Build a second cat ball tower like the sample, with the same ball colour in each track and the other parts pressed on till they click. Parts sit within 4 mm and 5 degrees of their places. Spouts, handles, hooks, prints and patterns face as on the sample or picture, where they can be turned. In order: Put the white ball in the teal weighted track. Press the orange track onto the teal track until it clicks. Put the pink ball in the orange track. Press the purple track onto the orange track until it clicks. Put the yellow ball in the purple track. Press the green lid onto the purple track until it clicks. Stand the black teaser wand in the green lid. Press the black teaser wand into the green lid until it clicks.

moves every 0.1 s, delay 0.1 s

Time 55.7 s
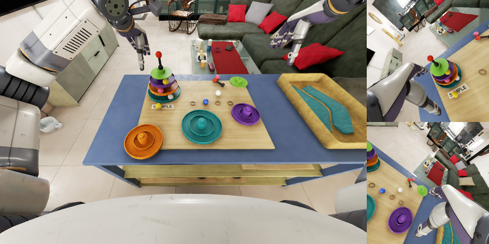C554 R585547355500600500499500600096t515488623i521606624m504606625r487607622l472604602e628552283 L464559368500600500501500400096t515512623i521394624m504394625r487393622l472396602e400548305 E500554

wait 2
Li501500500r500511501l500502501
Li502500500m501500500r500542494l502524507
Li502500500m502500500r502564467l506554496
Lr503552448l507561468
Lr502523455l504538454
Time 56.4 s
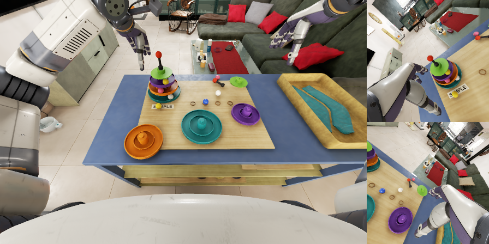C554 R585547355500600500499500600096t515488623i521606624m504606625r487607622l472604602e628552283 L464559368500600500501500400096t515512623i522395624m505394625r487422620l473410608e400548305 E500554

Lr501503476l502512463
Ll500500483
Lr500500497
Lr500500498
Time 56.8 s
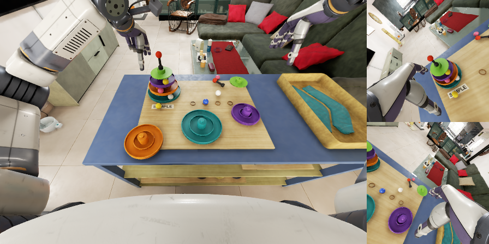C554 R585547355500600500499500600096t515488623i521606624m504606625r487607622l472604602e628552283 L464559368500600500501500400096t515512623i523394624m506394625r490460568l478461562e400548305 E500554

Ri501500500r500489501l500498501
Ri502500500m501500500r500458494l502476507
Rm502500500r502436467l506446496
Rm502500500r503449447l507439468
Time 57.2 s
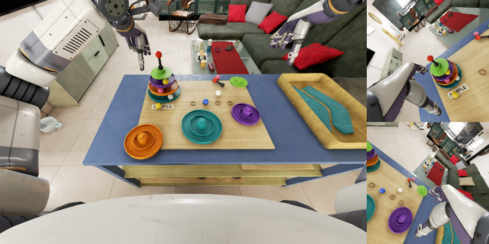C554 R585547355500600500499500600096t515488623i522605624m504606625r487578620l473590608e628552283 L464559368500600500501500400096t515512623i523394624m506394625r490460566l478461560e400548305 E500554

Ri501500500r502476456l504462454
Rl502488463
Rl500500483
Rt500501500i500499500m500499500r500501495l501500494
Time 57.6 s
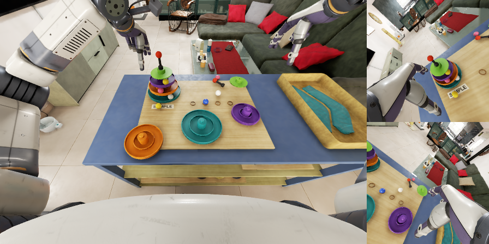C554 R585547355500600500499500600096t515488623i524605624m506606625r490539571l478539563e628552283 L464559368500600500501500400096t515512623i523394624m506394625r490460566l478461560e400548305 E500554

R499503502t500512501i500485501m500488500
R496508505i500485501
R492518512t500514501i500487500m500488500
R487529519t500512500i500491500m500488500
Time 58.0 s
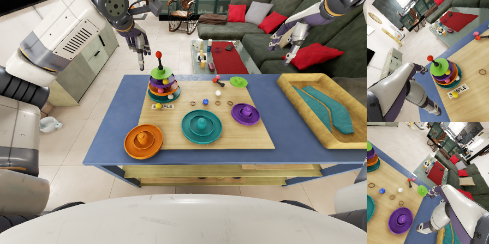C554 R584549356500600500499500600080t515499624i524591625m506596625r490540566l479539559e628552284 L464559368500600500501500400096t515512623i523394624m506394625r490460566l478461560e400548305 E500554

R483539524t500506500i500495500m500489500
R481545528t500506500i500496500m500495500
R480546529t500502500i500499500
R480547529t500508500i500496500m500498500r500500499l500500499
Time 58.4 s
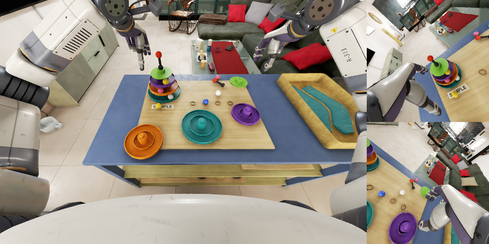C554 R578564366500600500499500600062t515508624i524585625m506585625r490540566l479539559e625557287 L464559368500600500501500400096t515512623i523394624m506394625r490460566l478461560e400548305 E500554

R479547529t500499500i500499500m500499500r500499500l500501500
R479546529t500505500i500497500m500496500r500500499
R479546529t500498500i500501500m501500500r500500501l500500501
R480547529r500501500
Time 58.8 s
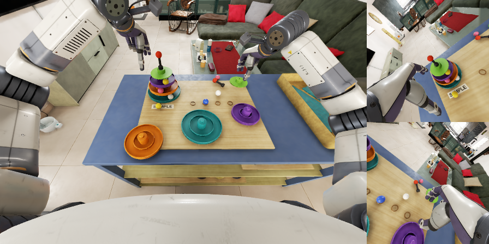C554 R571579375500600499499501600057t515511624i523583625m506584625r490540566l479539559e619564292 L464559368500600500501500400096t515512623i523394624m506394625r490460566l478461560e400548305 E500554

R480546529m500501500
R480546529
R480544528e474519514
R481543527r500499500e473519513
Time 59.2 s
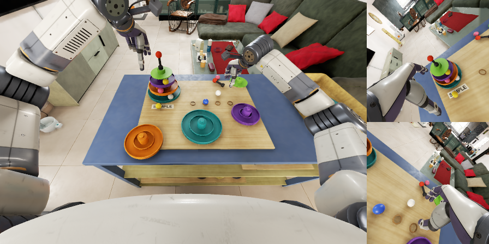C554 R562599388500600499499501600058t515510624i524583625m506584625r490541566l478539560e611571298 L464559368500600500501500400096t515512623i523394624m506394625r490460566l478461560e400548305 E500554

R485534522
R490524515
R495512508
hold
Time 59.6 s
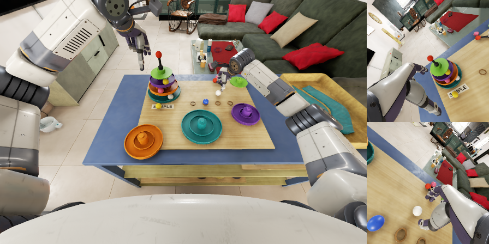C554 R557611396500600500499500600059t515510624i524583625m506584625r490540566l478539560e602576302 L464559368500600500501500400096t515512623i523394624m506394625r490460566l478461560e400548305 E500554

hold
hold
R500505500t500505500i500495500m500495500
R500512500
R501523500t500505500i500495500m500495500
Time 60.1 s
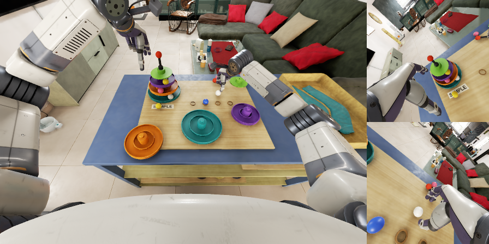C554 R556613396500600500499500600057t515510624i524583625m506583625r490540566l478539560e601577302 L464559368500600500501500400096t515512623i523394624m506394625r490460566l478461560e400548305 E500554

R501529500t500504500i500495500m500495500
R500526500t500504500i500495500m500495500
R499519500t500504500i500495500m500495500
R500509500t500504500i500495500m500495500
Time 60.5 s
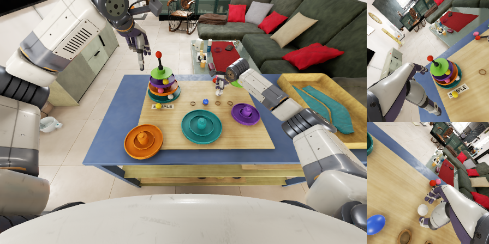C554 R557622396500600500499500600044t515516624i524576625m506576625r490540566l478539560e601581301 L464559368500600500501500400096t515512623i523394624m506394625r490460566l478461560e400548305 E500554

Rt500504500i500495500m500495500
Rt500504500i500495500m500495500
Rt500504500i500495500m500495500
Rt500505500i500495500m500495500
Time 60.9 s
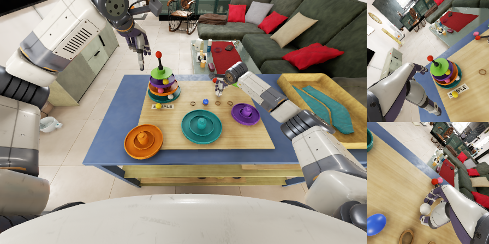C554 R557624396500600500499500600033t515521625i523569625m506570625r490540566l478539560e600581301 L464559368500600500501500400096t515512623i523394624m506394625r490460566l478461560e400548305 E500554

Rt500505500i500495500m500495500
Rt500502500i500499500m500499500
Rt500507498i500497499m500497498r500500499l500500499
R500495500500499500500t501512497i499495498m500495497r500500497l501500497
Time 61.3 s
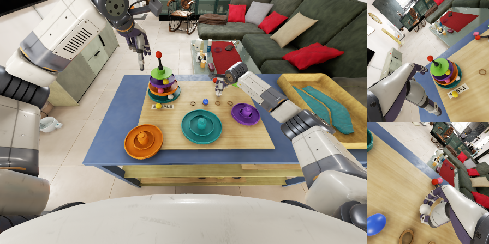C554 R557624396500600500499500600029t515523625i524566626m506566626r490540566l478539560e600581301 L464559368500600500501500400096t515512623i523394624m506394625r490460566l478461560e400548305 E500554

R499489498500497500500t501514496i499494498m500494497
R497483487500493500500t501513497r500500497l501501497
R494483473500490500500t501513497i499493498m500493498r500500497l501501497
R491487459500487500500
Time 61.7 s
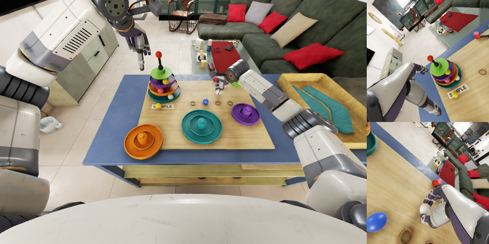C554 R556621394500600500495500600027t515524624i524566625m506566625r490540563l479539557e602580300 L464559368500600500501500400096t515512623i523394624m506394625r490460566l478461560e400548304 E500554

R488493449500486500500r500500497l500500498e528504475
R487496444500485500500e528505473
R486497443499485500500r500501497l500500498
R487497443499485500500
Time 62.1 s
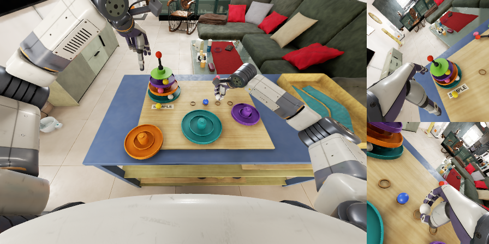C554 R552617377500600501478499597027t515524624i524566625m506566625r490540560l479540554e613581291 L464559368500600500501500400096t515512623i523394624m506394625r490460566l478461560e400548305 E500554

R487497444499485501500
R487497446499485501500r500501498l500501498
R488497450499486501500
R490498461499490500500
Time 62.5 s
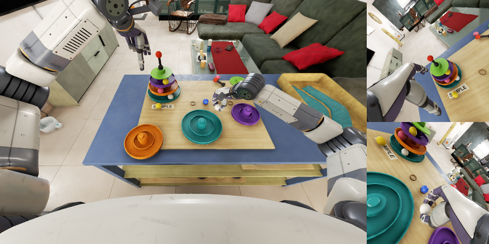C554 R547616356500600501459499591027t515524624i524566625m506566625r490541558l479540552e622580282 L464559368500600500501500400096t515512623i523394624m506394625r490460566l478461560e400548305 E500554

R494499474499493500500r499501499l500501499
R496500487
hold
hold
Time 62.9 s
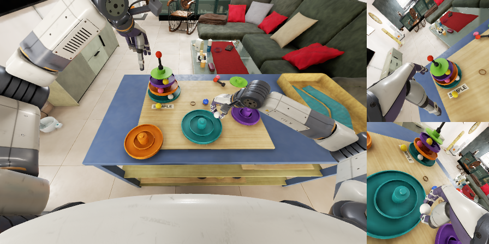C554 R544615344500600500449500586027t515524624i524566625m506566625r490542556l478542551e626578278 L464559368500600500501500400096t515512623i523394624m506394625r490460566l478461560e400548305 E500554

hold
hold
R500503501
R500508501
R500515500
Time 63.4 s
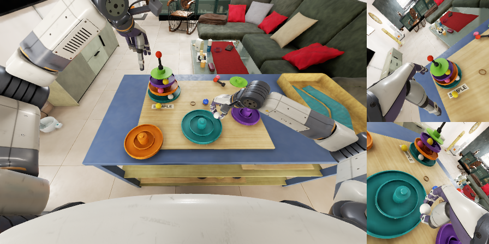C554 R544615344500600500449500586027t515524624i524566625m506566625r490542556l478542551e625579278 L464559368500600500501500400096t515512623i523394624m506394625r490460566l478461560e400548305 E500554

R500518500
R500516500
R500512500
hold
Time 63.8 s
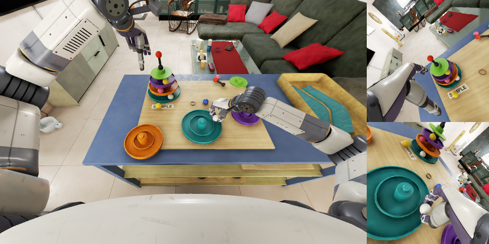C554 R544622344500600500449500586027t515524624i524566625m506566625r490542556l478542551e625581277 L464559368500600500501500400096t515512623i523394624m506394625r490460566l478461560e400548305 E500554

hold
hold
Rt501510498i499495499m500495498r500501500
Rt500503500i500498500m500498500
Rt500499500i500501500m500501500r500499500
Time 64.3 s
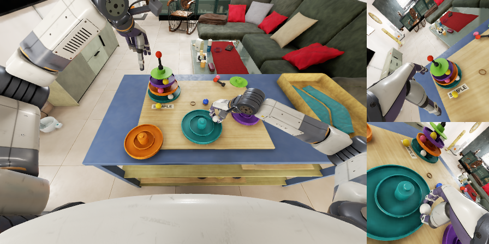C554 R544623344500600500449500586027t516524624i524566625m506566625r490542556l478542551e625581276 L464559368500600500501500400096t515512623i523394624m506394625r490460566l478461560e400548305 E500554

R500499500t500497500i500503500m500503500r500499500
R500493500500499500500t500495500i500505500m500505500
R497486500500497500500t500484500i500518500m500519500r500500503l501498502
R487477496500495500500i500518500m500518500r500499504l501498505
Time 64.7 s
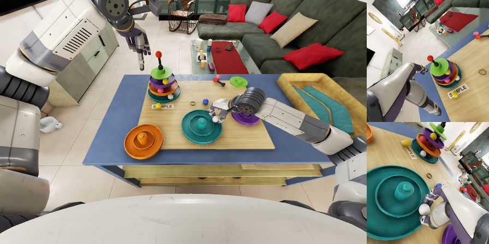C554 R544621344500600500449500586036t515519624i524570625m506570625r490541556l478542550e625581276 L464559368500600500501500400096t515512623i523394624m506394625r490460566l478461560e400548305 E500554

R473475491500493500500t500490500r500499507l500499504
R457480486500492500500l500499506
R446490482500491500500r500500503
R441496480500491500500r500500502l501499504
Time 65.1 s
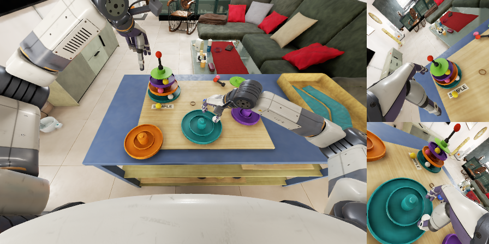C554 R533613340500600500441500581065t515507625i524586625m506587625r490540563l478539557e621580282 L464559368500600500501500400096t515512623i523394624m506394625r490460566l478461560e400548305 E500554

R440497480500490500500r500500502
R441497480500490500500r500500502
R440497480500490500500r500500502e453513528
R440497480500491500500
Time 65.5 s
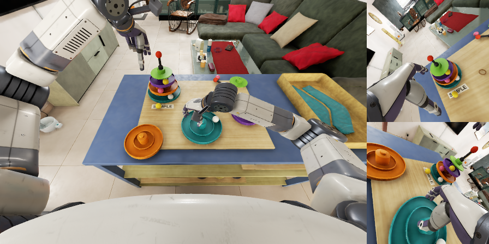C554 R510612333500600500431500573065t515507625i524587625m506587625r490540565l479539559e607585294 L464559368500600500501500400096t515512623i523394624m506394625r490460566l478461560e400548305 E500554

R440497480500491500500
R441497481500491500500
R441497480500491501500
R441497480500491501500
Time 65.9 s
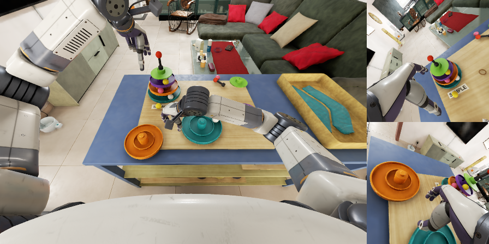C554 R490611326501600500424500565065t515507625i524587625m506587625r490540566l479539560e588588304 L464559368500600500501500400096t515512623i523394624m506394625r490460566l478461560e400548305 E500554

R441497480500490501500e449491517
R443497481500491500500e450486516
R448497483500492500500e453488511
R460498486500494500500e463495505
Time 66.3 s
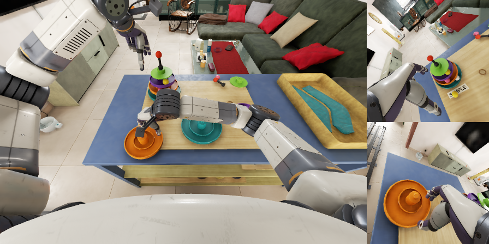C554 R465610318500600500416500554065t515507625i524587625m506587625r490540566l479539560e568585311 L464559368500600500501500400096t515512623i523394624m506394625r490460566l478461560e400548305 E500554

R473499491500495501500
R488500496
R496499499
hold
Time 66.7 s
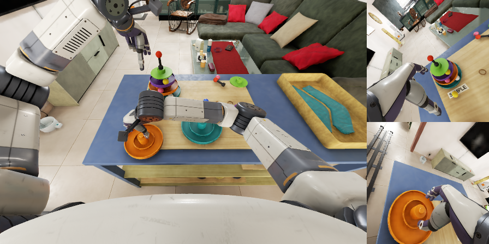C554 R456609314500600500413500549065t515507625i524587625m506587625r490540566l479539560e557583312 L464559368500600500501500400096t515512623i523394624m506394625r490460566l478461560e400548305 E500554

hold
hold
R500506500t500504500i500495500m500495500
R501512500
R501523501t500504500i500495500m500495500
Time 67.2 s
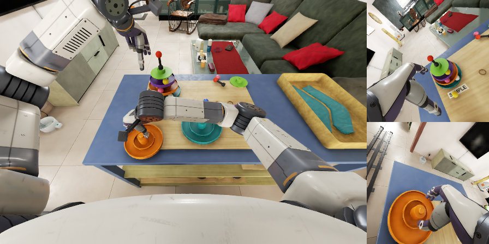C554 R455610314500600500413500549064t515507625i524586625m506586625r490540566l479539560e557583312 L464559368500600500501500400096t515512623i523394624m506394625r490460566l478461560e400548305 E500554

R501528501t500504500i500495500m500495500
R500527500t500504500i500495500m500495500
R500519500t500504500i500495500m500495500
R500510500t500504500i500495500m500495500
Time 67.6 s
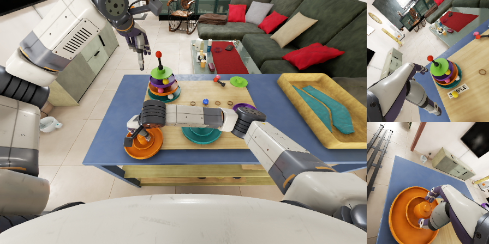C554 R456619314500600500413500549051t515512625i524579625m506579625r490540566l479539560e559587310 L464559368500600500501500400096t515512623i523394624m506394625r490460566l478461560e400548305 E500554

Rt500504500i500495500m500495500
Rt500504500i500495500m500495500
Rt500505500i500495500m500495500
Rt500505500i500495500m500495500
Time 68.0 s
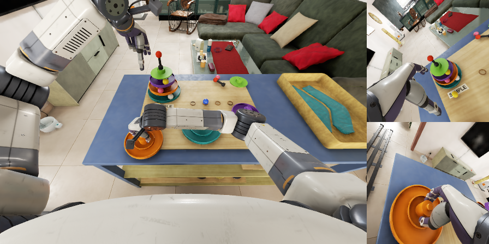C554 R456621315500600500413500549041t515517625i524573625m506573625r490540566l479539560e559589309 L464559368500600500501500400096t515512623i523394624m506394625r490460566l478461560e400548305 E500554

Rt500507499m500497499
Rt501521495i499490497m500491496r500500497l500501498
R500497500t503535489i498484495m499484494l501500497
R500490500500501500500t504538487i497482494m499482493r500500497l501500497e497498500
R508482503501503500500t504538486i497480494m499480493r500500497l501501497e504495502
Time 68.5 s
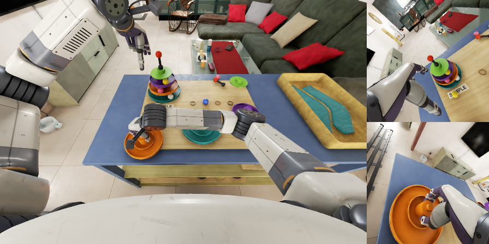C554 R456621315500600500413500549035t515520624i524570625m506571625r490540564l479539557e559588309 L464559368500600500501500400096t515512623i523394624m506394625r490460566l478461560e400548305 E500554

R522478507501505500500r500500497l501500497e516492503
R538478512500506500500t503538486i498479494r500500497l500500498e532491503
R549481515500507500500r500500497l500500498e543492500
R554484517500507500500e548492496
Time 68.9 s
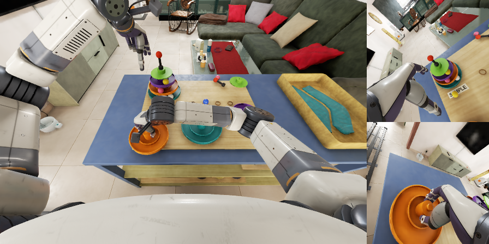C554 R463614317500600501416499554035t516520624i524571625m506571625r490540561l479539554e565586310 L464559368500600500501500400096t515512623i523394624m506394625r490460566l478461560e400548305 E500554

R555486517500507499500r500501497l500501498e550491493
R555486517499507499500e550490490
R556486517499507499500e550488488
R556485518500507500500r500501499l500501499e549487485
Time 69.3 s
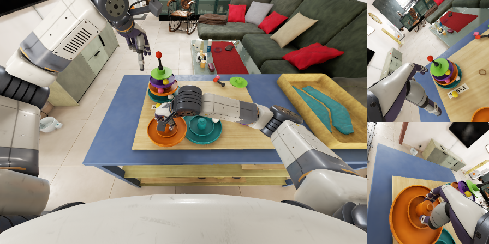C554 R486608324500600500422500563035t516520624i524570625m506571625r490541557l479540552e583583308 L464559368500600500501500400096t515512623i523394624m506394625r490460566l478461560e400548305 E500554

R555485518500507500500e547488482
R555486517500507500500
R555486517500507500500r499501499l500501499
R552489516500507499500
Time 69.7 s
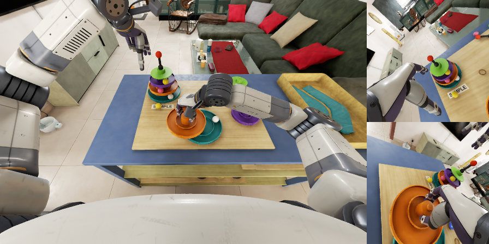C554 R505603330500600500427500569035t516520624i524570625m506571625r490542557l478541551e602579301 L464559368500600500501500400096t515512623i523394624m506394625r490460566l478461560e400548305 E500554

R547495515500507499500
R535504511500505500500
R520512506500504500500
R508512502
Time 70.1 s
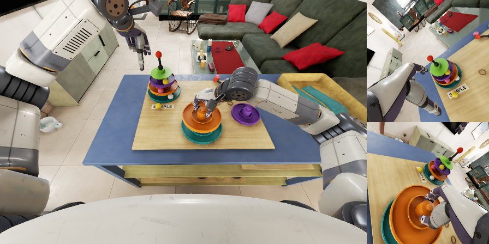C554 R523601336500600500434500575035t516520624i524570625m506571625r490542556l478542551e616575292 L464559368500600500501500400096t515512623i523394624m506394625r490460566l478461560e400548305 E500554

R501508500
hold
R499500500
hold
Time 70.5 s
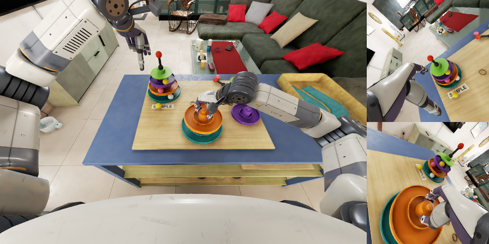C554 R525605336500600500435500576035t516520624i524570625m506571625r490542556l478542551e617576290 L464559368500600500501500400096t515512623i523394624m506394625r490460566l478461560e400548305 E500554

R500500500
R500505500
R500510499
R500514499
R500514500
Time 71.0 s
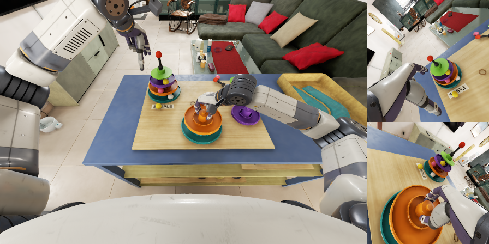C554 R525607336500600500435500576035t516520624i524570625m506571625r490542556l478542551e617576289 L464559368500600500501500400096t515512623i523394624m506394625r490460566l478461560e400548305 E500554

R500516500
R500517500
R500519500
R500523500
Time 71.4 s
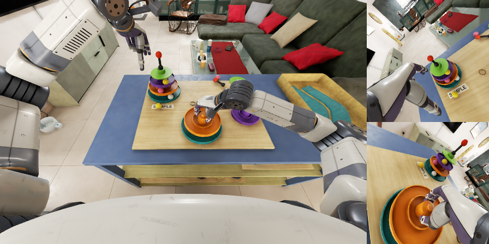C554 R525611337499600502435498576035t515520624i524569625m506570625r490542556l478542551e617579289 L464559368500600500501500400096t515512623i523394624m506394625r490460566l478461560e400548305 E500554

R501523500
hold
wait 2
R501520500
R501522500
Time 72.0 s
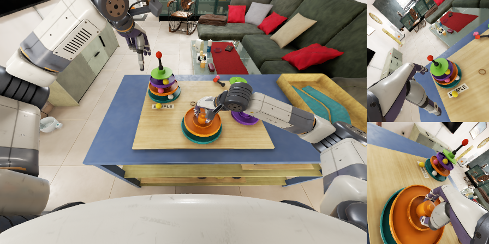C554 R525612337499600502435498576035t514519624i524568625m505569624r490542556l478542551e618580288 L464559368500600500501500400096t515512623i523394624m506394625r490460566l478461560e400548306 E500554

hold
hold
hold
R502509500t502521496i499491498m500491498
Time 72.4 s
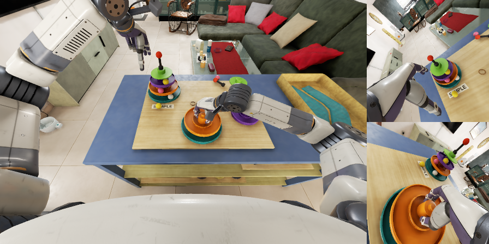C554 R525613337499600502435498576035t514518624i524568625m505568624r490542556l478542551e617580288 L464559368500600500501500400096t515512623i523394624m506394625r490460566l478461560e400548306 E500554

R502502500t501500500i500499500m500499500
R501501500t500498500i500502500m500502500
R501500499t500496500i500504500m500504500
R501494499t500492499i500511500m500511500r500499502l500499501
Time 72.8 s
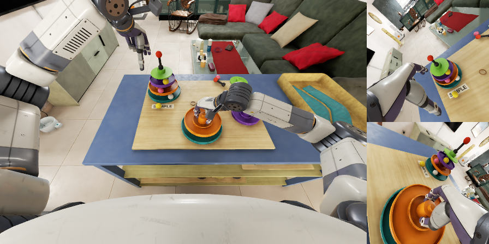C554 R525613336500600501435500576039t514516624i525570625m505570624r490542556l478542551e617579287 L464559368500600500501500400096t515512623i523394624m506394625r490460566l478461560e400548304 E500554

R501486499t500490500i500517500m500516501r501497503l501497503
R500474500t501494500i499512500m501512501r500499506l500499504
R500466500t501499500i499505500m501505500r500499504l501498504
R500467500r500500503l501499506
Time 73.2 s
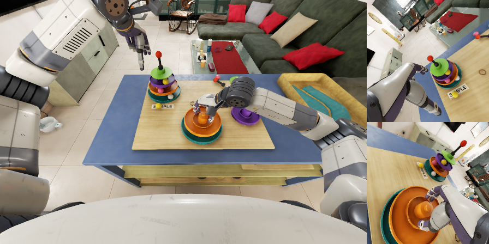C554 R525607336500600501435500576063t515507624i524585625m506585625r490540560l478540554e617577289 L464559368500600500501500400096t515512623i523394624m506394625r490460566l478461560e400548305 E500554

R500476500t500502500m500499500r500500502
R500488500r500500502l500500503
Rr500500502
Rr500500502l500500501
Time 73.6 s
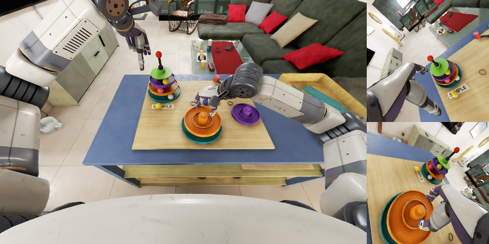C554 R525598336500600501435499576060t515509624i524584625m506585625r490540563l479539559e617573291 L464559368500600500501500400096t515512623i523394624m506394625r490460566l478461560e400548305 E500554

Rr500500502
Rr500500502
B500500498
B500499491
R500500500 B500498481
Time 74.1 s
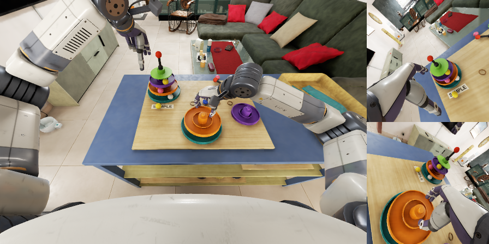C554 R525598336500600500435500576060t515509624i524584625m506585625r490540566l479539560e617573292 L464559368500600500501500400096t515512623i523394624m506394625r490460566l478461560e400548304 E500554

B500496469
B500495459
B500494451
B501493443
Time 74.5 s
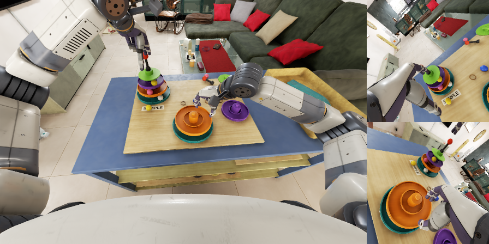C554 R525598336500600500435500576060t515509624i524584625m506585625r490540566l479539560e617573291 L464559368500600500501500400096t515512623i523394624m506394625r490460566l478461560e400548305 E500554

B501492435
B501491428
B502491423
B503490418
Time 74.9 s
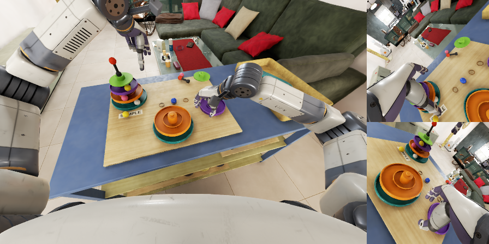C554 R525598336500600501435500576060t515509624i524584625m506585625r490540566l479539560e614573294 L464559368500600500501500400096t515512623i523394624m506394625r490460566l478461560e397548301 E500554

B503490417
B504490416
B505490416
B505490418
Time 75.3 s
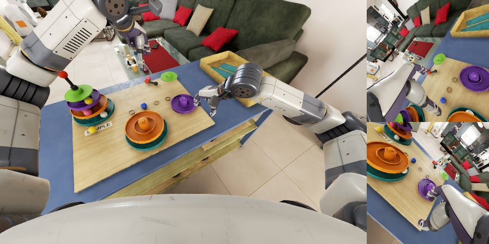C554 R525598336500600501435500576060t515509624i524584625m506585625r490540566l479539560e614573294 L464559368500600500501500400096t515512623i523394624m506394625r490460566l478461560e397548301 E500554

B506491421
B506492424
B505493431
B505495438
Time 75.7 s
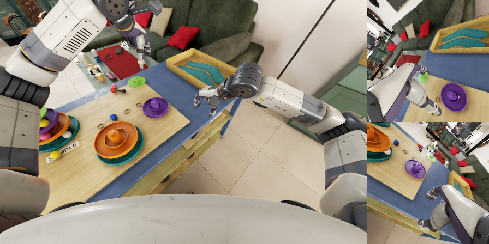C554 R525598336500600500435500576060t515509624i524584625m506585625r490540566l479539560e617573291 L464559368500600500501500400096t515512623i523394624m506394625r490460566l478461560e400548305 E500554

B505496446
B504496454
B503497464
B503498473
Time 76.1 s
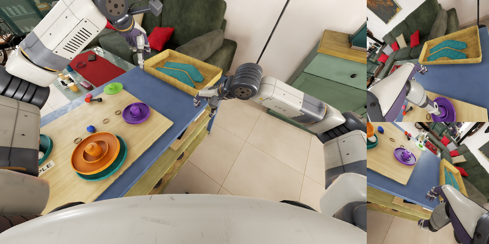C554 R525598336500600500435500576060t515509624i524584625m506585625r490540566l479539560e617573291 L464559368500600500501500400096t515512623i523394624m506394625r490460566l478461560e400548305 E500554

B502499483
hold
hold
hold
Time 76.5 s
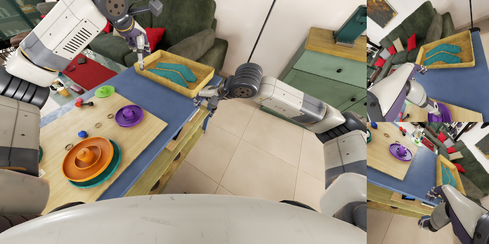C554 R525598336500600500435500576060t515509624i524584625m506585625r490540566l479539560e617573291 L464559368500600500501500400096t515512623i523394624m506394625r490460566l478461560e400548305 E500554

hold
hold
hold
E511498
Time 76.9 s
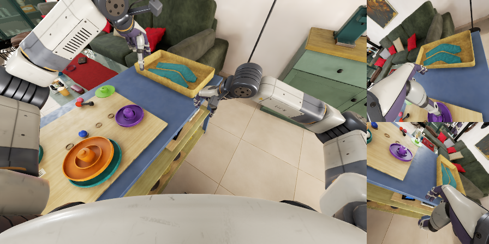C554 R525598336500600500435500576060t515509624i524584625m506585625r490540566l479539560e617573291 L464559368500600500501500400096t515512623i523394624m506394625r490460566l478461560e400548305 E500554

E536494
E571488
E604482
E627478
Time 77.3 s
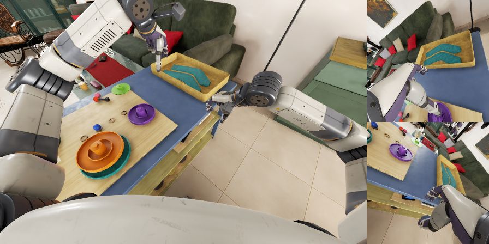C553 R543599330500600500449500586060t515509624i524584625m506585625r490540566l479539560e626573271 L488560372500600500484500401096t515512623i523394624m506394625r490460566l478461560e414548320 E509552

E636476
E629477
E607481
E572487
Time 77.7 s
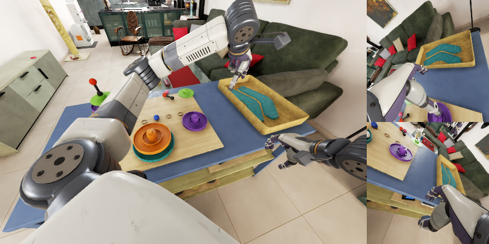C548 R586601299500600500494500600060t515509624i524584625m506585625r490540566l479539560e632575208 L556562361500600500440500420096t515512623i523394624m506394625r490460566l478461560e467550349 E537548

hold
hold
hold
hold
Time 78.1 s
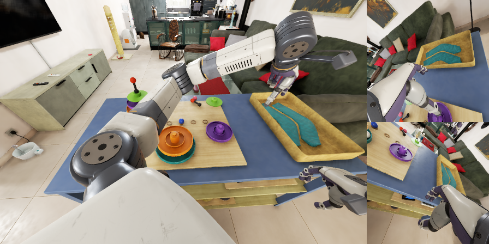C545 R601602276500600500519500598060t515509624i524584625m506585625r490540566l479539560e623576176 L587563343500600500422500437096t515512623i523394624m506394625r490460566l478461560e498551354 E551545

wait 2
L497503505500498500500t500498501i501503501m500502500
L493507512500496500500t500488501i501515501m500512500
L485513525500491500500t500489501
L479518535500488500500t500487501i500511500m500512500
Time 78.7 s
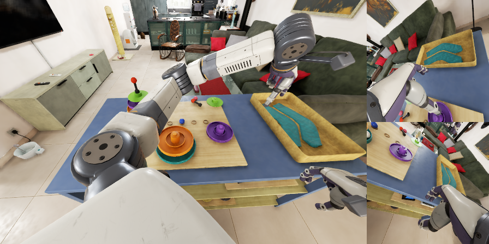C545 R601602275500600500519500598060t515509624i524584625m506585625r490540566l479539560e623576176 L586564345500600500424500435095t515509624i524400626m506397625r490460566l478461560e497552354 E551545

L474523543500485500500t500488500i500510500m500512500
L472525546500483500500t500488500i500512500m500512500
L472526547500482500500t500489500m500512500
L472525546500483500500t500495500i500501500m500502500r500500499l501499499e470506504
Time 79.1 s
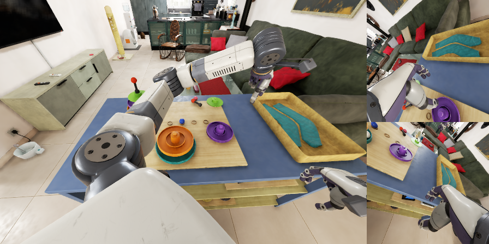C545 R601602275500600500519500598060t515509624i524584625m506585625r490540566l479539560e623576176 L578572359500600500437500423062t515492625i524416626m506414625r490460566l478461560e487557357 E551545

L472526547500483500500t501483498i499506499m500508498r500500497l501499498e471505503
L471525548500483500500t500501500i500501500m500501500r500500499l501500500e474506502
L471526547500483501500t500490499i499508499m500508499r500500499l500500499
L471526547501483501500t499505500i500499500m500499501r500500502l500500501
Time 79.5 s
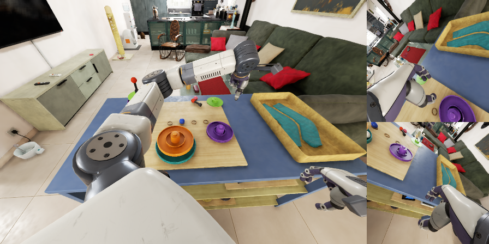C545 R601602275500600500519500598060t515509624i524584625m506585625r490540566l479539560e623576176 L567581377501600500456500410042t516480624i523423625m506422624r490460565l479461559e476559358 E551545

L472525547501483500500r500500501
L472526547501482500500
L472525547500483500500
L472525547500483500500
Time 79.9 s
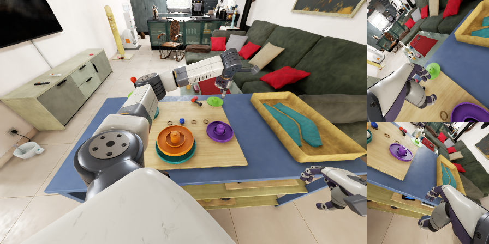C545 R601601275500600500519500598060t515509624i524584625m506585625r490540566l479539560e623576176 L556590396500600500478500403047t515484624i523423625m506422625r490460566l479461559e470562358 E551545

L471525548500483500500e495503499
L472525547501483500500e498502499
L472525547501483500500
L472526546501483500500
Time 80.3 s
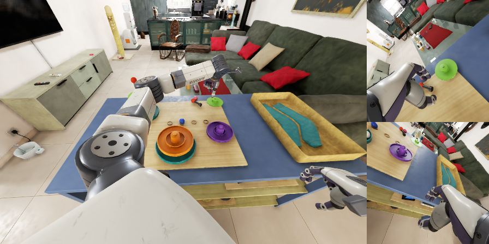C545 R601602275500600500519500598060t515509624i524584625m506585625r490540566l479539560e623576176 L546600411500600499497499400047t515484624i523422625m506421625r490460566l479461560e468564357 E551545

L472526547500482500500
L473525547501483500500
L474524544501484500500
L476522541501485501500
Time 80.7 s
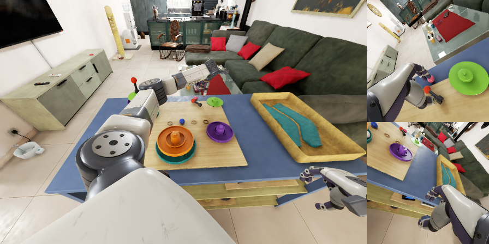C545 R601602275500600500519500598060t515509624i524584625m506585625r490540566l479539560e623576175 L534611432500600499523499403047t515484624i523422625m506421625r490460566l479461560e473567357 E551545

L482516531500489501500
L488511521501492500500
L495504509
hold
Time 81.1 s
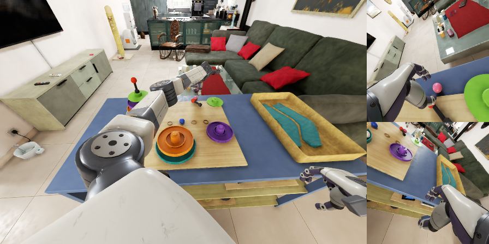C545 R601602275500600500519500598060t515509624i524584625m506585625r490540566l479539560e623576175 L526618444500600499537499407047t515484624i523422625m506421625r490460566l479461560e483567356 E551545

hold
hold
hold
L500506500t500495500i500504500m500505500
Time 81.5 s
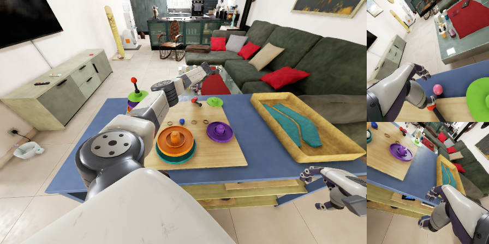C545 R601602275500600500519500598060t515509624i524584625m506585625r490540566l479539560e623576176 L526618445500600500539500408047t515484624i523422625m506421625r490460566l479461560e484568356 E551545

L500513500
L501523500i500504500m500505500
L501528500t500496500i500504500m500505500
L500527500i500504500m500505500
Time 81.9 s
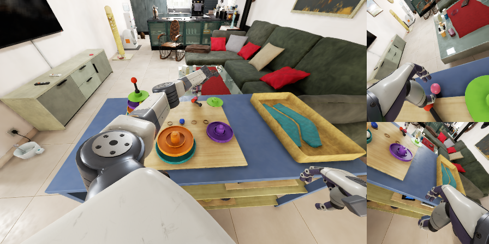C545 R601602275500600500519500598060t515509624i524584625m506585625r490540566l479539560e623576176 L526622445500600500539500408039t515480624i523426625m506426625r490460566l479461560e485569356 E551545

L500520500t500497500i500504500m500505500
L500510500500500500500t500497500i500504500m500505500
Lt500497500i500504500m500505500
Lt500501500i500504500m501505500
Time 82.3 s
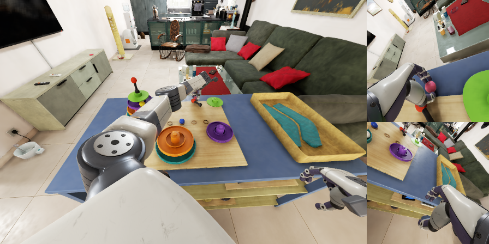C545 R601602275500600500519500598060t515509624i524584625m506585625r490540566l479539560e623576176 L526631445500600500539500408030t515477624i523431625m506433625r490460566l479461560e487573354 E551545

Lt500501500i500499500m500501499
Lt500495500i500501500m500502499r500500499l500500499
Lt501488498i500503499m500503498r500500497l500500497
Lt501485497i499505499m500505498l501500497
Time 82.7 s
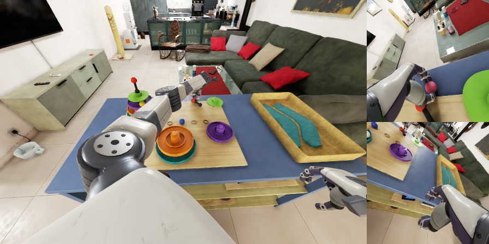C545 R601602275500600500519500598060t515509624i524584625m506585625r490540566l479539560e623576176 L526631445500600500539500408029t515477624i524432625m506434625r490460565l479461559e487573354 E551545

L500497501t501488497m500506498r500500497
L500489501t501488497i499507499m500508498r500500497l501499498
L500477500l500500498
L499465498r500500497l500500498e487484506
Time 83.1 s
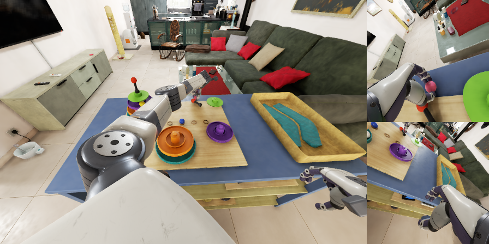C545 R601602275500600500519500598060t515509624i524584625m506585625r490540566l479539560e623576175 L526628445500600500539500408027t515475624i524433625m506434625r490460562l479460556e487572354 E551545

L499462494500502500500t501487497i499506498r500500497l500500498
L497470489500507500500
L496482483499513500500r500499498l500499498
L494491479499517500500
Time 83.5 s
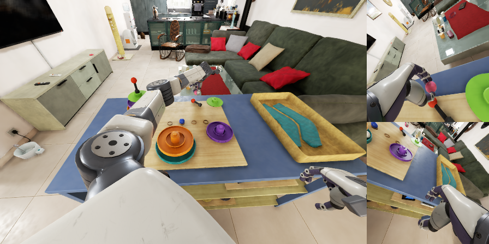C545 R601602275500600500519500598060t515509624i524584625m506585625r490540566l479539560e623576176 L525616443500600501534501406027t515476624i524433625m507434626r490460559l479460553e479567357 E551545

L494495477499520500500
L494498476500521500500r500499499l500499499
L494498476500521500500
L494498475499521500500
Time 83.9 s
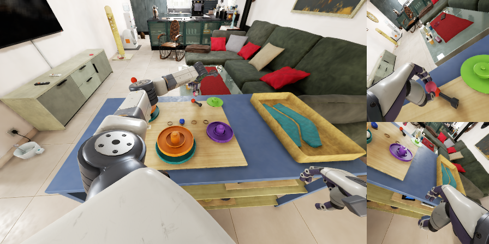C545 R601602275500600500519500598060t515509624i524584625m506585625r490540566l479539560e623576176 L523614434500600501509501400027t515476624i523433625m507434626r490459557l478459552e462567357 E551545

L494498476499521500500r499499499l500499499
L494499476499521499500
L494498476500521499500
L494498476500521499500
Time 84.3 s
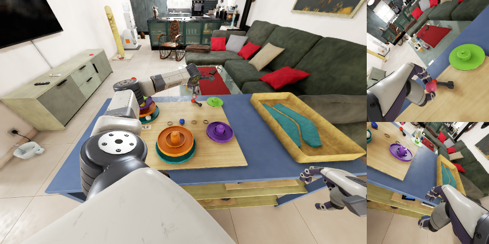C545 R601602275500600500519500598060t515509624i524584625m506585625r490540566l479539560e623576176 L521613424500600500481500402027t515476624i523433625m507434626r490458556l478458551e448566354 E551545

L494498476500521500500
L494498476499521500500
L494498476499521500500
L494498476499521500500
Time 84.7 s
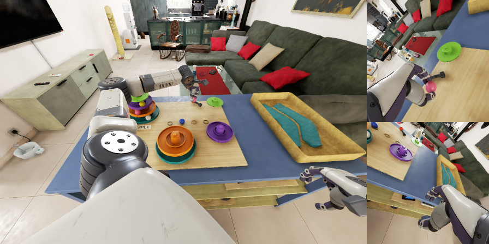C545 R601602275500600500519500598060t515509624i524584625m506585625r490540566l479539560e623576176 L519612415500600501455500411027t515476624i523433625m507434626r490458556l478458551e437562351 E551545

L494498476499520500500
L494498476500520500500
L494498476500521500500
L494499476499521500500
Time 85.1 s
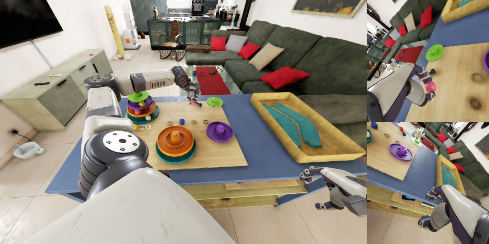C545 R601602275500600500519500598060t515509624i524584625m506585625r490540566l479539560e623576176 L516612406499600501432500426027t515476624i523433625m507434626r490458556l478458551e429558347 E551545

L494498477499521499500
L494498477499521499500
L494498476500521500500
L495498475500521500500
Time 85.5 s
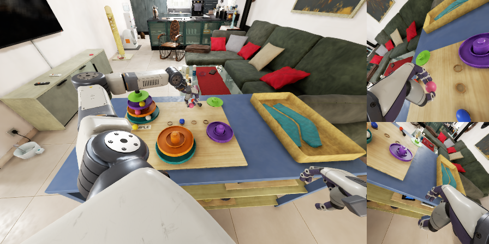C545 R601602275500600500519500598060t515509624i524584625m506585625r490540566l479539560e623576176 L514611398500600500416500445027t515476624i523433625m507434626r490458556l478458551e423554344 E551545

L495498476500521500500
L494498476499521500500
L493498477499521500500
L494499476499521500500
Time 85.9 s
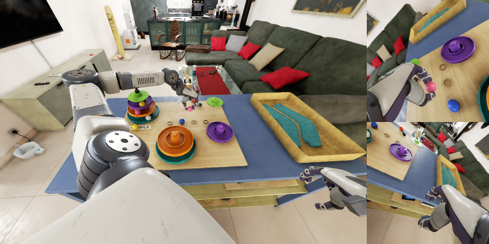C545 R601602275500600500519500598060t515509624i524584625m506585625r490540566l479539560e623576176 L512610387500600500404500474027t515476624i523433625m507434626r490458556l478458551e419551341 E551545

L494498476500521500500
L495498476500521500500
L494498476500521500500
L494498476500521500500
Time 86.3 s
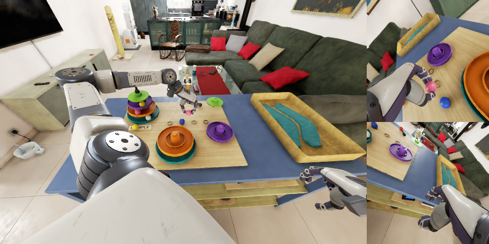C545 R601602275500600500519500598060t515509624i524584625m506585625r490540566l479539560e623576176 L510609378500600500400500501027t515476624i523433625m507434626r490458556l478458551e417549339 E551545

L494498476500521500500
L495498476499521500500
L494498476499521500500
L494498477499520500500
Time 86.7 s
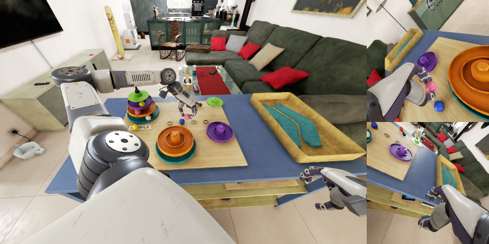C545 R601602275500600500519500598060t515509624i524584625m506585625r490540566l479539560e623576176 L508609369500600500404500529027t515476624i523433625m507434626r490458556l478458551e416548338 E551545

L494498476500520500500
L494498476500521500500
L494498476500521500500
L494498476500521500500
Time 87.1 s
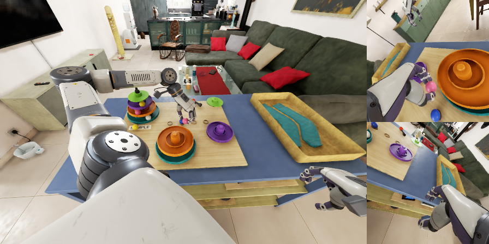C545 R601602275500600500519500598060t515509624i524584625m506585625r490540566l479539560e623576176 L505608361500600500414500550027t515476624i523433625m507434626r490458556l478458551e416548338 E551545

L495498479500519500500
L496499484499514501500
L498499490499509501500
hold
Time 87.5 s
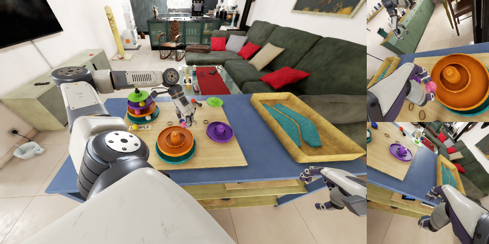C545 R601602275500600500519500598060t515509624i524584625m506585625r490540566l479539560e623576176 L503607352500600500430500571027t515476624i523433625m507434626r490458556l478458551e416548338 E551545

L500500499t502487497i500505499m499507497r500499499
hold
hold
L500505500
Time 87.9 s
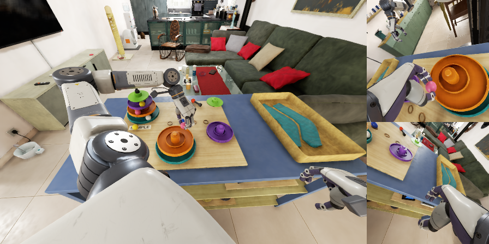C545 R601602275500600500519500598060t515509624i524584625m506585625r490540566l479539560e623576176 L503607351500600500431500573026t516476624i524433625m506435625r490457556l478458551e417548339 E551545

L501509501
L501515501
L501518501
L500517501
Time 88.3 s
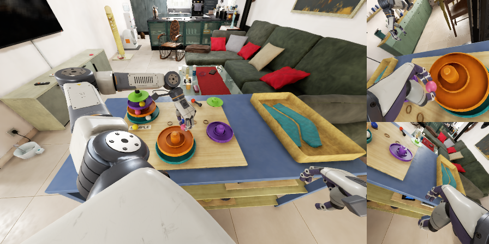C545 R601602275500600500519500598060t515509624i524584625m506585625r490540566l479539560e623576176 L503611352500600500431500573026t516476624i524433625m506435625r490457556l478458551e417549339 E551545

L500513500
hold
hold
L500500500t500487497m500505498
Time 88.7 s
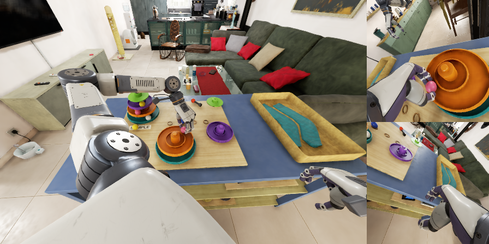C545 R601602275500600500519500598060t515509624i524584625m506585625r490540566l479539560e623576176 L504615352500600500431500573026t516476624i524433625m506435625r490457556l478458551e418550340 E551545

hold
hold
L500499500t500493499i499503499m500503499
Lt501500500i500501500m500501500
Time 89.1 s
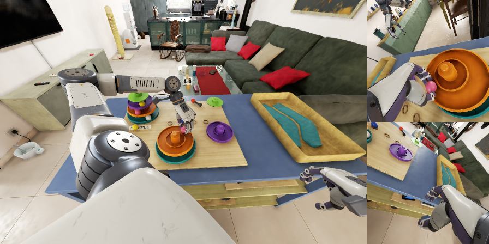C545 R601602275500600500519500598060t515509624i524584625m506585625r490540566l479539560e623576176 L504615352500600500431500573026t516475624i524433625m506435625r490457556l478458551e418550340 E551545

Lt501502500i500498500m500498500
Lt500504500i500496500m500496500
L500495500t500510500i500488500m500487500r500501502l500501501
L502489501t499517500i500482500m500480500r500502506l501502505
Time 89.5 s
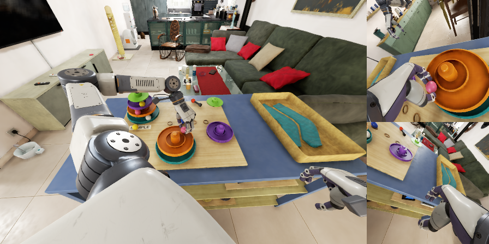C545 R601602275500600500519500598060t515509624i524584625m506585625r490540566l479539560e623576176 L504615352500600500431500573033t516479624i524430625m506432625r490457556l478458551e418550340 E551545

L513485503t499513500r500501504l500502503
L526487505r500503504l501502505
L541494507r500501505l500500503
L551500510m501500500e541525526
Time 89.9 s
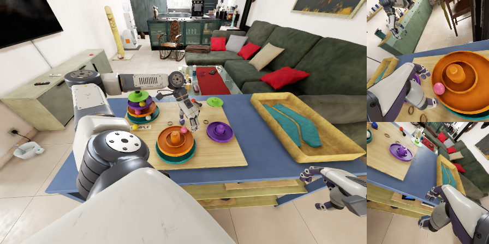C545 R601602275500600500519500598060t515509624i524584625m506585625r490540566l479539560e623576176 L510610353500600500431500573065t515493624i524414625m506413625r490460561l478460556e421552342 E551545

L556504510i499500500l500500502e547524525
L556503511r500500502
L555504509r500500501
L555504510l501500501
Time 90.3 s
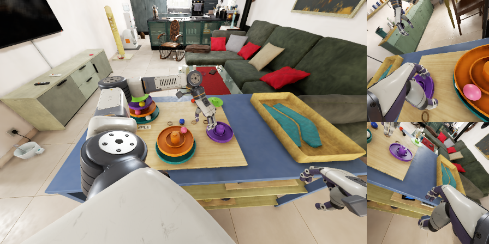C545 R601602275501600500519500598060t515509624i524584625m506585625r490540566l479539560e623576176 L530611357500600499431500573065t515494624i523413625m507413625r490460565l478460558e438561351 E551545

L553503509
L547503509501500499500
L535502506l500501501
L522501504
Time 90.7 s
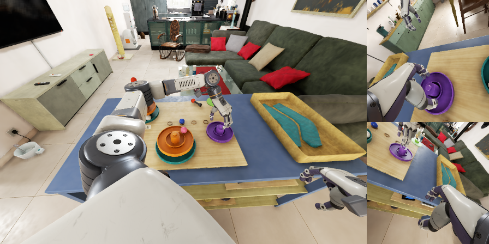C545 R601602275500600500519500598060t515509624i524584625m506585625r490540566l479539560e622576176 L550613360500600500431500573065t515494624i523413625m507413625r490460566l479460559e457568356 E551545

L510501502
hold
hold
L500500500
hold
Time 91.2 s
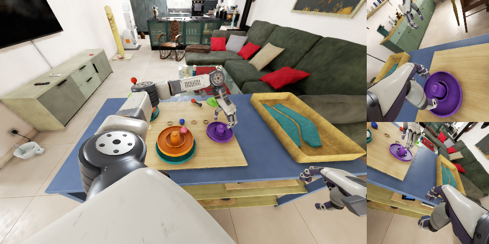C545 R601602275500600500519500598060t515509624i524584625m506585625r490540566l479539560e623576176 L554613361500600500431500573065t515494624i523413625m507413625r490460566l478461560e463569356 E551545

L500503500t500494500i500505500m500505500
L500508500
L500517500i500505500m500505500
L500526500t500496500i500505500m500505500
L500529500t500496500i500505500m500505500e502507499
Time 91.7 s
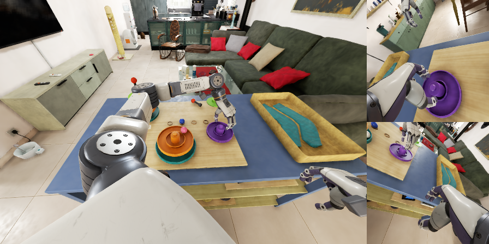C545 R601602275500600500519500598060t515509624i524584625m506585625r490540566l479539560e623576176 L554617361500600500431500573054t515488624i523419625m507419625r490460566l478461560e463570356 E551545

L500524500t500496500i500505500m500505500
L500514500t500496500i500505500m500505500
Lt500496500i500505500m500505500
Lt500496500i500505500m500505500
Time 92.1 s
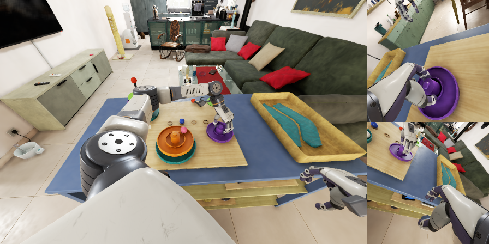C545 R601602275500600500519500598060t515509624i524584625m506585625r490540566l479539560e623576176 L554625361500600500431500573043t515484624i523425625m507425625r490460566l478461560e463573356 E551545

Lt500496500i500505500m500505500
Lt500501500i500505500m499500500
Lt501487498i500506499m499506498r500499499l501500499
Lt502472493i499511497m499512496r500500497l501500497
L500499500t503466490i498514496m500515495
L500493500500502500500i498515496r500500497l501500497
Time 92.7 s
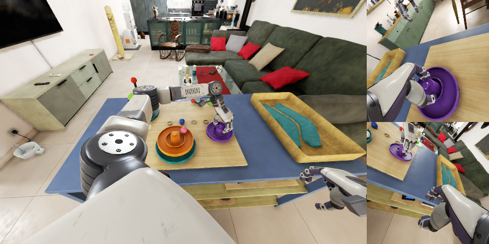C545 R601602275500600500519500598060t515509624i524584625m506585625r490540566l479539560e623576176 L554625361500600500431500573037t515481624i524429626m506429625r490460565l479461559e463573356 E551545

L499485500500504500500t503466489i498518495m500517494r500500497l501499497
L495470498500507500500m500518494
L488459495500510500500t503465488r500500497l500500498
L475456490500513500500t504462486i497520494m499519493r500499497l500500498
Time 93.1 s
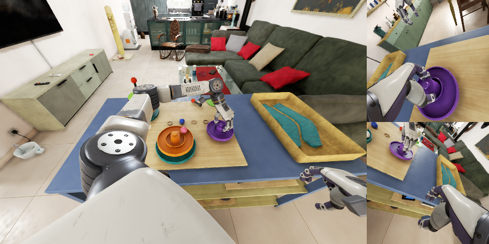C545 R601602275500600500519500598060t515509624i524584625m506585625r490540566l479539560e623576175 L553620361500600500435500576035t515480624i524429625m506429625r490460561l479460555e464571356 E551545

L462462485500514500500l500500498
L452472483500514501500r500499498l500499498
L447479481500515501500i498520494r500499498e460484494
L446483480499515501500e457483491
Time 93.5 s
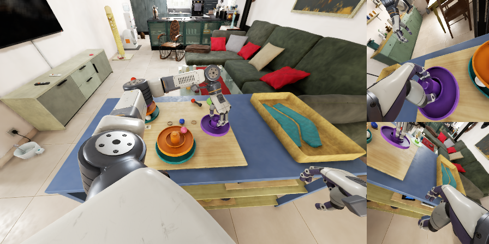C545 R601602275500600500519500598060t515509624i524584625m506585625r490540566l479539560e623576176 L543606357501600501447500585035t515479624i523429625m505429625r490459558l479460553e455566356 E551545

L445483479499515500500
L446484479499514500500r499499499l500499499
L445484479499515501500
L445484479499515501500
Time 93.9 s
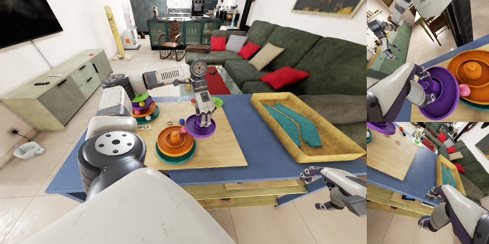C545 R601602275500600500519500598060t515509624i524584625m506585625r490540566l479539560e623576175 L520599349501600501467500594035t515479624i524429625m505429625r490458557l479459552e438559352 E551545

L445485479499515501500
L450491481499513500500
L457498484499512500500
L472507490500509500500
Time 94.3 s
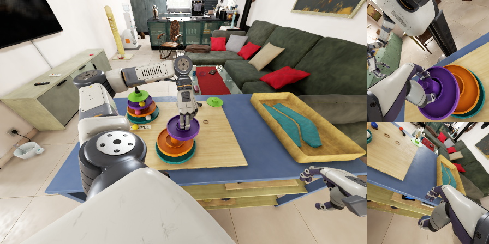C545 R601602275500600500519500598060t515509624i524584625m506585625r490540566l479539560e623576176 L500593341501600500485500599035t515479624i524429625m505429625r490458556l478459551e423553344 E551545

L486512495500506501500
L497511498
hold
hold
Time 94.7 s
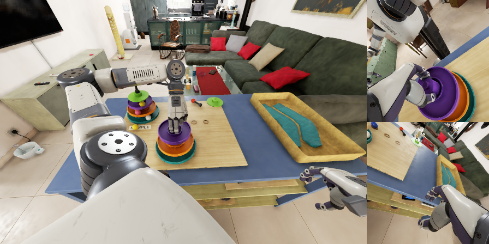C545 R601602275500600500519500598060t515509624i524584625m506585625r490540566l479539560e623576176 L492596338500600501494500600035t515479624i524429625m505429625r490458556l478459551e418550340 E551545

hold
L499505501
L500510502
L500514502
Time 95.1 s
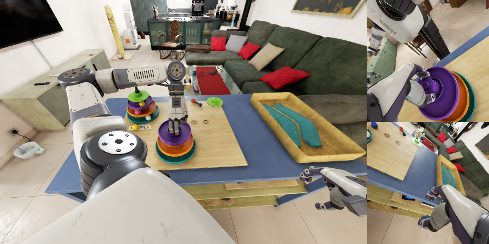C545 R601602275500600500519500598060t515509624i524584625m506585625r490540566l479539560e623576176 L493598338500600500494500600035t515479624i524429625m505429625r490458556l478459551e418550340 E551545

L500515500
L500517499
L500518500
L500519500
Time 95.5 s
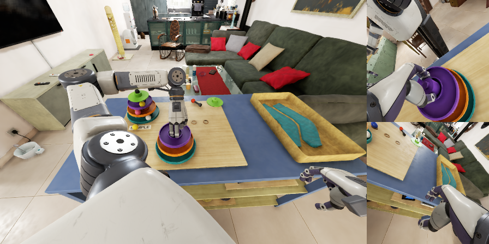C545 R601602275500600500519500598060t515509624i524584625m506585625r490540566l479539560e623576176 L493603338500600500494500600035t515479624i524430625m505430625r490458556l478459551e419551340 E551545

L500522501
L500521502
hold
hold
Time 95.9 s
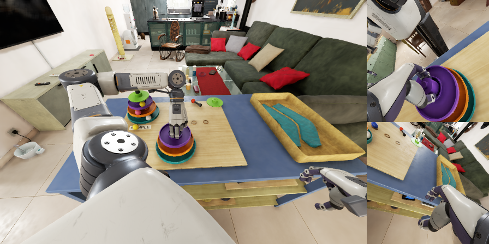C545 R601602276500600501519499598060t515509624i524584625m506585625r490540566l479539560e623577177 L493605339501600501494499600034t515480624i524431625m505431624r490458556l478459551e419551341 E551545

L499508502t501479496i499509498m500509498
L500502502t500499500i500500501m500501500
L500500502t500502500i500498500m500498500
L500500501t500504500i500496500m500497500
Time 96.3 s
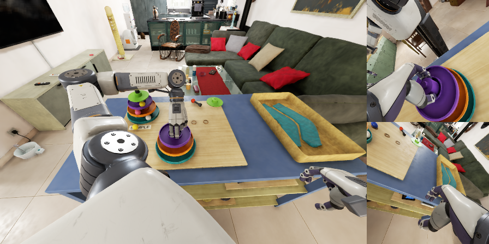C545 R601602275500600500519500598060t515509624i524584625m506585625r490540566l479539560e623576176 L493605338500600501494499600036t515481624i525429626m505429624r490458556l478459551e418550340 E551545

L499494501t500511500i499490499m500490500r500501502l500501501
L499486501t500514501i499486500m501486501r501503503l501503503
L499471501t500513500i499486500m501490501r500501506l501502505
L495463502t500503500i500495500
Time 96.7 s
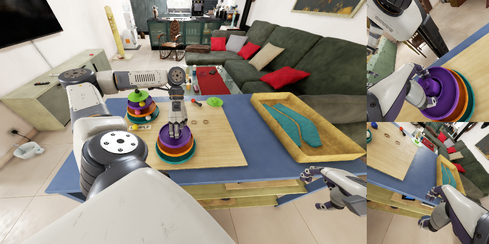C545 R601602275500600500519500598060t515509624i524584625m506585625r490540566l479539560e623576176 L492602338500600500494500600054t515489624i524420625m505420625r490459558l478460552e418550340 E551545

L484470508500495500500t500498500i500501500m501500500r500500504l500500502
L470486515500489500500m500501500r500500502l500500502e476487478
L459502520499483500500t500497500r500500502e468482468
L454511522500481500500r500500502e469482465
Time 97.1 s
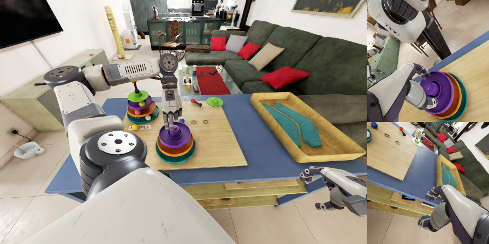C545 R601602275500600500519500598060t515509624i524584625m506585625r490540566l479539560e622576176 L485592342500600500485500599060t515491624i524416625m506416625r490460563l478461557e414547336 E551545

L452515523500480500500t500499500r500500502l501500502e472483465
L453516523500480500500r500500502e477485468
L453516523500480500500
L452517523500480501500l500500501
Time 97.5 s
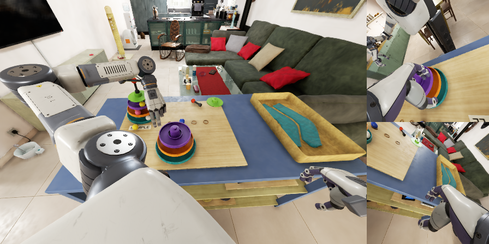C545 R601602275500600500519500598060t515509624i524584625m506585625r490540566l479539560e623576176 L467598351501600500460501591059t515490624i524416625m506416625r490460566l479461559e403541323 E551545

L452516523501480501500
L452516523500479500500
L453516523500479500500
L453517523500480500500
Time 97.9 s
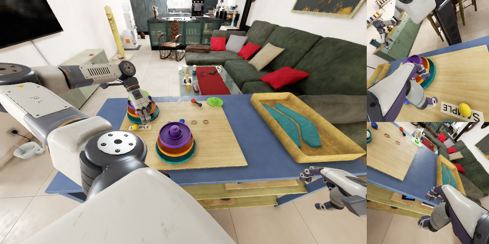C545 R601602275500600500519500598060t515509624i524584625m506585625r490540566l479539560e623576176 L451603359500600500439500579059t515490624i524416625m506416625r490460566l479461559e398537314 E551545

L458519520501483501500
L465522517501486501500
L479522511501491501500
L491520505
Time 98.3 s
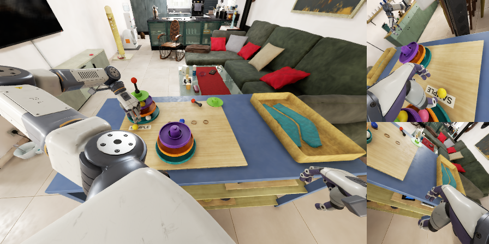C545 R601602275500600500519500598060t515509624i524584625m506585625r490540566l479539560e623576176 L433611367500600500421500561059t515490624i524416625m506416625r490460566l479461560e397537312 E551545

L499512501
hold
L500500499500500500500
L500500499
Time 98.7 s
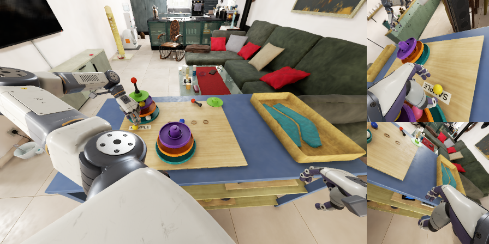C545 R601602275500600500519500598060t515509624i524584625m506585625r490540566l479539560e623576176 L432615368500600500420500560059t515490624i524416625m506416625r490460566l479461560e397539313 E551545

hold
L501503500t500495500i500505500m500505500
L501509500
L500518500t500495500i500505500m500505500
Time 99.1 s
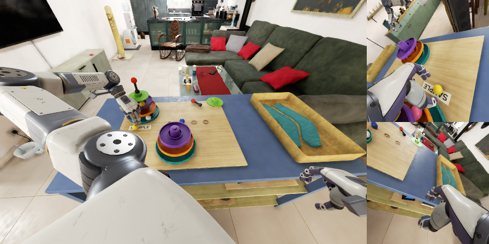C545 R601602275500600500519500598060t515509624i524584625m506585625r490540566l479539560e623576176 L432616368500600500420500560054t515488624i524418625m506419625r490460566l479461560e397539313 E551545

L500527500t500496500i500505500m500505500
L500529500t500496500i500505500m500505500
L500523500t500496500i500505500m500505500
L500514500t500496500i500505500m500505500
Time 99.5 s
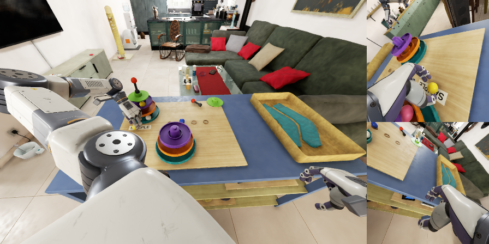C545 R601602275500600500519500598060t515509624i524584625m506585625r490540566l479539560e623576176 L432624367500600500420500560044t515483624i524424625m506424625r490460566l479461560e398541316 E551545

L500506500t500496500i500504500m500505500
Lt499496500i500504500m500505500
Lt499496500i500504500m500505500
Lt500496500i500504500m500505500
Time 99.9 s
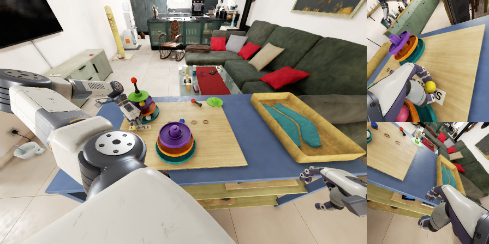C545 R601602275500600500519500598060t515509624i524584625m506585625r490540566l479539560e623576176 L432628368500600500420500560033t515478624i524430625m506431625r490460566l479461560e399542317 E551545

Lt500496500i500504500m500505500
Lt500501500i500504500m501500500
L500499500t500499500i499500500m500501500
L500493500t501493499i500501500m500503499r500500499
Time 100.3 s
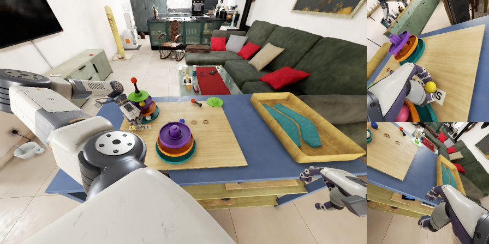C545 R601602275500600500519500598060t515509624i524584625m506585625r490540566l479539560e623576176 L432628368500600500420500560029t515478625i524433625m506434626r490460566l479461560e399542317 E551545

L502484499t501487498i499503499m500506498r500500497l501500498
L510474497t501489498
L522467494t500490498i499505499m500507498r500500497l501500497
L537468490r500500497l501500497
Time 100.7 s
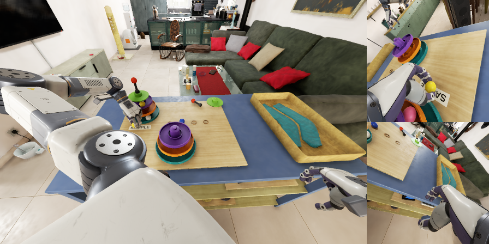C545 R601602275500600500519500598060t515509624i524584625m506585625r490540566l479539560e623576175 L433623367500600500420500560028t515476625i523433625m506434626r490460564l479461558e398540315 E551545

L550471487i500505499r500500497
L556475485r500500497l500500498
L557475485t501488497r500500497l500500498
L557475485t501487497i499506498m499507497l500500498
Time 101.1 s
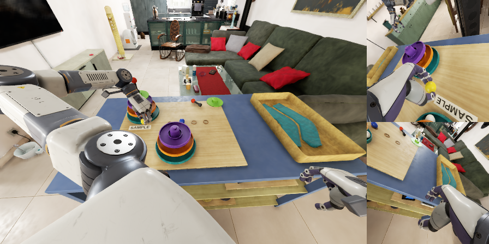C545 R601602275500600500519500598060t515509624i524584625m506585625r490540566l479539560e623576176 L450611363500600500420499560027t515476625i524434625m506434626r490460561l479461555e397538313 E551545

L557475484t501486497m499508497r500499497l500499498
L558476484
L558476485l500499499
L557476486
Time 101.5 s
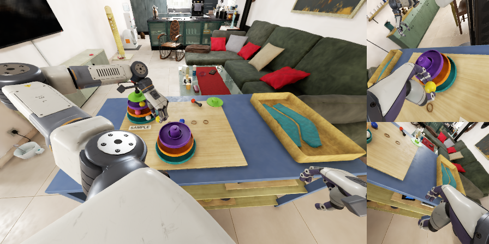C545 R601602275500600500519500598060t515509624i524584625m506585625r490540566l479539560e623576176 L472602357500600500420499560027t515476625i524434625m506434626r490459557l479460552e400538318 E551545

L556477485r499499499l500499499
L549483486
L538493489
L523505494r500498499l500499499
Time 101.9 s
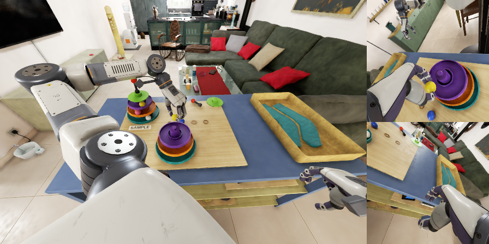C545 R601602275500600500519500598060t515509624i524584625m506585625r490540566l479539560e623576176 L493593351500600500420500560027t515476625i524434625m506434626r490459556l478459551e406543328 E551545

L509513498
L501512500
hold
hold
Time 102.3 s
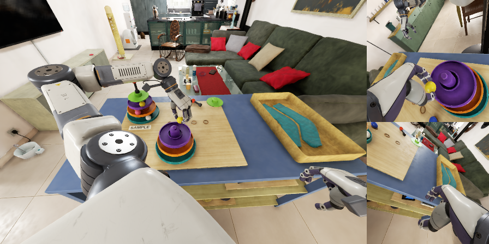C545 R601602275500600500519500598060t515509624i524584625m506585625r490540566l479539560e623576176 L499596350500600500420500560027t515476625i524434625m506434626r490457556l478458551e409544331 E551545

hold
L500504500
L500509501
L500515501
L500518501
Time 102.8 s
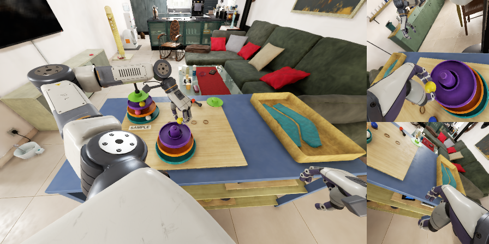C545 R601602275500600500519500598060t515509624i524584625m506585625r490540566l479539560e623576176 L499598350500600500420500560027t515476625i524434625m506434626r490457556l478458551e409544331 E551545

L500516500
L500512500
L500506500
Lt500486497
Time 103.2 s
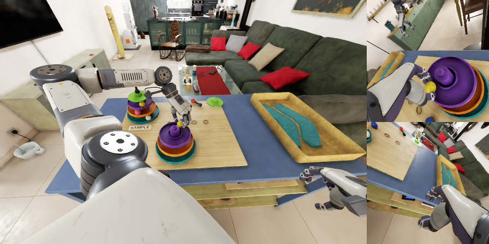C545 R601602275500600500519500598060t515509624i524584625m506585625r490540566l479539560e623576175 L499604350500600500420500560027t515476625i524434625m506434626r490457556l478458551e410544332 E551545

hold
hold
Lt500493499i500503500m500504499
L500499500t501500500i500499500m500501500
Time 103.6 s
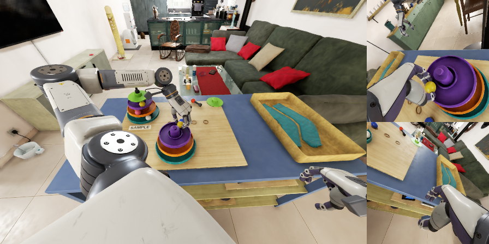C545 R601602275500600500519500598060t515509624i524584625m506585625r490540566l479539560e623576176 L499604350500600500420500560027t515476625i524434625m506434626r490457556l478458551e410544332 E551545

Lt500502500i500498500m500498500
Lt500504500i500496500m500496500
L500494500500497500500t500509499i500490500m500487499r500501502l500501501
L501488502500494500500t500516499i500482500m500480499r500504504l501502505
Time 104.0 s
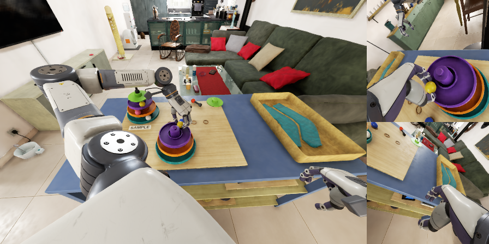C545 R601602275500600500519500598060t515509624i524584625m506585625r490540566l479539560e623576176 L499604350500600500420500560032t515479625i524432625m506432626r490457556l478458551e410544332 E551545

L508487512500489500500t500513500m500484500r500501505l500501504
L517491523500485500500r500501503l501502504
L525499534500482500500t500502500m501498500r500499505l501501504
L528505538500480500500l501501504
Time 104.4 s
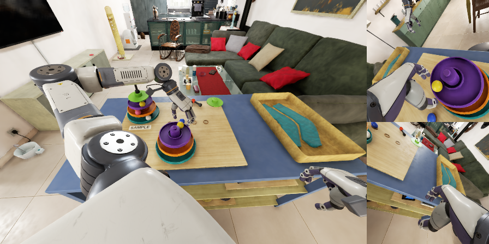C545 R601602275500600500519500598060t515509624i524584625m506585625r490540566l479539560e623576176 L502600354500600500413500549064t515493624i524414625m506413626r490459560l478460555e411545333 E551545

L529509540500480500500
L529509540500479500500r500500502
L529508540501480500500l500500501
L530509540501479500500
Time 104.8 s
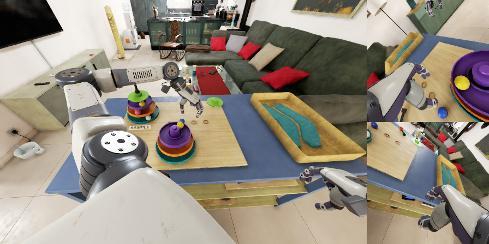C545 R601602275500600500519500598060t515509624i524584625m506585625r490540566l479539560e623576176 L513602369500600499403500525064t515493624i524414625m507413625r490459564l479461559e418550340 E551545

L530509540501479500500r500501501
L530509540501479500500
L529508540501480500500
L530508541501480500500
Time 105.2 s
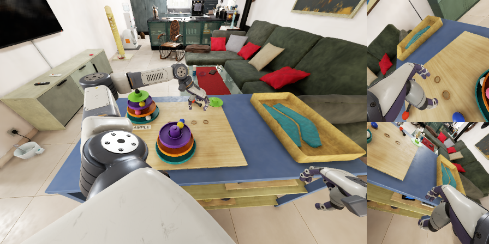C545 R601602275500600500519500598060t515509624i524584625m506585625r490540566l479539560e623576176 L522605382500600499400500501064t515493624i524414625m507413625r490459566l478461559e429557347 E551545

L529508541501480500500e533511514
L530508540501479500500
L529508540501479500500
L530509540501479500500
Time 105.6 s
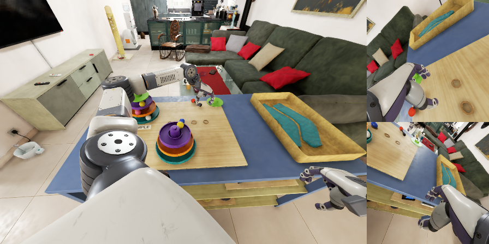C545 R601602275500600500519500598060t515509624i524584625m506585625r490540566l479539560e623576176 L535609399500600499404500471064t515493624i524414625m507413625r490460566l479461559e442562352 E551545

L529509541501479500500
L529509540501480500500
L529508541502480500500
L530508540502480500500
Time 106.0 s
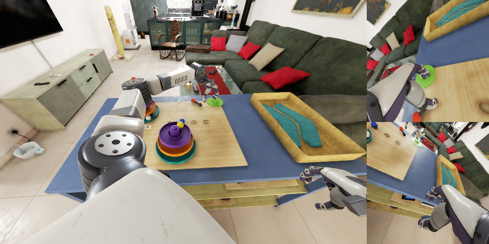C545 R601602275501600500519500598060t515509624i524584625m506585625r490540566l479539560e623576176 L546612415500600499416500446064t515493624i524414625m507413625r490460566l479461559e458566356 E551545

L530508540501480500500
L528508538501481501500
L522506530501484501500
L515503521501489500500
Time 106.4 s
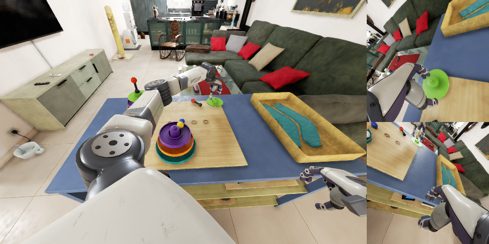C545 R601602275501600500519500598060t515509624i524584625m506585625r490540566l479539560e623576176 L556615428501600499430500428065t515493624i524414625m507413625r490460566l479461559e480567357 E551545

L507501511501494500500
hold
hold
hold
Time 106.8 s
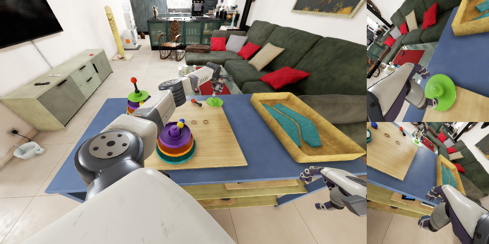C545 R601602275500600500519500598060t515509624i524584625m506585625r490540566l479539560e623576176 L561616435500600499440500420065t515493624i524414625m507413625r490460566l479461559e491566355 E551545

hold
L500506500t500494500i500505500m500505500
L500513500
L500523500t500494500i500505500m500505500
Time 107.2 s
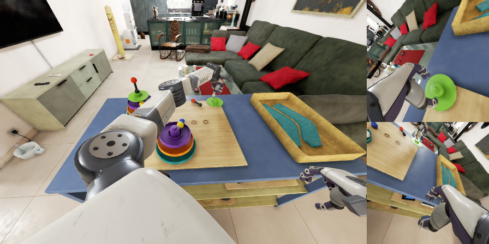C545 R601602275500600500519500598060t515509624i524584625m506585625r490540566l479539560e623576176 L561617435500600500440500420060t515491624i524416625m507416625r490460566l479461559e491566355 E551545

L500529501t500495500i500505500m500505500
L499527501t500496500i500505500m500505500
L500520500t500496500i500505500m500505500
L500510500t500496500i500505500m500505500
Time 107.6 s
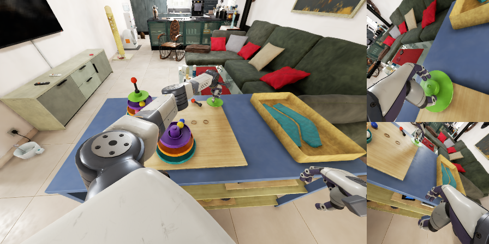C545 R601602275500600500519500598060t515509624i524584625m506585625r490540566l479539560e623576176 L561627435500600500440500420047t515485624i524422625m507422625r490460566l479461559e494570353 E551545

Lt500496500i500505500m500505500
Lt500496500i500505500m500505500
Lt500496500i500505500m500505500
Lt499500500i500501500m500501500
Lt501486498i499506499m500506498r500500499l500500499
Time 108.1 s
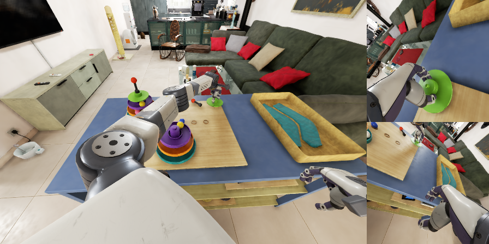C545 R601602275500600500519500598060t515509624i524584625m506585625r490540566l479539560e623576176 L561629435500600500440500420039t515482624i524428625m507427626r490460566l479461559e495571353 E551545

Lt502471492i498512497m499512495r500500497l501500497
L500496500500502500500t504461487i498518495m499517493
L500489499500504500500t504464487m499517493r500500497l501499497
L496479494500509500500t504463487i498521494m500520493r500500497l501499497e479492507
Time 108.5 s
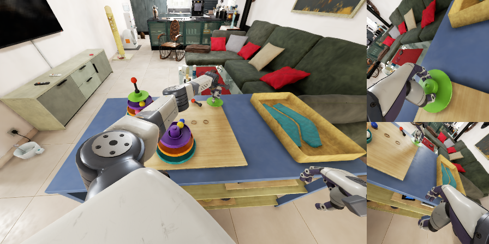C545 R601602275500600500519500598060t515509624i524584625m506585625r490540566l479539560e623576176 L561629435500600500440500420035t515479624i524428625m506428625r490460563l479461557e495571353 E551545

L490470485500514500500e460491511
L480468474500518500500r500500497l500500498e441493511
L474474464500520500500e434496507
L469480458500521500500t503462486r500499497l500500498
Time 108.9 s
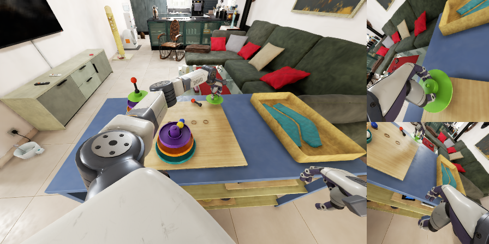C545 R601602275500600500519500598060t515509624i524584625m506585625r490540566l479539560e623576176 L556618429500600501425500433035t515479624i525429625m507429625r490460560l479460554e482568356 E551545

L469483455499521500500
L469483455499521500500
L469483455499521500500t504462486r499499498l500499499
L468483455499522500500
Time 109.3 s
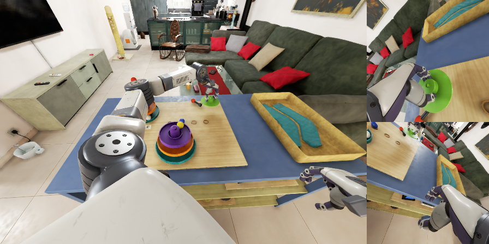C545 R601602275500600500519500598060t515509624i524584625m506585625r490540566l479539560e623576175 L545611412500600501410500456035t515479624i525429625m507429625r490459558l479460552e458567356 E551545

L468483455499522500500
L469483455499522500500
L469483456499521500500r500498499l500499499
L469483456499521500500
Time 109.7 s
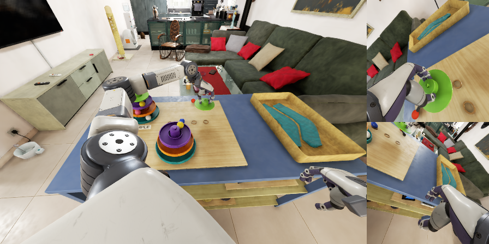C545 R601602275500600500519500598060t515509624i524584625m506585625r490540566l479539560e623576175 L533605395500600501401500483035t515479624i525429625m507429625r490458556l478459552e441563352 E551545

L469483456499521500500
L469483455498522500500
L469482455499522500500
L469483456499521500500
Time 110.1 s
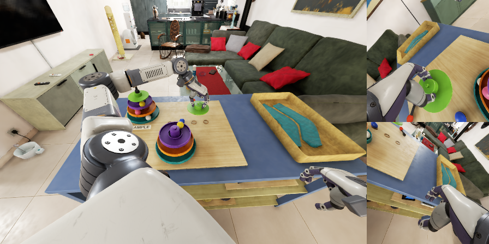C545 R601602275500600500519500598060t515509624i524584625m506585625r490540566l479539560e623576175 L523599380500600501400500507035t515479624i525429625m507429625r490457556l478458551e427556346 E551545

L469483456499521500500
L468483456499521500500
L469483456499521500500e476485479
L469482456499521500500e477488478
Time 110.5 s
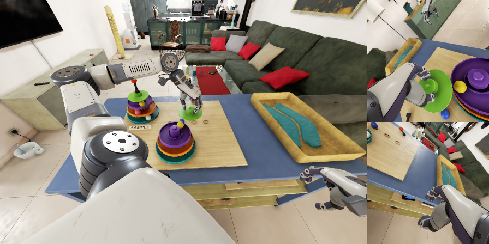C545 R601602275500600500519500598060t515509624i524584625m506585625r490540566l479539560e623576175 L509592361500600501407500538035t515479624i525429625m507429625r490457556l478458551e417548338 E551545

L469482455499522500500
L469486457499521500500
L472492460499520500500
L478500469499517500500
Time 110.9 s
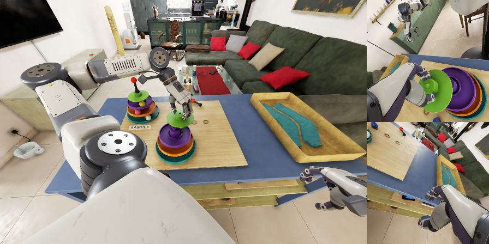C545 R601602275500600500519500598060t515509624i524584625m506585625r490540566l479539560e623576176 L498586345501600501421500561035t515479624i525429625m507429625r490457556l478458551e408543330 E551545

L487509482499512501500t505462486
L495512493499507501500
L499508498
hold
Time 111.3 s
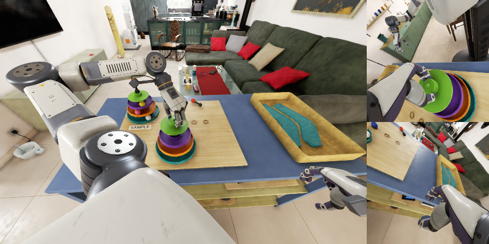C545 R601602275500600500519500598060t515509624i524584625m506585625r490540566l479539560e623576176 L493589338500600500431500572035t516479624i525429625m507429625r490457556l478458551e405541326 E551545

hold
hold
L500505502
L500511502
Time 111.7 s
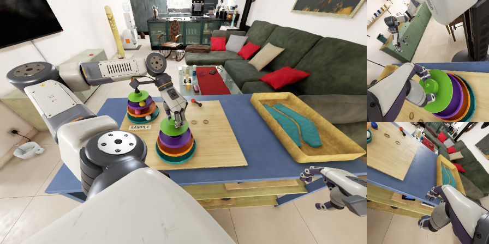C545 R601602275500600500519500598060t515509624i524584625m506585625r490540566l479539560e623576176 L493589338500600500431500572035t516479624i525429625m507429625r490457556l478458551e405541326 E551545

L500515502500501500500
L500515500
L500516500
L500517500
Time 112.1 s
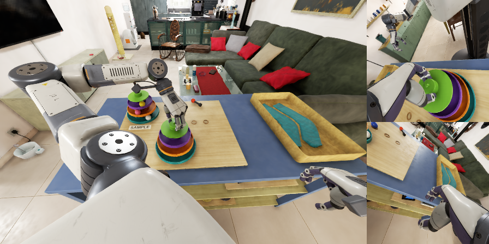C545 R601602275500600500519500598060t515509624i524584625m506585625r490540566l479539560e623576176 L493595338500600500432500573035t516479624i525429625m507429625r490457556l478458551e405541326 E551545

L499519500
L499522500500500500500
L499522501
hold
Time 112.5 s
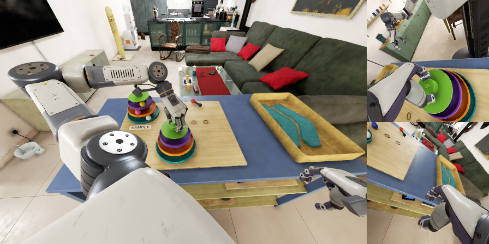C545 R601602276500600501519499598060t515509624i524584625m506585625r490540566l479539560e623577177 L493596339501600501431500573035t515481624i524431625m507431624r490457556l478458551e405541327 E551545

hold
L499511502t502469491i498513497m499513496
L499503502t501489498i499505499m500505499
L499501502t500501500i500499500m500499500
L499500501t500504500i500497500m500497500
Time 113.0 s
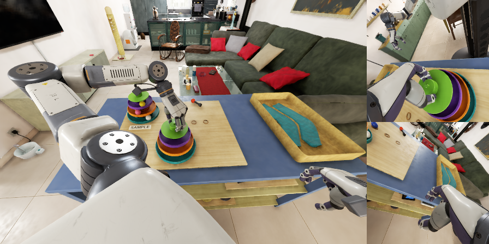C545 R601602275500600500519499598060t515509624i524584625m506585625r490540566l479539560e623577176 L493596339500600501431499573035t515481624i524431625m507431624r490457556l478458551e405541327 E551545

L499494501t500505500i500496500m500496500
L500486501t500507500i500492500m500492500r500502504l500502504
L501474505500499500500t500503500i499492500m500492500l500501503
L504470510499497500500i499495500m500495500r500502507l501502506
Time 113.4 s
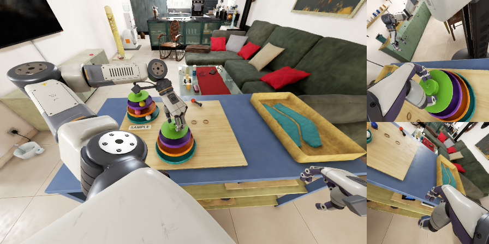C545 R601602275500600500519500598060t515509624i524584625m506585625r490540566l479539560e623576176 L493593339500600500432500573046t515486624i525425625m507425625r490457556l478459551e405541326 E551545

L508481521498491500500t500498500r500500504l501501503
L512499532498484500500r500500502l500500502
L515512540497480500500r500500502l500500502
L515516542497479500500r500500502l501501502
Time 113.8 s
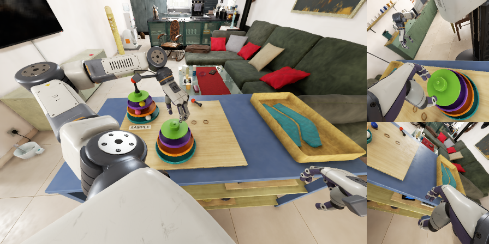C545 R601602275500600500519500598060t515509624i524584625m506585625r490540566l479539560e623576176 L495586345500600498424502565051t515487624i524420625m507420625r490459562l478461556e407542329 E551545

L515516541497479500500l501501503
L515515540498479500500r500500502
L515515540498479500500
L515516540497479500500r500501501
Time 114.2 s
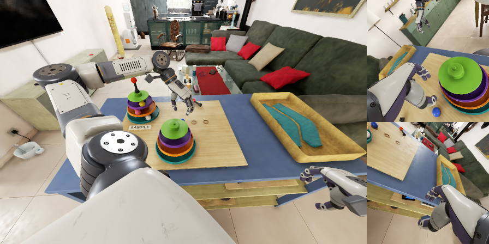C545 R601602275500600500519500598060t515509624i524584625m506585625r490540566l479539560e623576176 L501592361501600494409504541051t515486624i524420625m507420625r490459565l479461559e412545334 E551545

L515516540497480500500r500501501
L515515540497480500500
L515515541498479500500
L514515540498479500500
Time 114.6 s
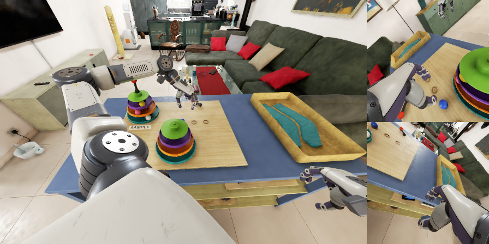C545 R601602275500600500519500598060t515509624i524584625m506585625r490540566l479539560e623576176 L507598376503599490401505515051t515486624i524420625m507420625r490460566l479461560e418549339 E551545

L514515540498479500500
L515515540497479500500
L515515540497479500500
L515515541498479500500
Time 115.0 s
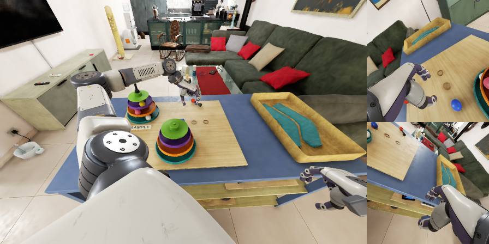C545 R601602275500600500519500598060t515509624i524584625m506585625r490540566l479539560e623576176 L513603392507599487401505487051t515486624i524420625m507420625r490460566l479461560e424555344 E551545

L515515541498479501500
L515515540498479501500e526511513
L515515539497479500500
L515514540498479500500
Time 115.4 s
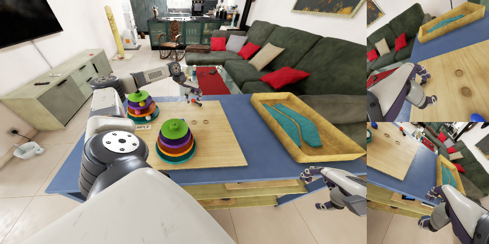C545 R601602275500600500519500598060t515509624i524584625m506585625r490540566l479539560e623576176 L518610407510598485408503460051t515486624i524420625m507420625r490460566l479461560e434560349 E551545

L515515540498480500500
L515514539498480500500
L511512531498484500500
L508508522499488500500
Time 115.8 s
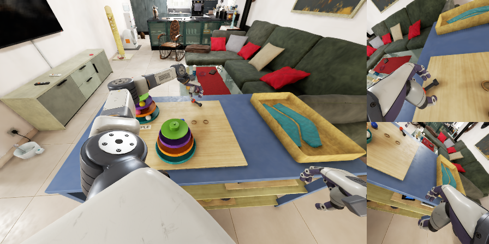C545 R601602275500600500519500598060t515509624i524584625m506585625r490540566l479539560e623576176 L524615423514598484422501437051t515486624i524420625m507420625r490460566l479461560e446565354 E551545

L504503512
hold
hold
L500500500
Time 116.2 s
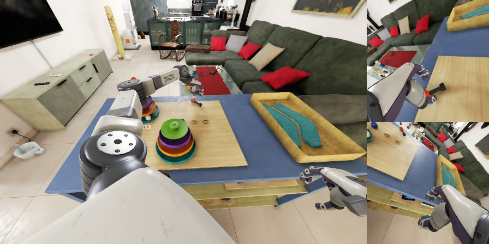C545 R601602275500600500519500598060t515509624i524584625m506585625r490540566l479539560e623576176 L526617429516598485429500429051t515486624i524420625m507420625r490460566l479461560e451566355 E551545

hold
L500504500500499500500t500495500i500505500m499510500
L500509500
L500517500m500504500
L500526500t499496500i500504500m500502500
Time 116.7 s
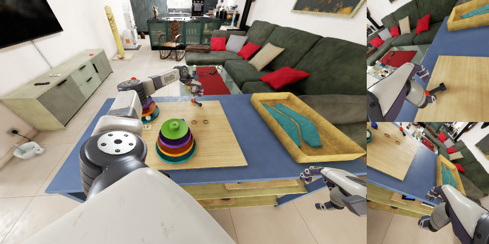C545 R601602275500600500519500598060t515509624i524584625m506585625r490540566l479539560e623576176 L526619429516598485430501429042t516483624i524424625m506427625r490460566l479461560e451567355 E551545

L500528500i500504500
L500524500t500497500
L500513500i500500501
L500506500t501489498i500504500m500505499r500499498l500499498
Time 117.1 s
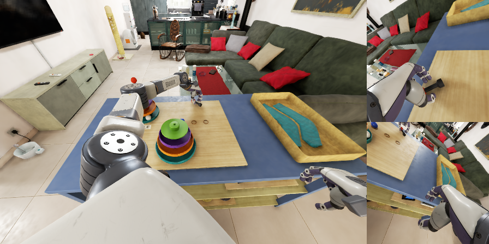C545 R601602275500600500519500598060t515509624i524584625m506585625r490540566l479539560e623576175 L526628429516598485430500429036t515479624i524428625m506429625r490460566l479461560e453570354 E551545

Lt500497500i500501500m500501500r500500499l500499500
Lt501489498i500506499m500505499r500500498l500499498
Lt499504501i500499500m500498501r500500501l500500501
Lt499498501i500504500m500504501
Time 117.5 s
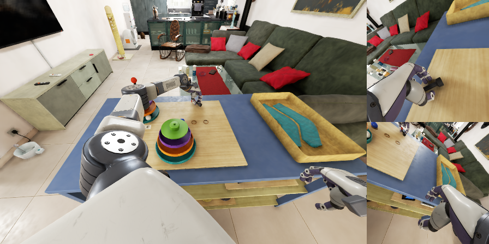C545 R601602275500600500519500598060t515509624i524584625m506585625r490540566l479539560e623576176 L526629429516598485430500429026t516473623i524431625m506432624r490460565l479460559e453571354 E551545

Lt499501501i500503501m500501501
L500501500t501492498i500504499m500504498r500500499l501500499
Lt500496500i500503500m500504500r500500501l501500500
Li500505500
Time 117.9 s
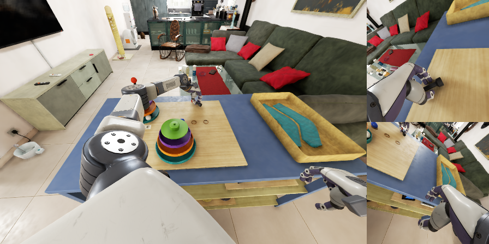C545 R601602275500600500519500598060t515509624i524584625m506585625r490540566l479539560e623576176 L526630429516598485430500429018t515469623i524435625m506435624r490460565l479461559e453571354 E551545

Li500503501m500503501r500500501
L500499500t500498500i500504500m500504500
L500493500t500496500i500504500m500504500
L499484499t501487496i499507498m500506498r500500498l500500499
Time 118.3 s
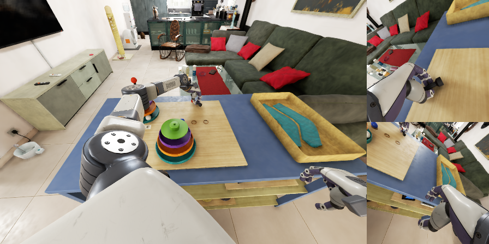C545 R601602275500600500519500598060t515509624i524584625m506585625r490540566l479539560e623576176 L526630429516598485430500429014t515468624i524439626m506439625r490460566l479461559e453571354 E551545

L498469495t500498500i500502500m500502500r500500499l500501500e487483500
L496458490501501500500t501494498i499503499m500503498
L494458484504504499500t501487496i499507498m500507497r500500497l500500498
L492466480508508499500t502483494i499509497m499508496l501500497
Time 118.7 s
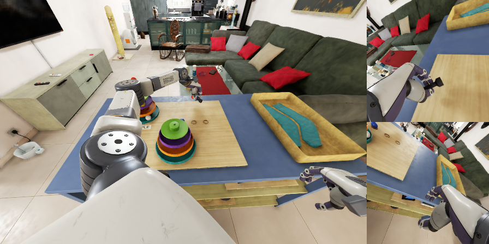C545 R601602275500600500519500598060t515509624i524584625m506585625r490540566l479539560e623576176 L526618426516598486429501429009t515465624i523441625m506441625r490460565l479461559e449566354 E551545

L491476477512512498500t502485495i499508497
L491481475514514497500t502486495m499507497r500500497l501499497
L490484473515514496500t501487496m500506498
L489487471514514496500t501488496i499506498r500500497l500500498
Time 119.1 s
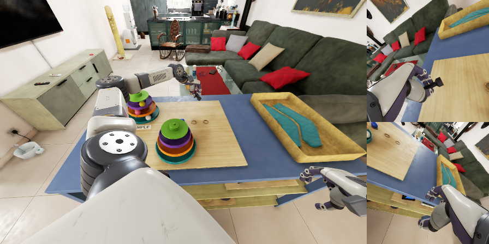C545 R601602275500600500519500598060t515509624i524584625m506585625r490540566l479539560e623576175 L522608418517598500420514442008t515465624i524442625m506442624r490460561l479461555e436561350 E551545

L489488471515514496500r500500497l500500498
L489489471514514496500t501489497l500500498
L489490471515514496500t501490497i499505498m500505498r500499498l500499498
L489491471514514496500
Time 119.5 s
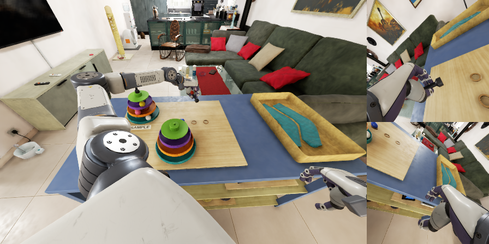C545 R601602275500600500519500598060t515509624i524584625m506585625r490540566l479539560e623576176 L519604409523596514413526459008t515465624i524442625m506442625r491460558l479460553e423554343 E551545

L489491471514514496500t501491497i499504499m500504498r499499499l500499499
L489490472515515496500r499499499l500499499
L489490472515515496500
L488490472515515497500r500499499l500499499
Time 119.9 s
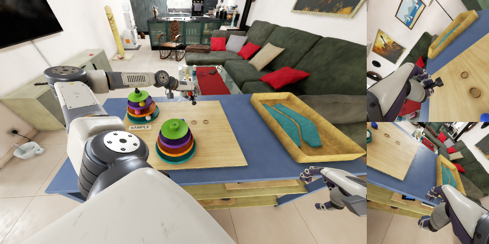C545 R601602275500600500519500598060t515509624i524584625m506585625r490540566l479539560e623576176 L514599397533590529409538486008t515465624i524442625m506442625r490459557l478459551e413547336 E551545

L488490472515514497500r500498499
L488490472515514496500
L489490471515515496500e478520475
Re500501500 L489490472515515496500e479527474
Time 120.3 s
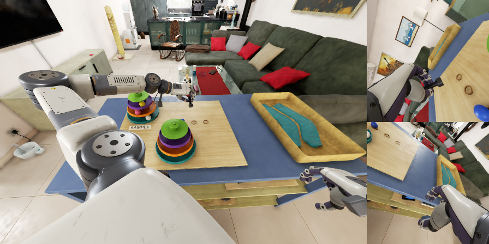C545 R601602275500600500519500598060t515509624i524584625m506585625r490540566l479539560e623576176 L510595386543581539410542510008t515465624i523442625m506442625r490457556l478458551e405546327 E551545

L489491472515515497500e482528473
L488491473515514497500e485526474
L488491472515515496500
L488490472515515496500e488528473
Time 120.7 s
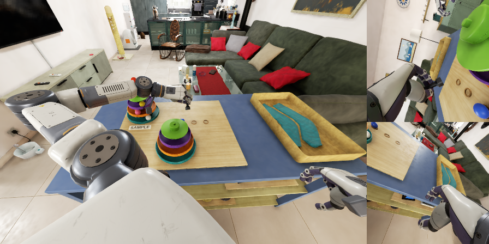C545 R601602275500600500519500598060t515509624i524584625m506585625r490540566l479539560e623577176 L506591376554571546416541536008t515465624i523442625m506442625r490457556l478458551e398556316 E551545

L489491472515515496500e491527475
L489491473515514497500
L489491473515514497500
L488491474515514497500
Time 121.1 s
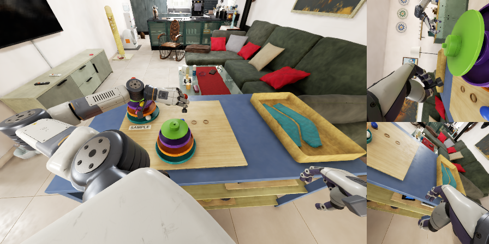C545 R601602275500600500519500598060t515509624i524584625m506585625r490540566l479539560e623576176 L502587365566558547427535559008t515465624i523442625m506442625r490457556l478458551e394566306 E551545

L488490474515514496500
L488490474515515496500
L488490473515515496500
L489491474514514497500
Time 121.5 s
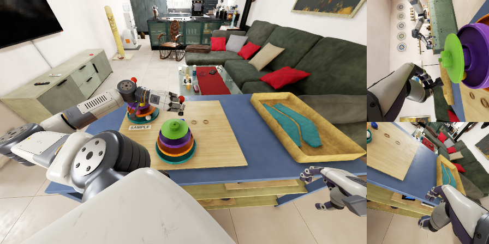C545 R601602275500600500519500598060t515509624i524584625m506585625r490540566l479539560e623577176 L498583355578545544442525577008t515465624i523442625m506442625r490457556l478458551e392573298 E551545

L489491474514514497500
L489491474515514497500
L489491475515514496500
L490493476514513497500
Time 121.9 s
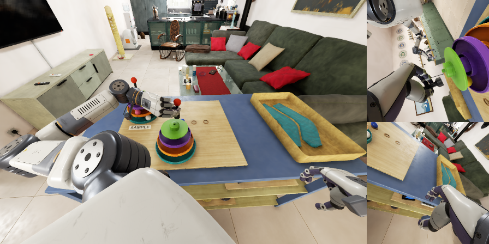C545 R601602275500600500519500598060t515509624i524584625m506585625r490540566l479539560e623577176 L495579346586535538456512589008t515465624i523442625m506442625r490457556l478458551e392578291 E551545

L493499482509510498500
L495506489505506499500
L498507495
hold
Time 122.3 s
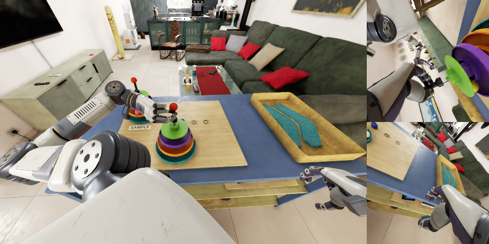C545 R601602275500600500519500598060t515509624i524584625m506585625r490540566l479539560e623577176 L492579338592527530469500595008t515465624i523442625m506442625r490457556l478458551e392582287 E551545

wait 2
L500502501
L500504502
L500506501
L500507500
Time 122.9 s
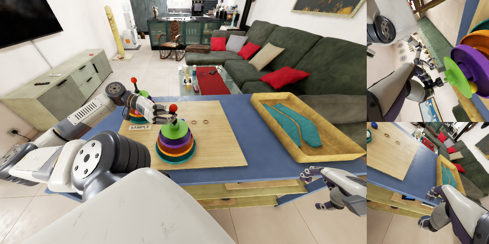C545 R601602275500600500519500598060t515509624i524584625m506585625r490540566l479539560e623577176 L492580338592527530469500595008t515465624i523442625m506442625r490457556l478458551e392582287 E551545

L500508500
L500508500
hold
L500502500
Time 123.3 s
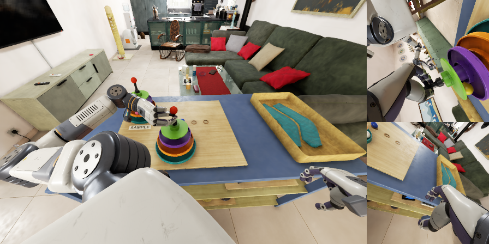C545 R601602275500600500519500598060t515509624i524584625m506585625r490540566l479539560e623576176 L492582338592527530469500595008t515465624i523442625m506442625r490457556l478458551e392583286 E551545

hold
hold
L500501500t501495499i500502500m500502500
Lt500499500i500500501m500501500
Lt500502500i500498500m500498500
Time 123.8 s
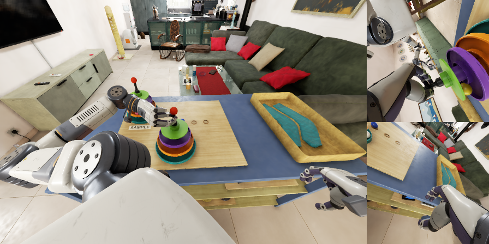C545 R601602275500600500519500598060t515509624i524584625m506585625r490540566l479539560e623576176 L492584338592527530469500595009t515466624i524441626m506442625r490457556l478458551e392583286 E551545

L500500500t500504500i500496500m500496500
L500495500499499503500t500511500i500487500m500488500r500501502l500501501
L500487500497499506500t500515500i500485500m500484500r500500504l501503503
L501476500495498510500t500512500m500488500r500501505l500501504
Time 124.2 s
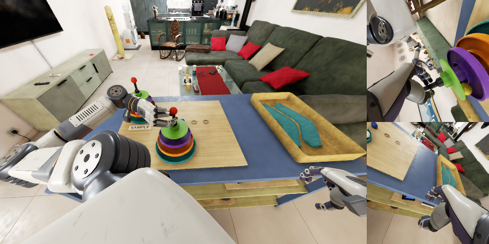C545 R601602275500600500519500598060t515509624i524584625m506585625r490540566l479539560e623576176 L492583338591529530468500595024t515473624i524433626m507434625r490457557l478459551e392582286 E551545

L502468501493497513500t500506500r500503505l500501503
L502463501493497516500r500503504l500500506
L502463501493497516500r500501504
L502470501494498513500
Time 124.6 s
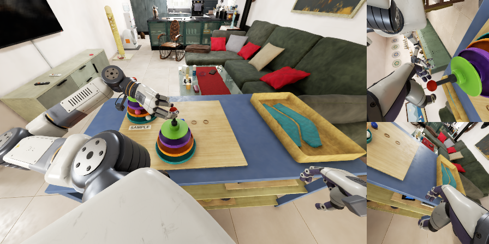C545 R601602275500600500519500598060t515509624i524584625m506585625r490540566l479539560e623577176 L492571338583548530465502594042t515482624i524425626m507425625r490460563l478461557e391573293 E551545

L502479501495498508500r500500502
L501489501497499504500
Lr500500501
hold
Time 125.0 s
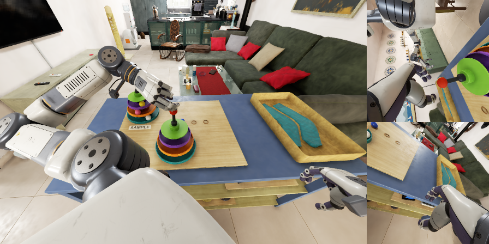C545 R601602275500600500519500598060t515509624i524584625m506585625r490540566l479539560e623576176 L492564338576558528463504593042t515482624i524425626m507425625r490460565l478460559e392565301 E551545

hold
L500500500499499503500t500495500i500506500m500505500l501501500
L501499500497498507500
L502499500494498513500t500495500i500506500m500505500
L502499501492497517500t500496500i500507500m500505500
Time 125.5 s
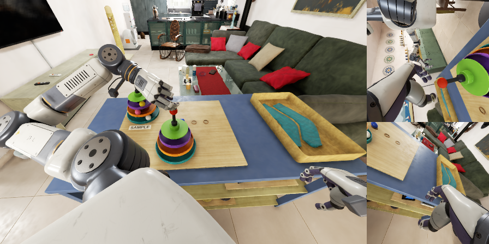C545 R601602275500600500519500598060t515509624i524584625m506585625r490540566l479539560e623576176 L492564338574561528462504592035t515479624i524429626m507429625r490460566l479461559e392564302 E551545

L502499501491497519500t500496500i500507500m500505500
L503498501491496519500t500496500i500507500m500505500
L503499501491496519500t500496500i500507499m500505500
L503499501491496519500t500495500i500507499m500505500
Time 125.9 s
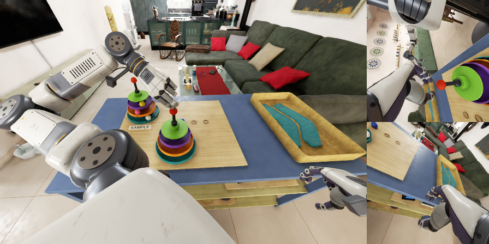C545 R601602275500600500519500598060t515509624i524584625m506585625r490540566l479539560e623577176 L492564338556579523457505590023t515474624i524437626m507434625r490460566l479461559e395556311 E551545

L503499501491496519500t500495500m500505500
L503499501491496519500t500495500m500505500
L503500501491497519500t500495500m500505500
L503500501491497519500t500495500
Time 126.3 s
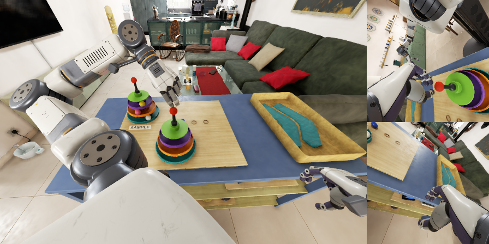C545 R601602275500600500519500598060t515509624i524584625m506585625r490540566l479539560e623576176 L492564338536592516452504587012t515469624i524444625m507440625r490460566l479461559e401551322 E551545

L503500501491497519500t500497499m500501499
L503501502492496518500t501492497i499504499m499504498r500500498l500499499
L502507502494497514500t500497499i500501500m500502499r500499500l500499500
L501513501496498509500t501493498i499502499m500504499r500500498l500500499
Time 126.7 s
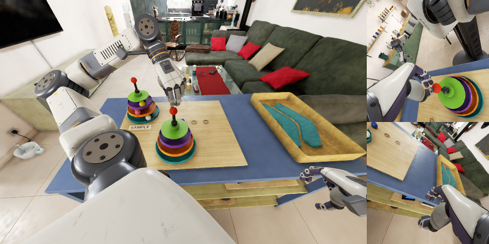C545 R601602275500600500519500598060t515509624i524584625m506585625r490540566l479539560e623576176 L492565339509600504447501585003t515463623i523445625m506444624r490460566l479461559e410549333 E551545

L500519500t501490497i499503498m500505498r500500497l500500497
L500520499t501490496i499504498r500500497
L499521500500500501500t500493498i500502500m500502500r500500497l501499497
L499525501t500496499i500501500m500501500r500500497l501499498
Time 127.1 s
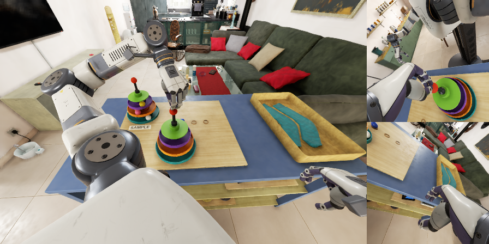C545 R601602275500600500519500598060t515509624i524584625m506585625r490540566l479539560e623577176 L493569339501600500445500583000t516457622i523447623m506448623r490460563l479461557e412549335 E551545

L499526502t501494498i500501500l501499498
Lr500500497l500500498
L500502505499500500500l500500498
L500502505t501494499r500499497l500500498
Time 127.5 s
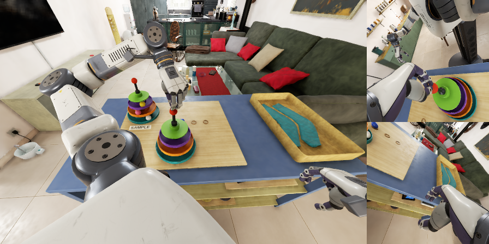C545 R601602276500600501519499598060t515509624i524584625m506585625r490540566l479539560e623577177 L493570339501600502444499583000t515459622i522448623m506450622r490460560l479460554e411549335 E551545

hold
Ll500499499
Lt500496499r499499499l500499499
L500502502
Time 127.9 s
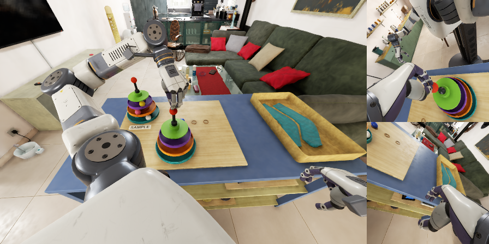C545 R601602275500600500519500598060t515509624i524584625m506585625r490540566l479539560e623576176 L493569339501600500444500583000t516457622i523447624m506448623r490459557l479459552e412549335 E551545

L500501502i500502500r500499499
L500500501t500495498r500498499
hold
L500500500t499519502i500485501m500485502r500502510l501502508
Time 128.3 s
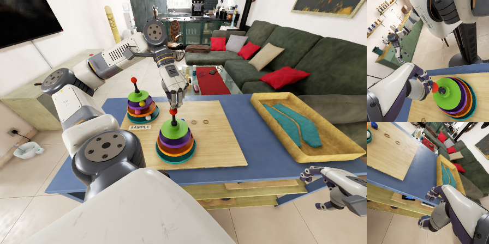C545 R601602275500600500519500598060t515509624i524584625m506585625r490540566l479539560e623576176 L493569339501600500444500583000t516456622i523447624m506448623r490457556l478459551e412549334 E551545

L499500500501501500500t499531503i502471501m501472502
L499492499500501501500t499538502i500463500m500467502
L499479499500501501500i500476499m500476500r500500502l500500502
L499472496i499490499r500500501l500500501
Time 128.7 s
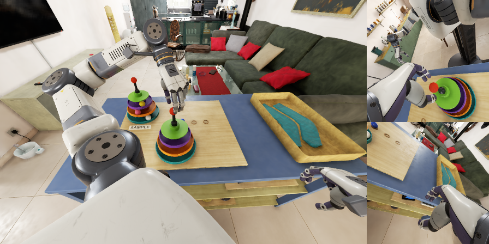C545 R601602275500600500519500598060t515509624i524584625m506585625r490540566l479539560e623576176 L492567339500600500445500584056t515488625i524415625m507419626r490460566l479461559e412549335 E551545

L497477489
L492480477
L488477465i500500501
L487474462
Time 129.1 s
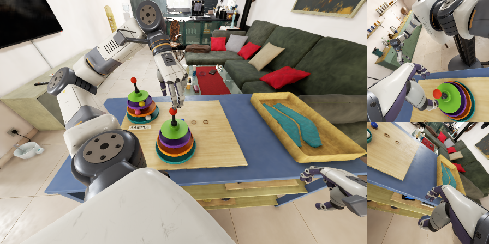C545 R601602275500600500519500598060t515509624i524584625m506585625r490540566l479539560e623576175 L490558333500600501445499584070t514496624i524410625m507411625r490460566l479461560e414549336 E551545

L490478468
L494487480i500501500
L497495492
L499499498
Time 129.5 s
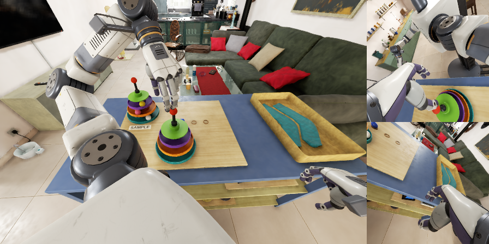C545 R601602275500600500519500598060t515509624i524584625m506585625r490540566l479539560e623576176 L487550322500600501445499584070t514496624i524411626m507411625r490460566l479461560e412549335 E551545

hold
hold
hold
hold
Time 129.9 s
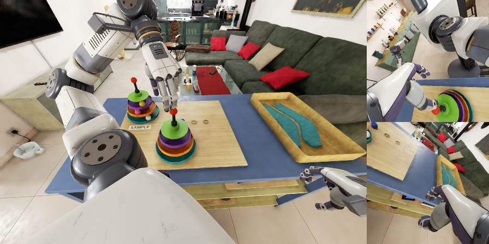C545 R601602275500600500519500598060t515509624i524584625m506585625r490540566l479539560e623576176 L487550322500600501445500584070t514496624i524411625m507411625r490460566l479461560e412549335 E551545

hold
hold
hold
hold
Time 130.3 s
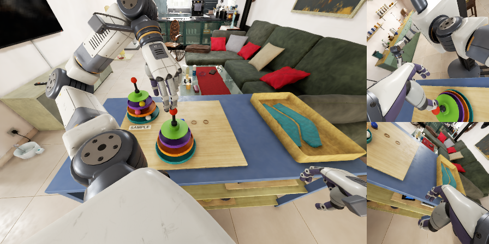C545 R601602275500600500519500598060t515509624i524584625m506585625r490540566l479539560e623576176 L487550322500600500445500584070t514496624i524411625m507411625r490460566l479461560e412549335 E551545

done
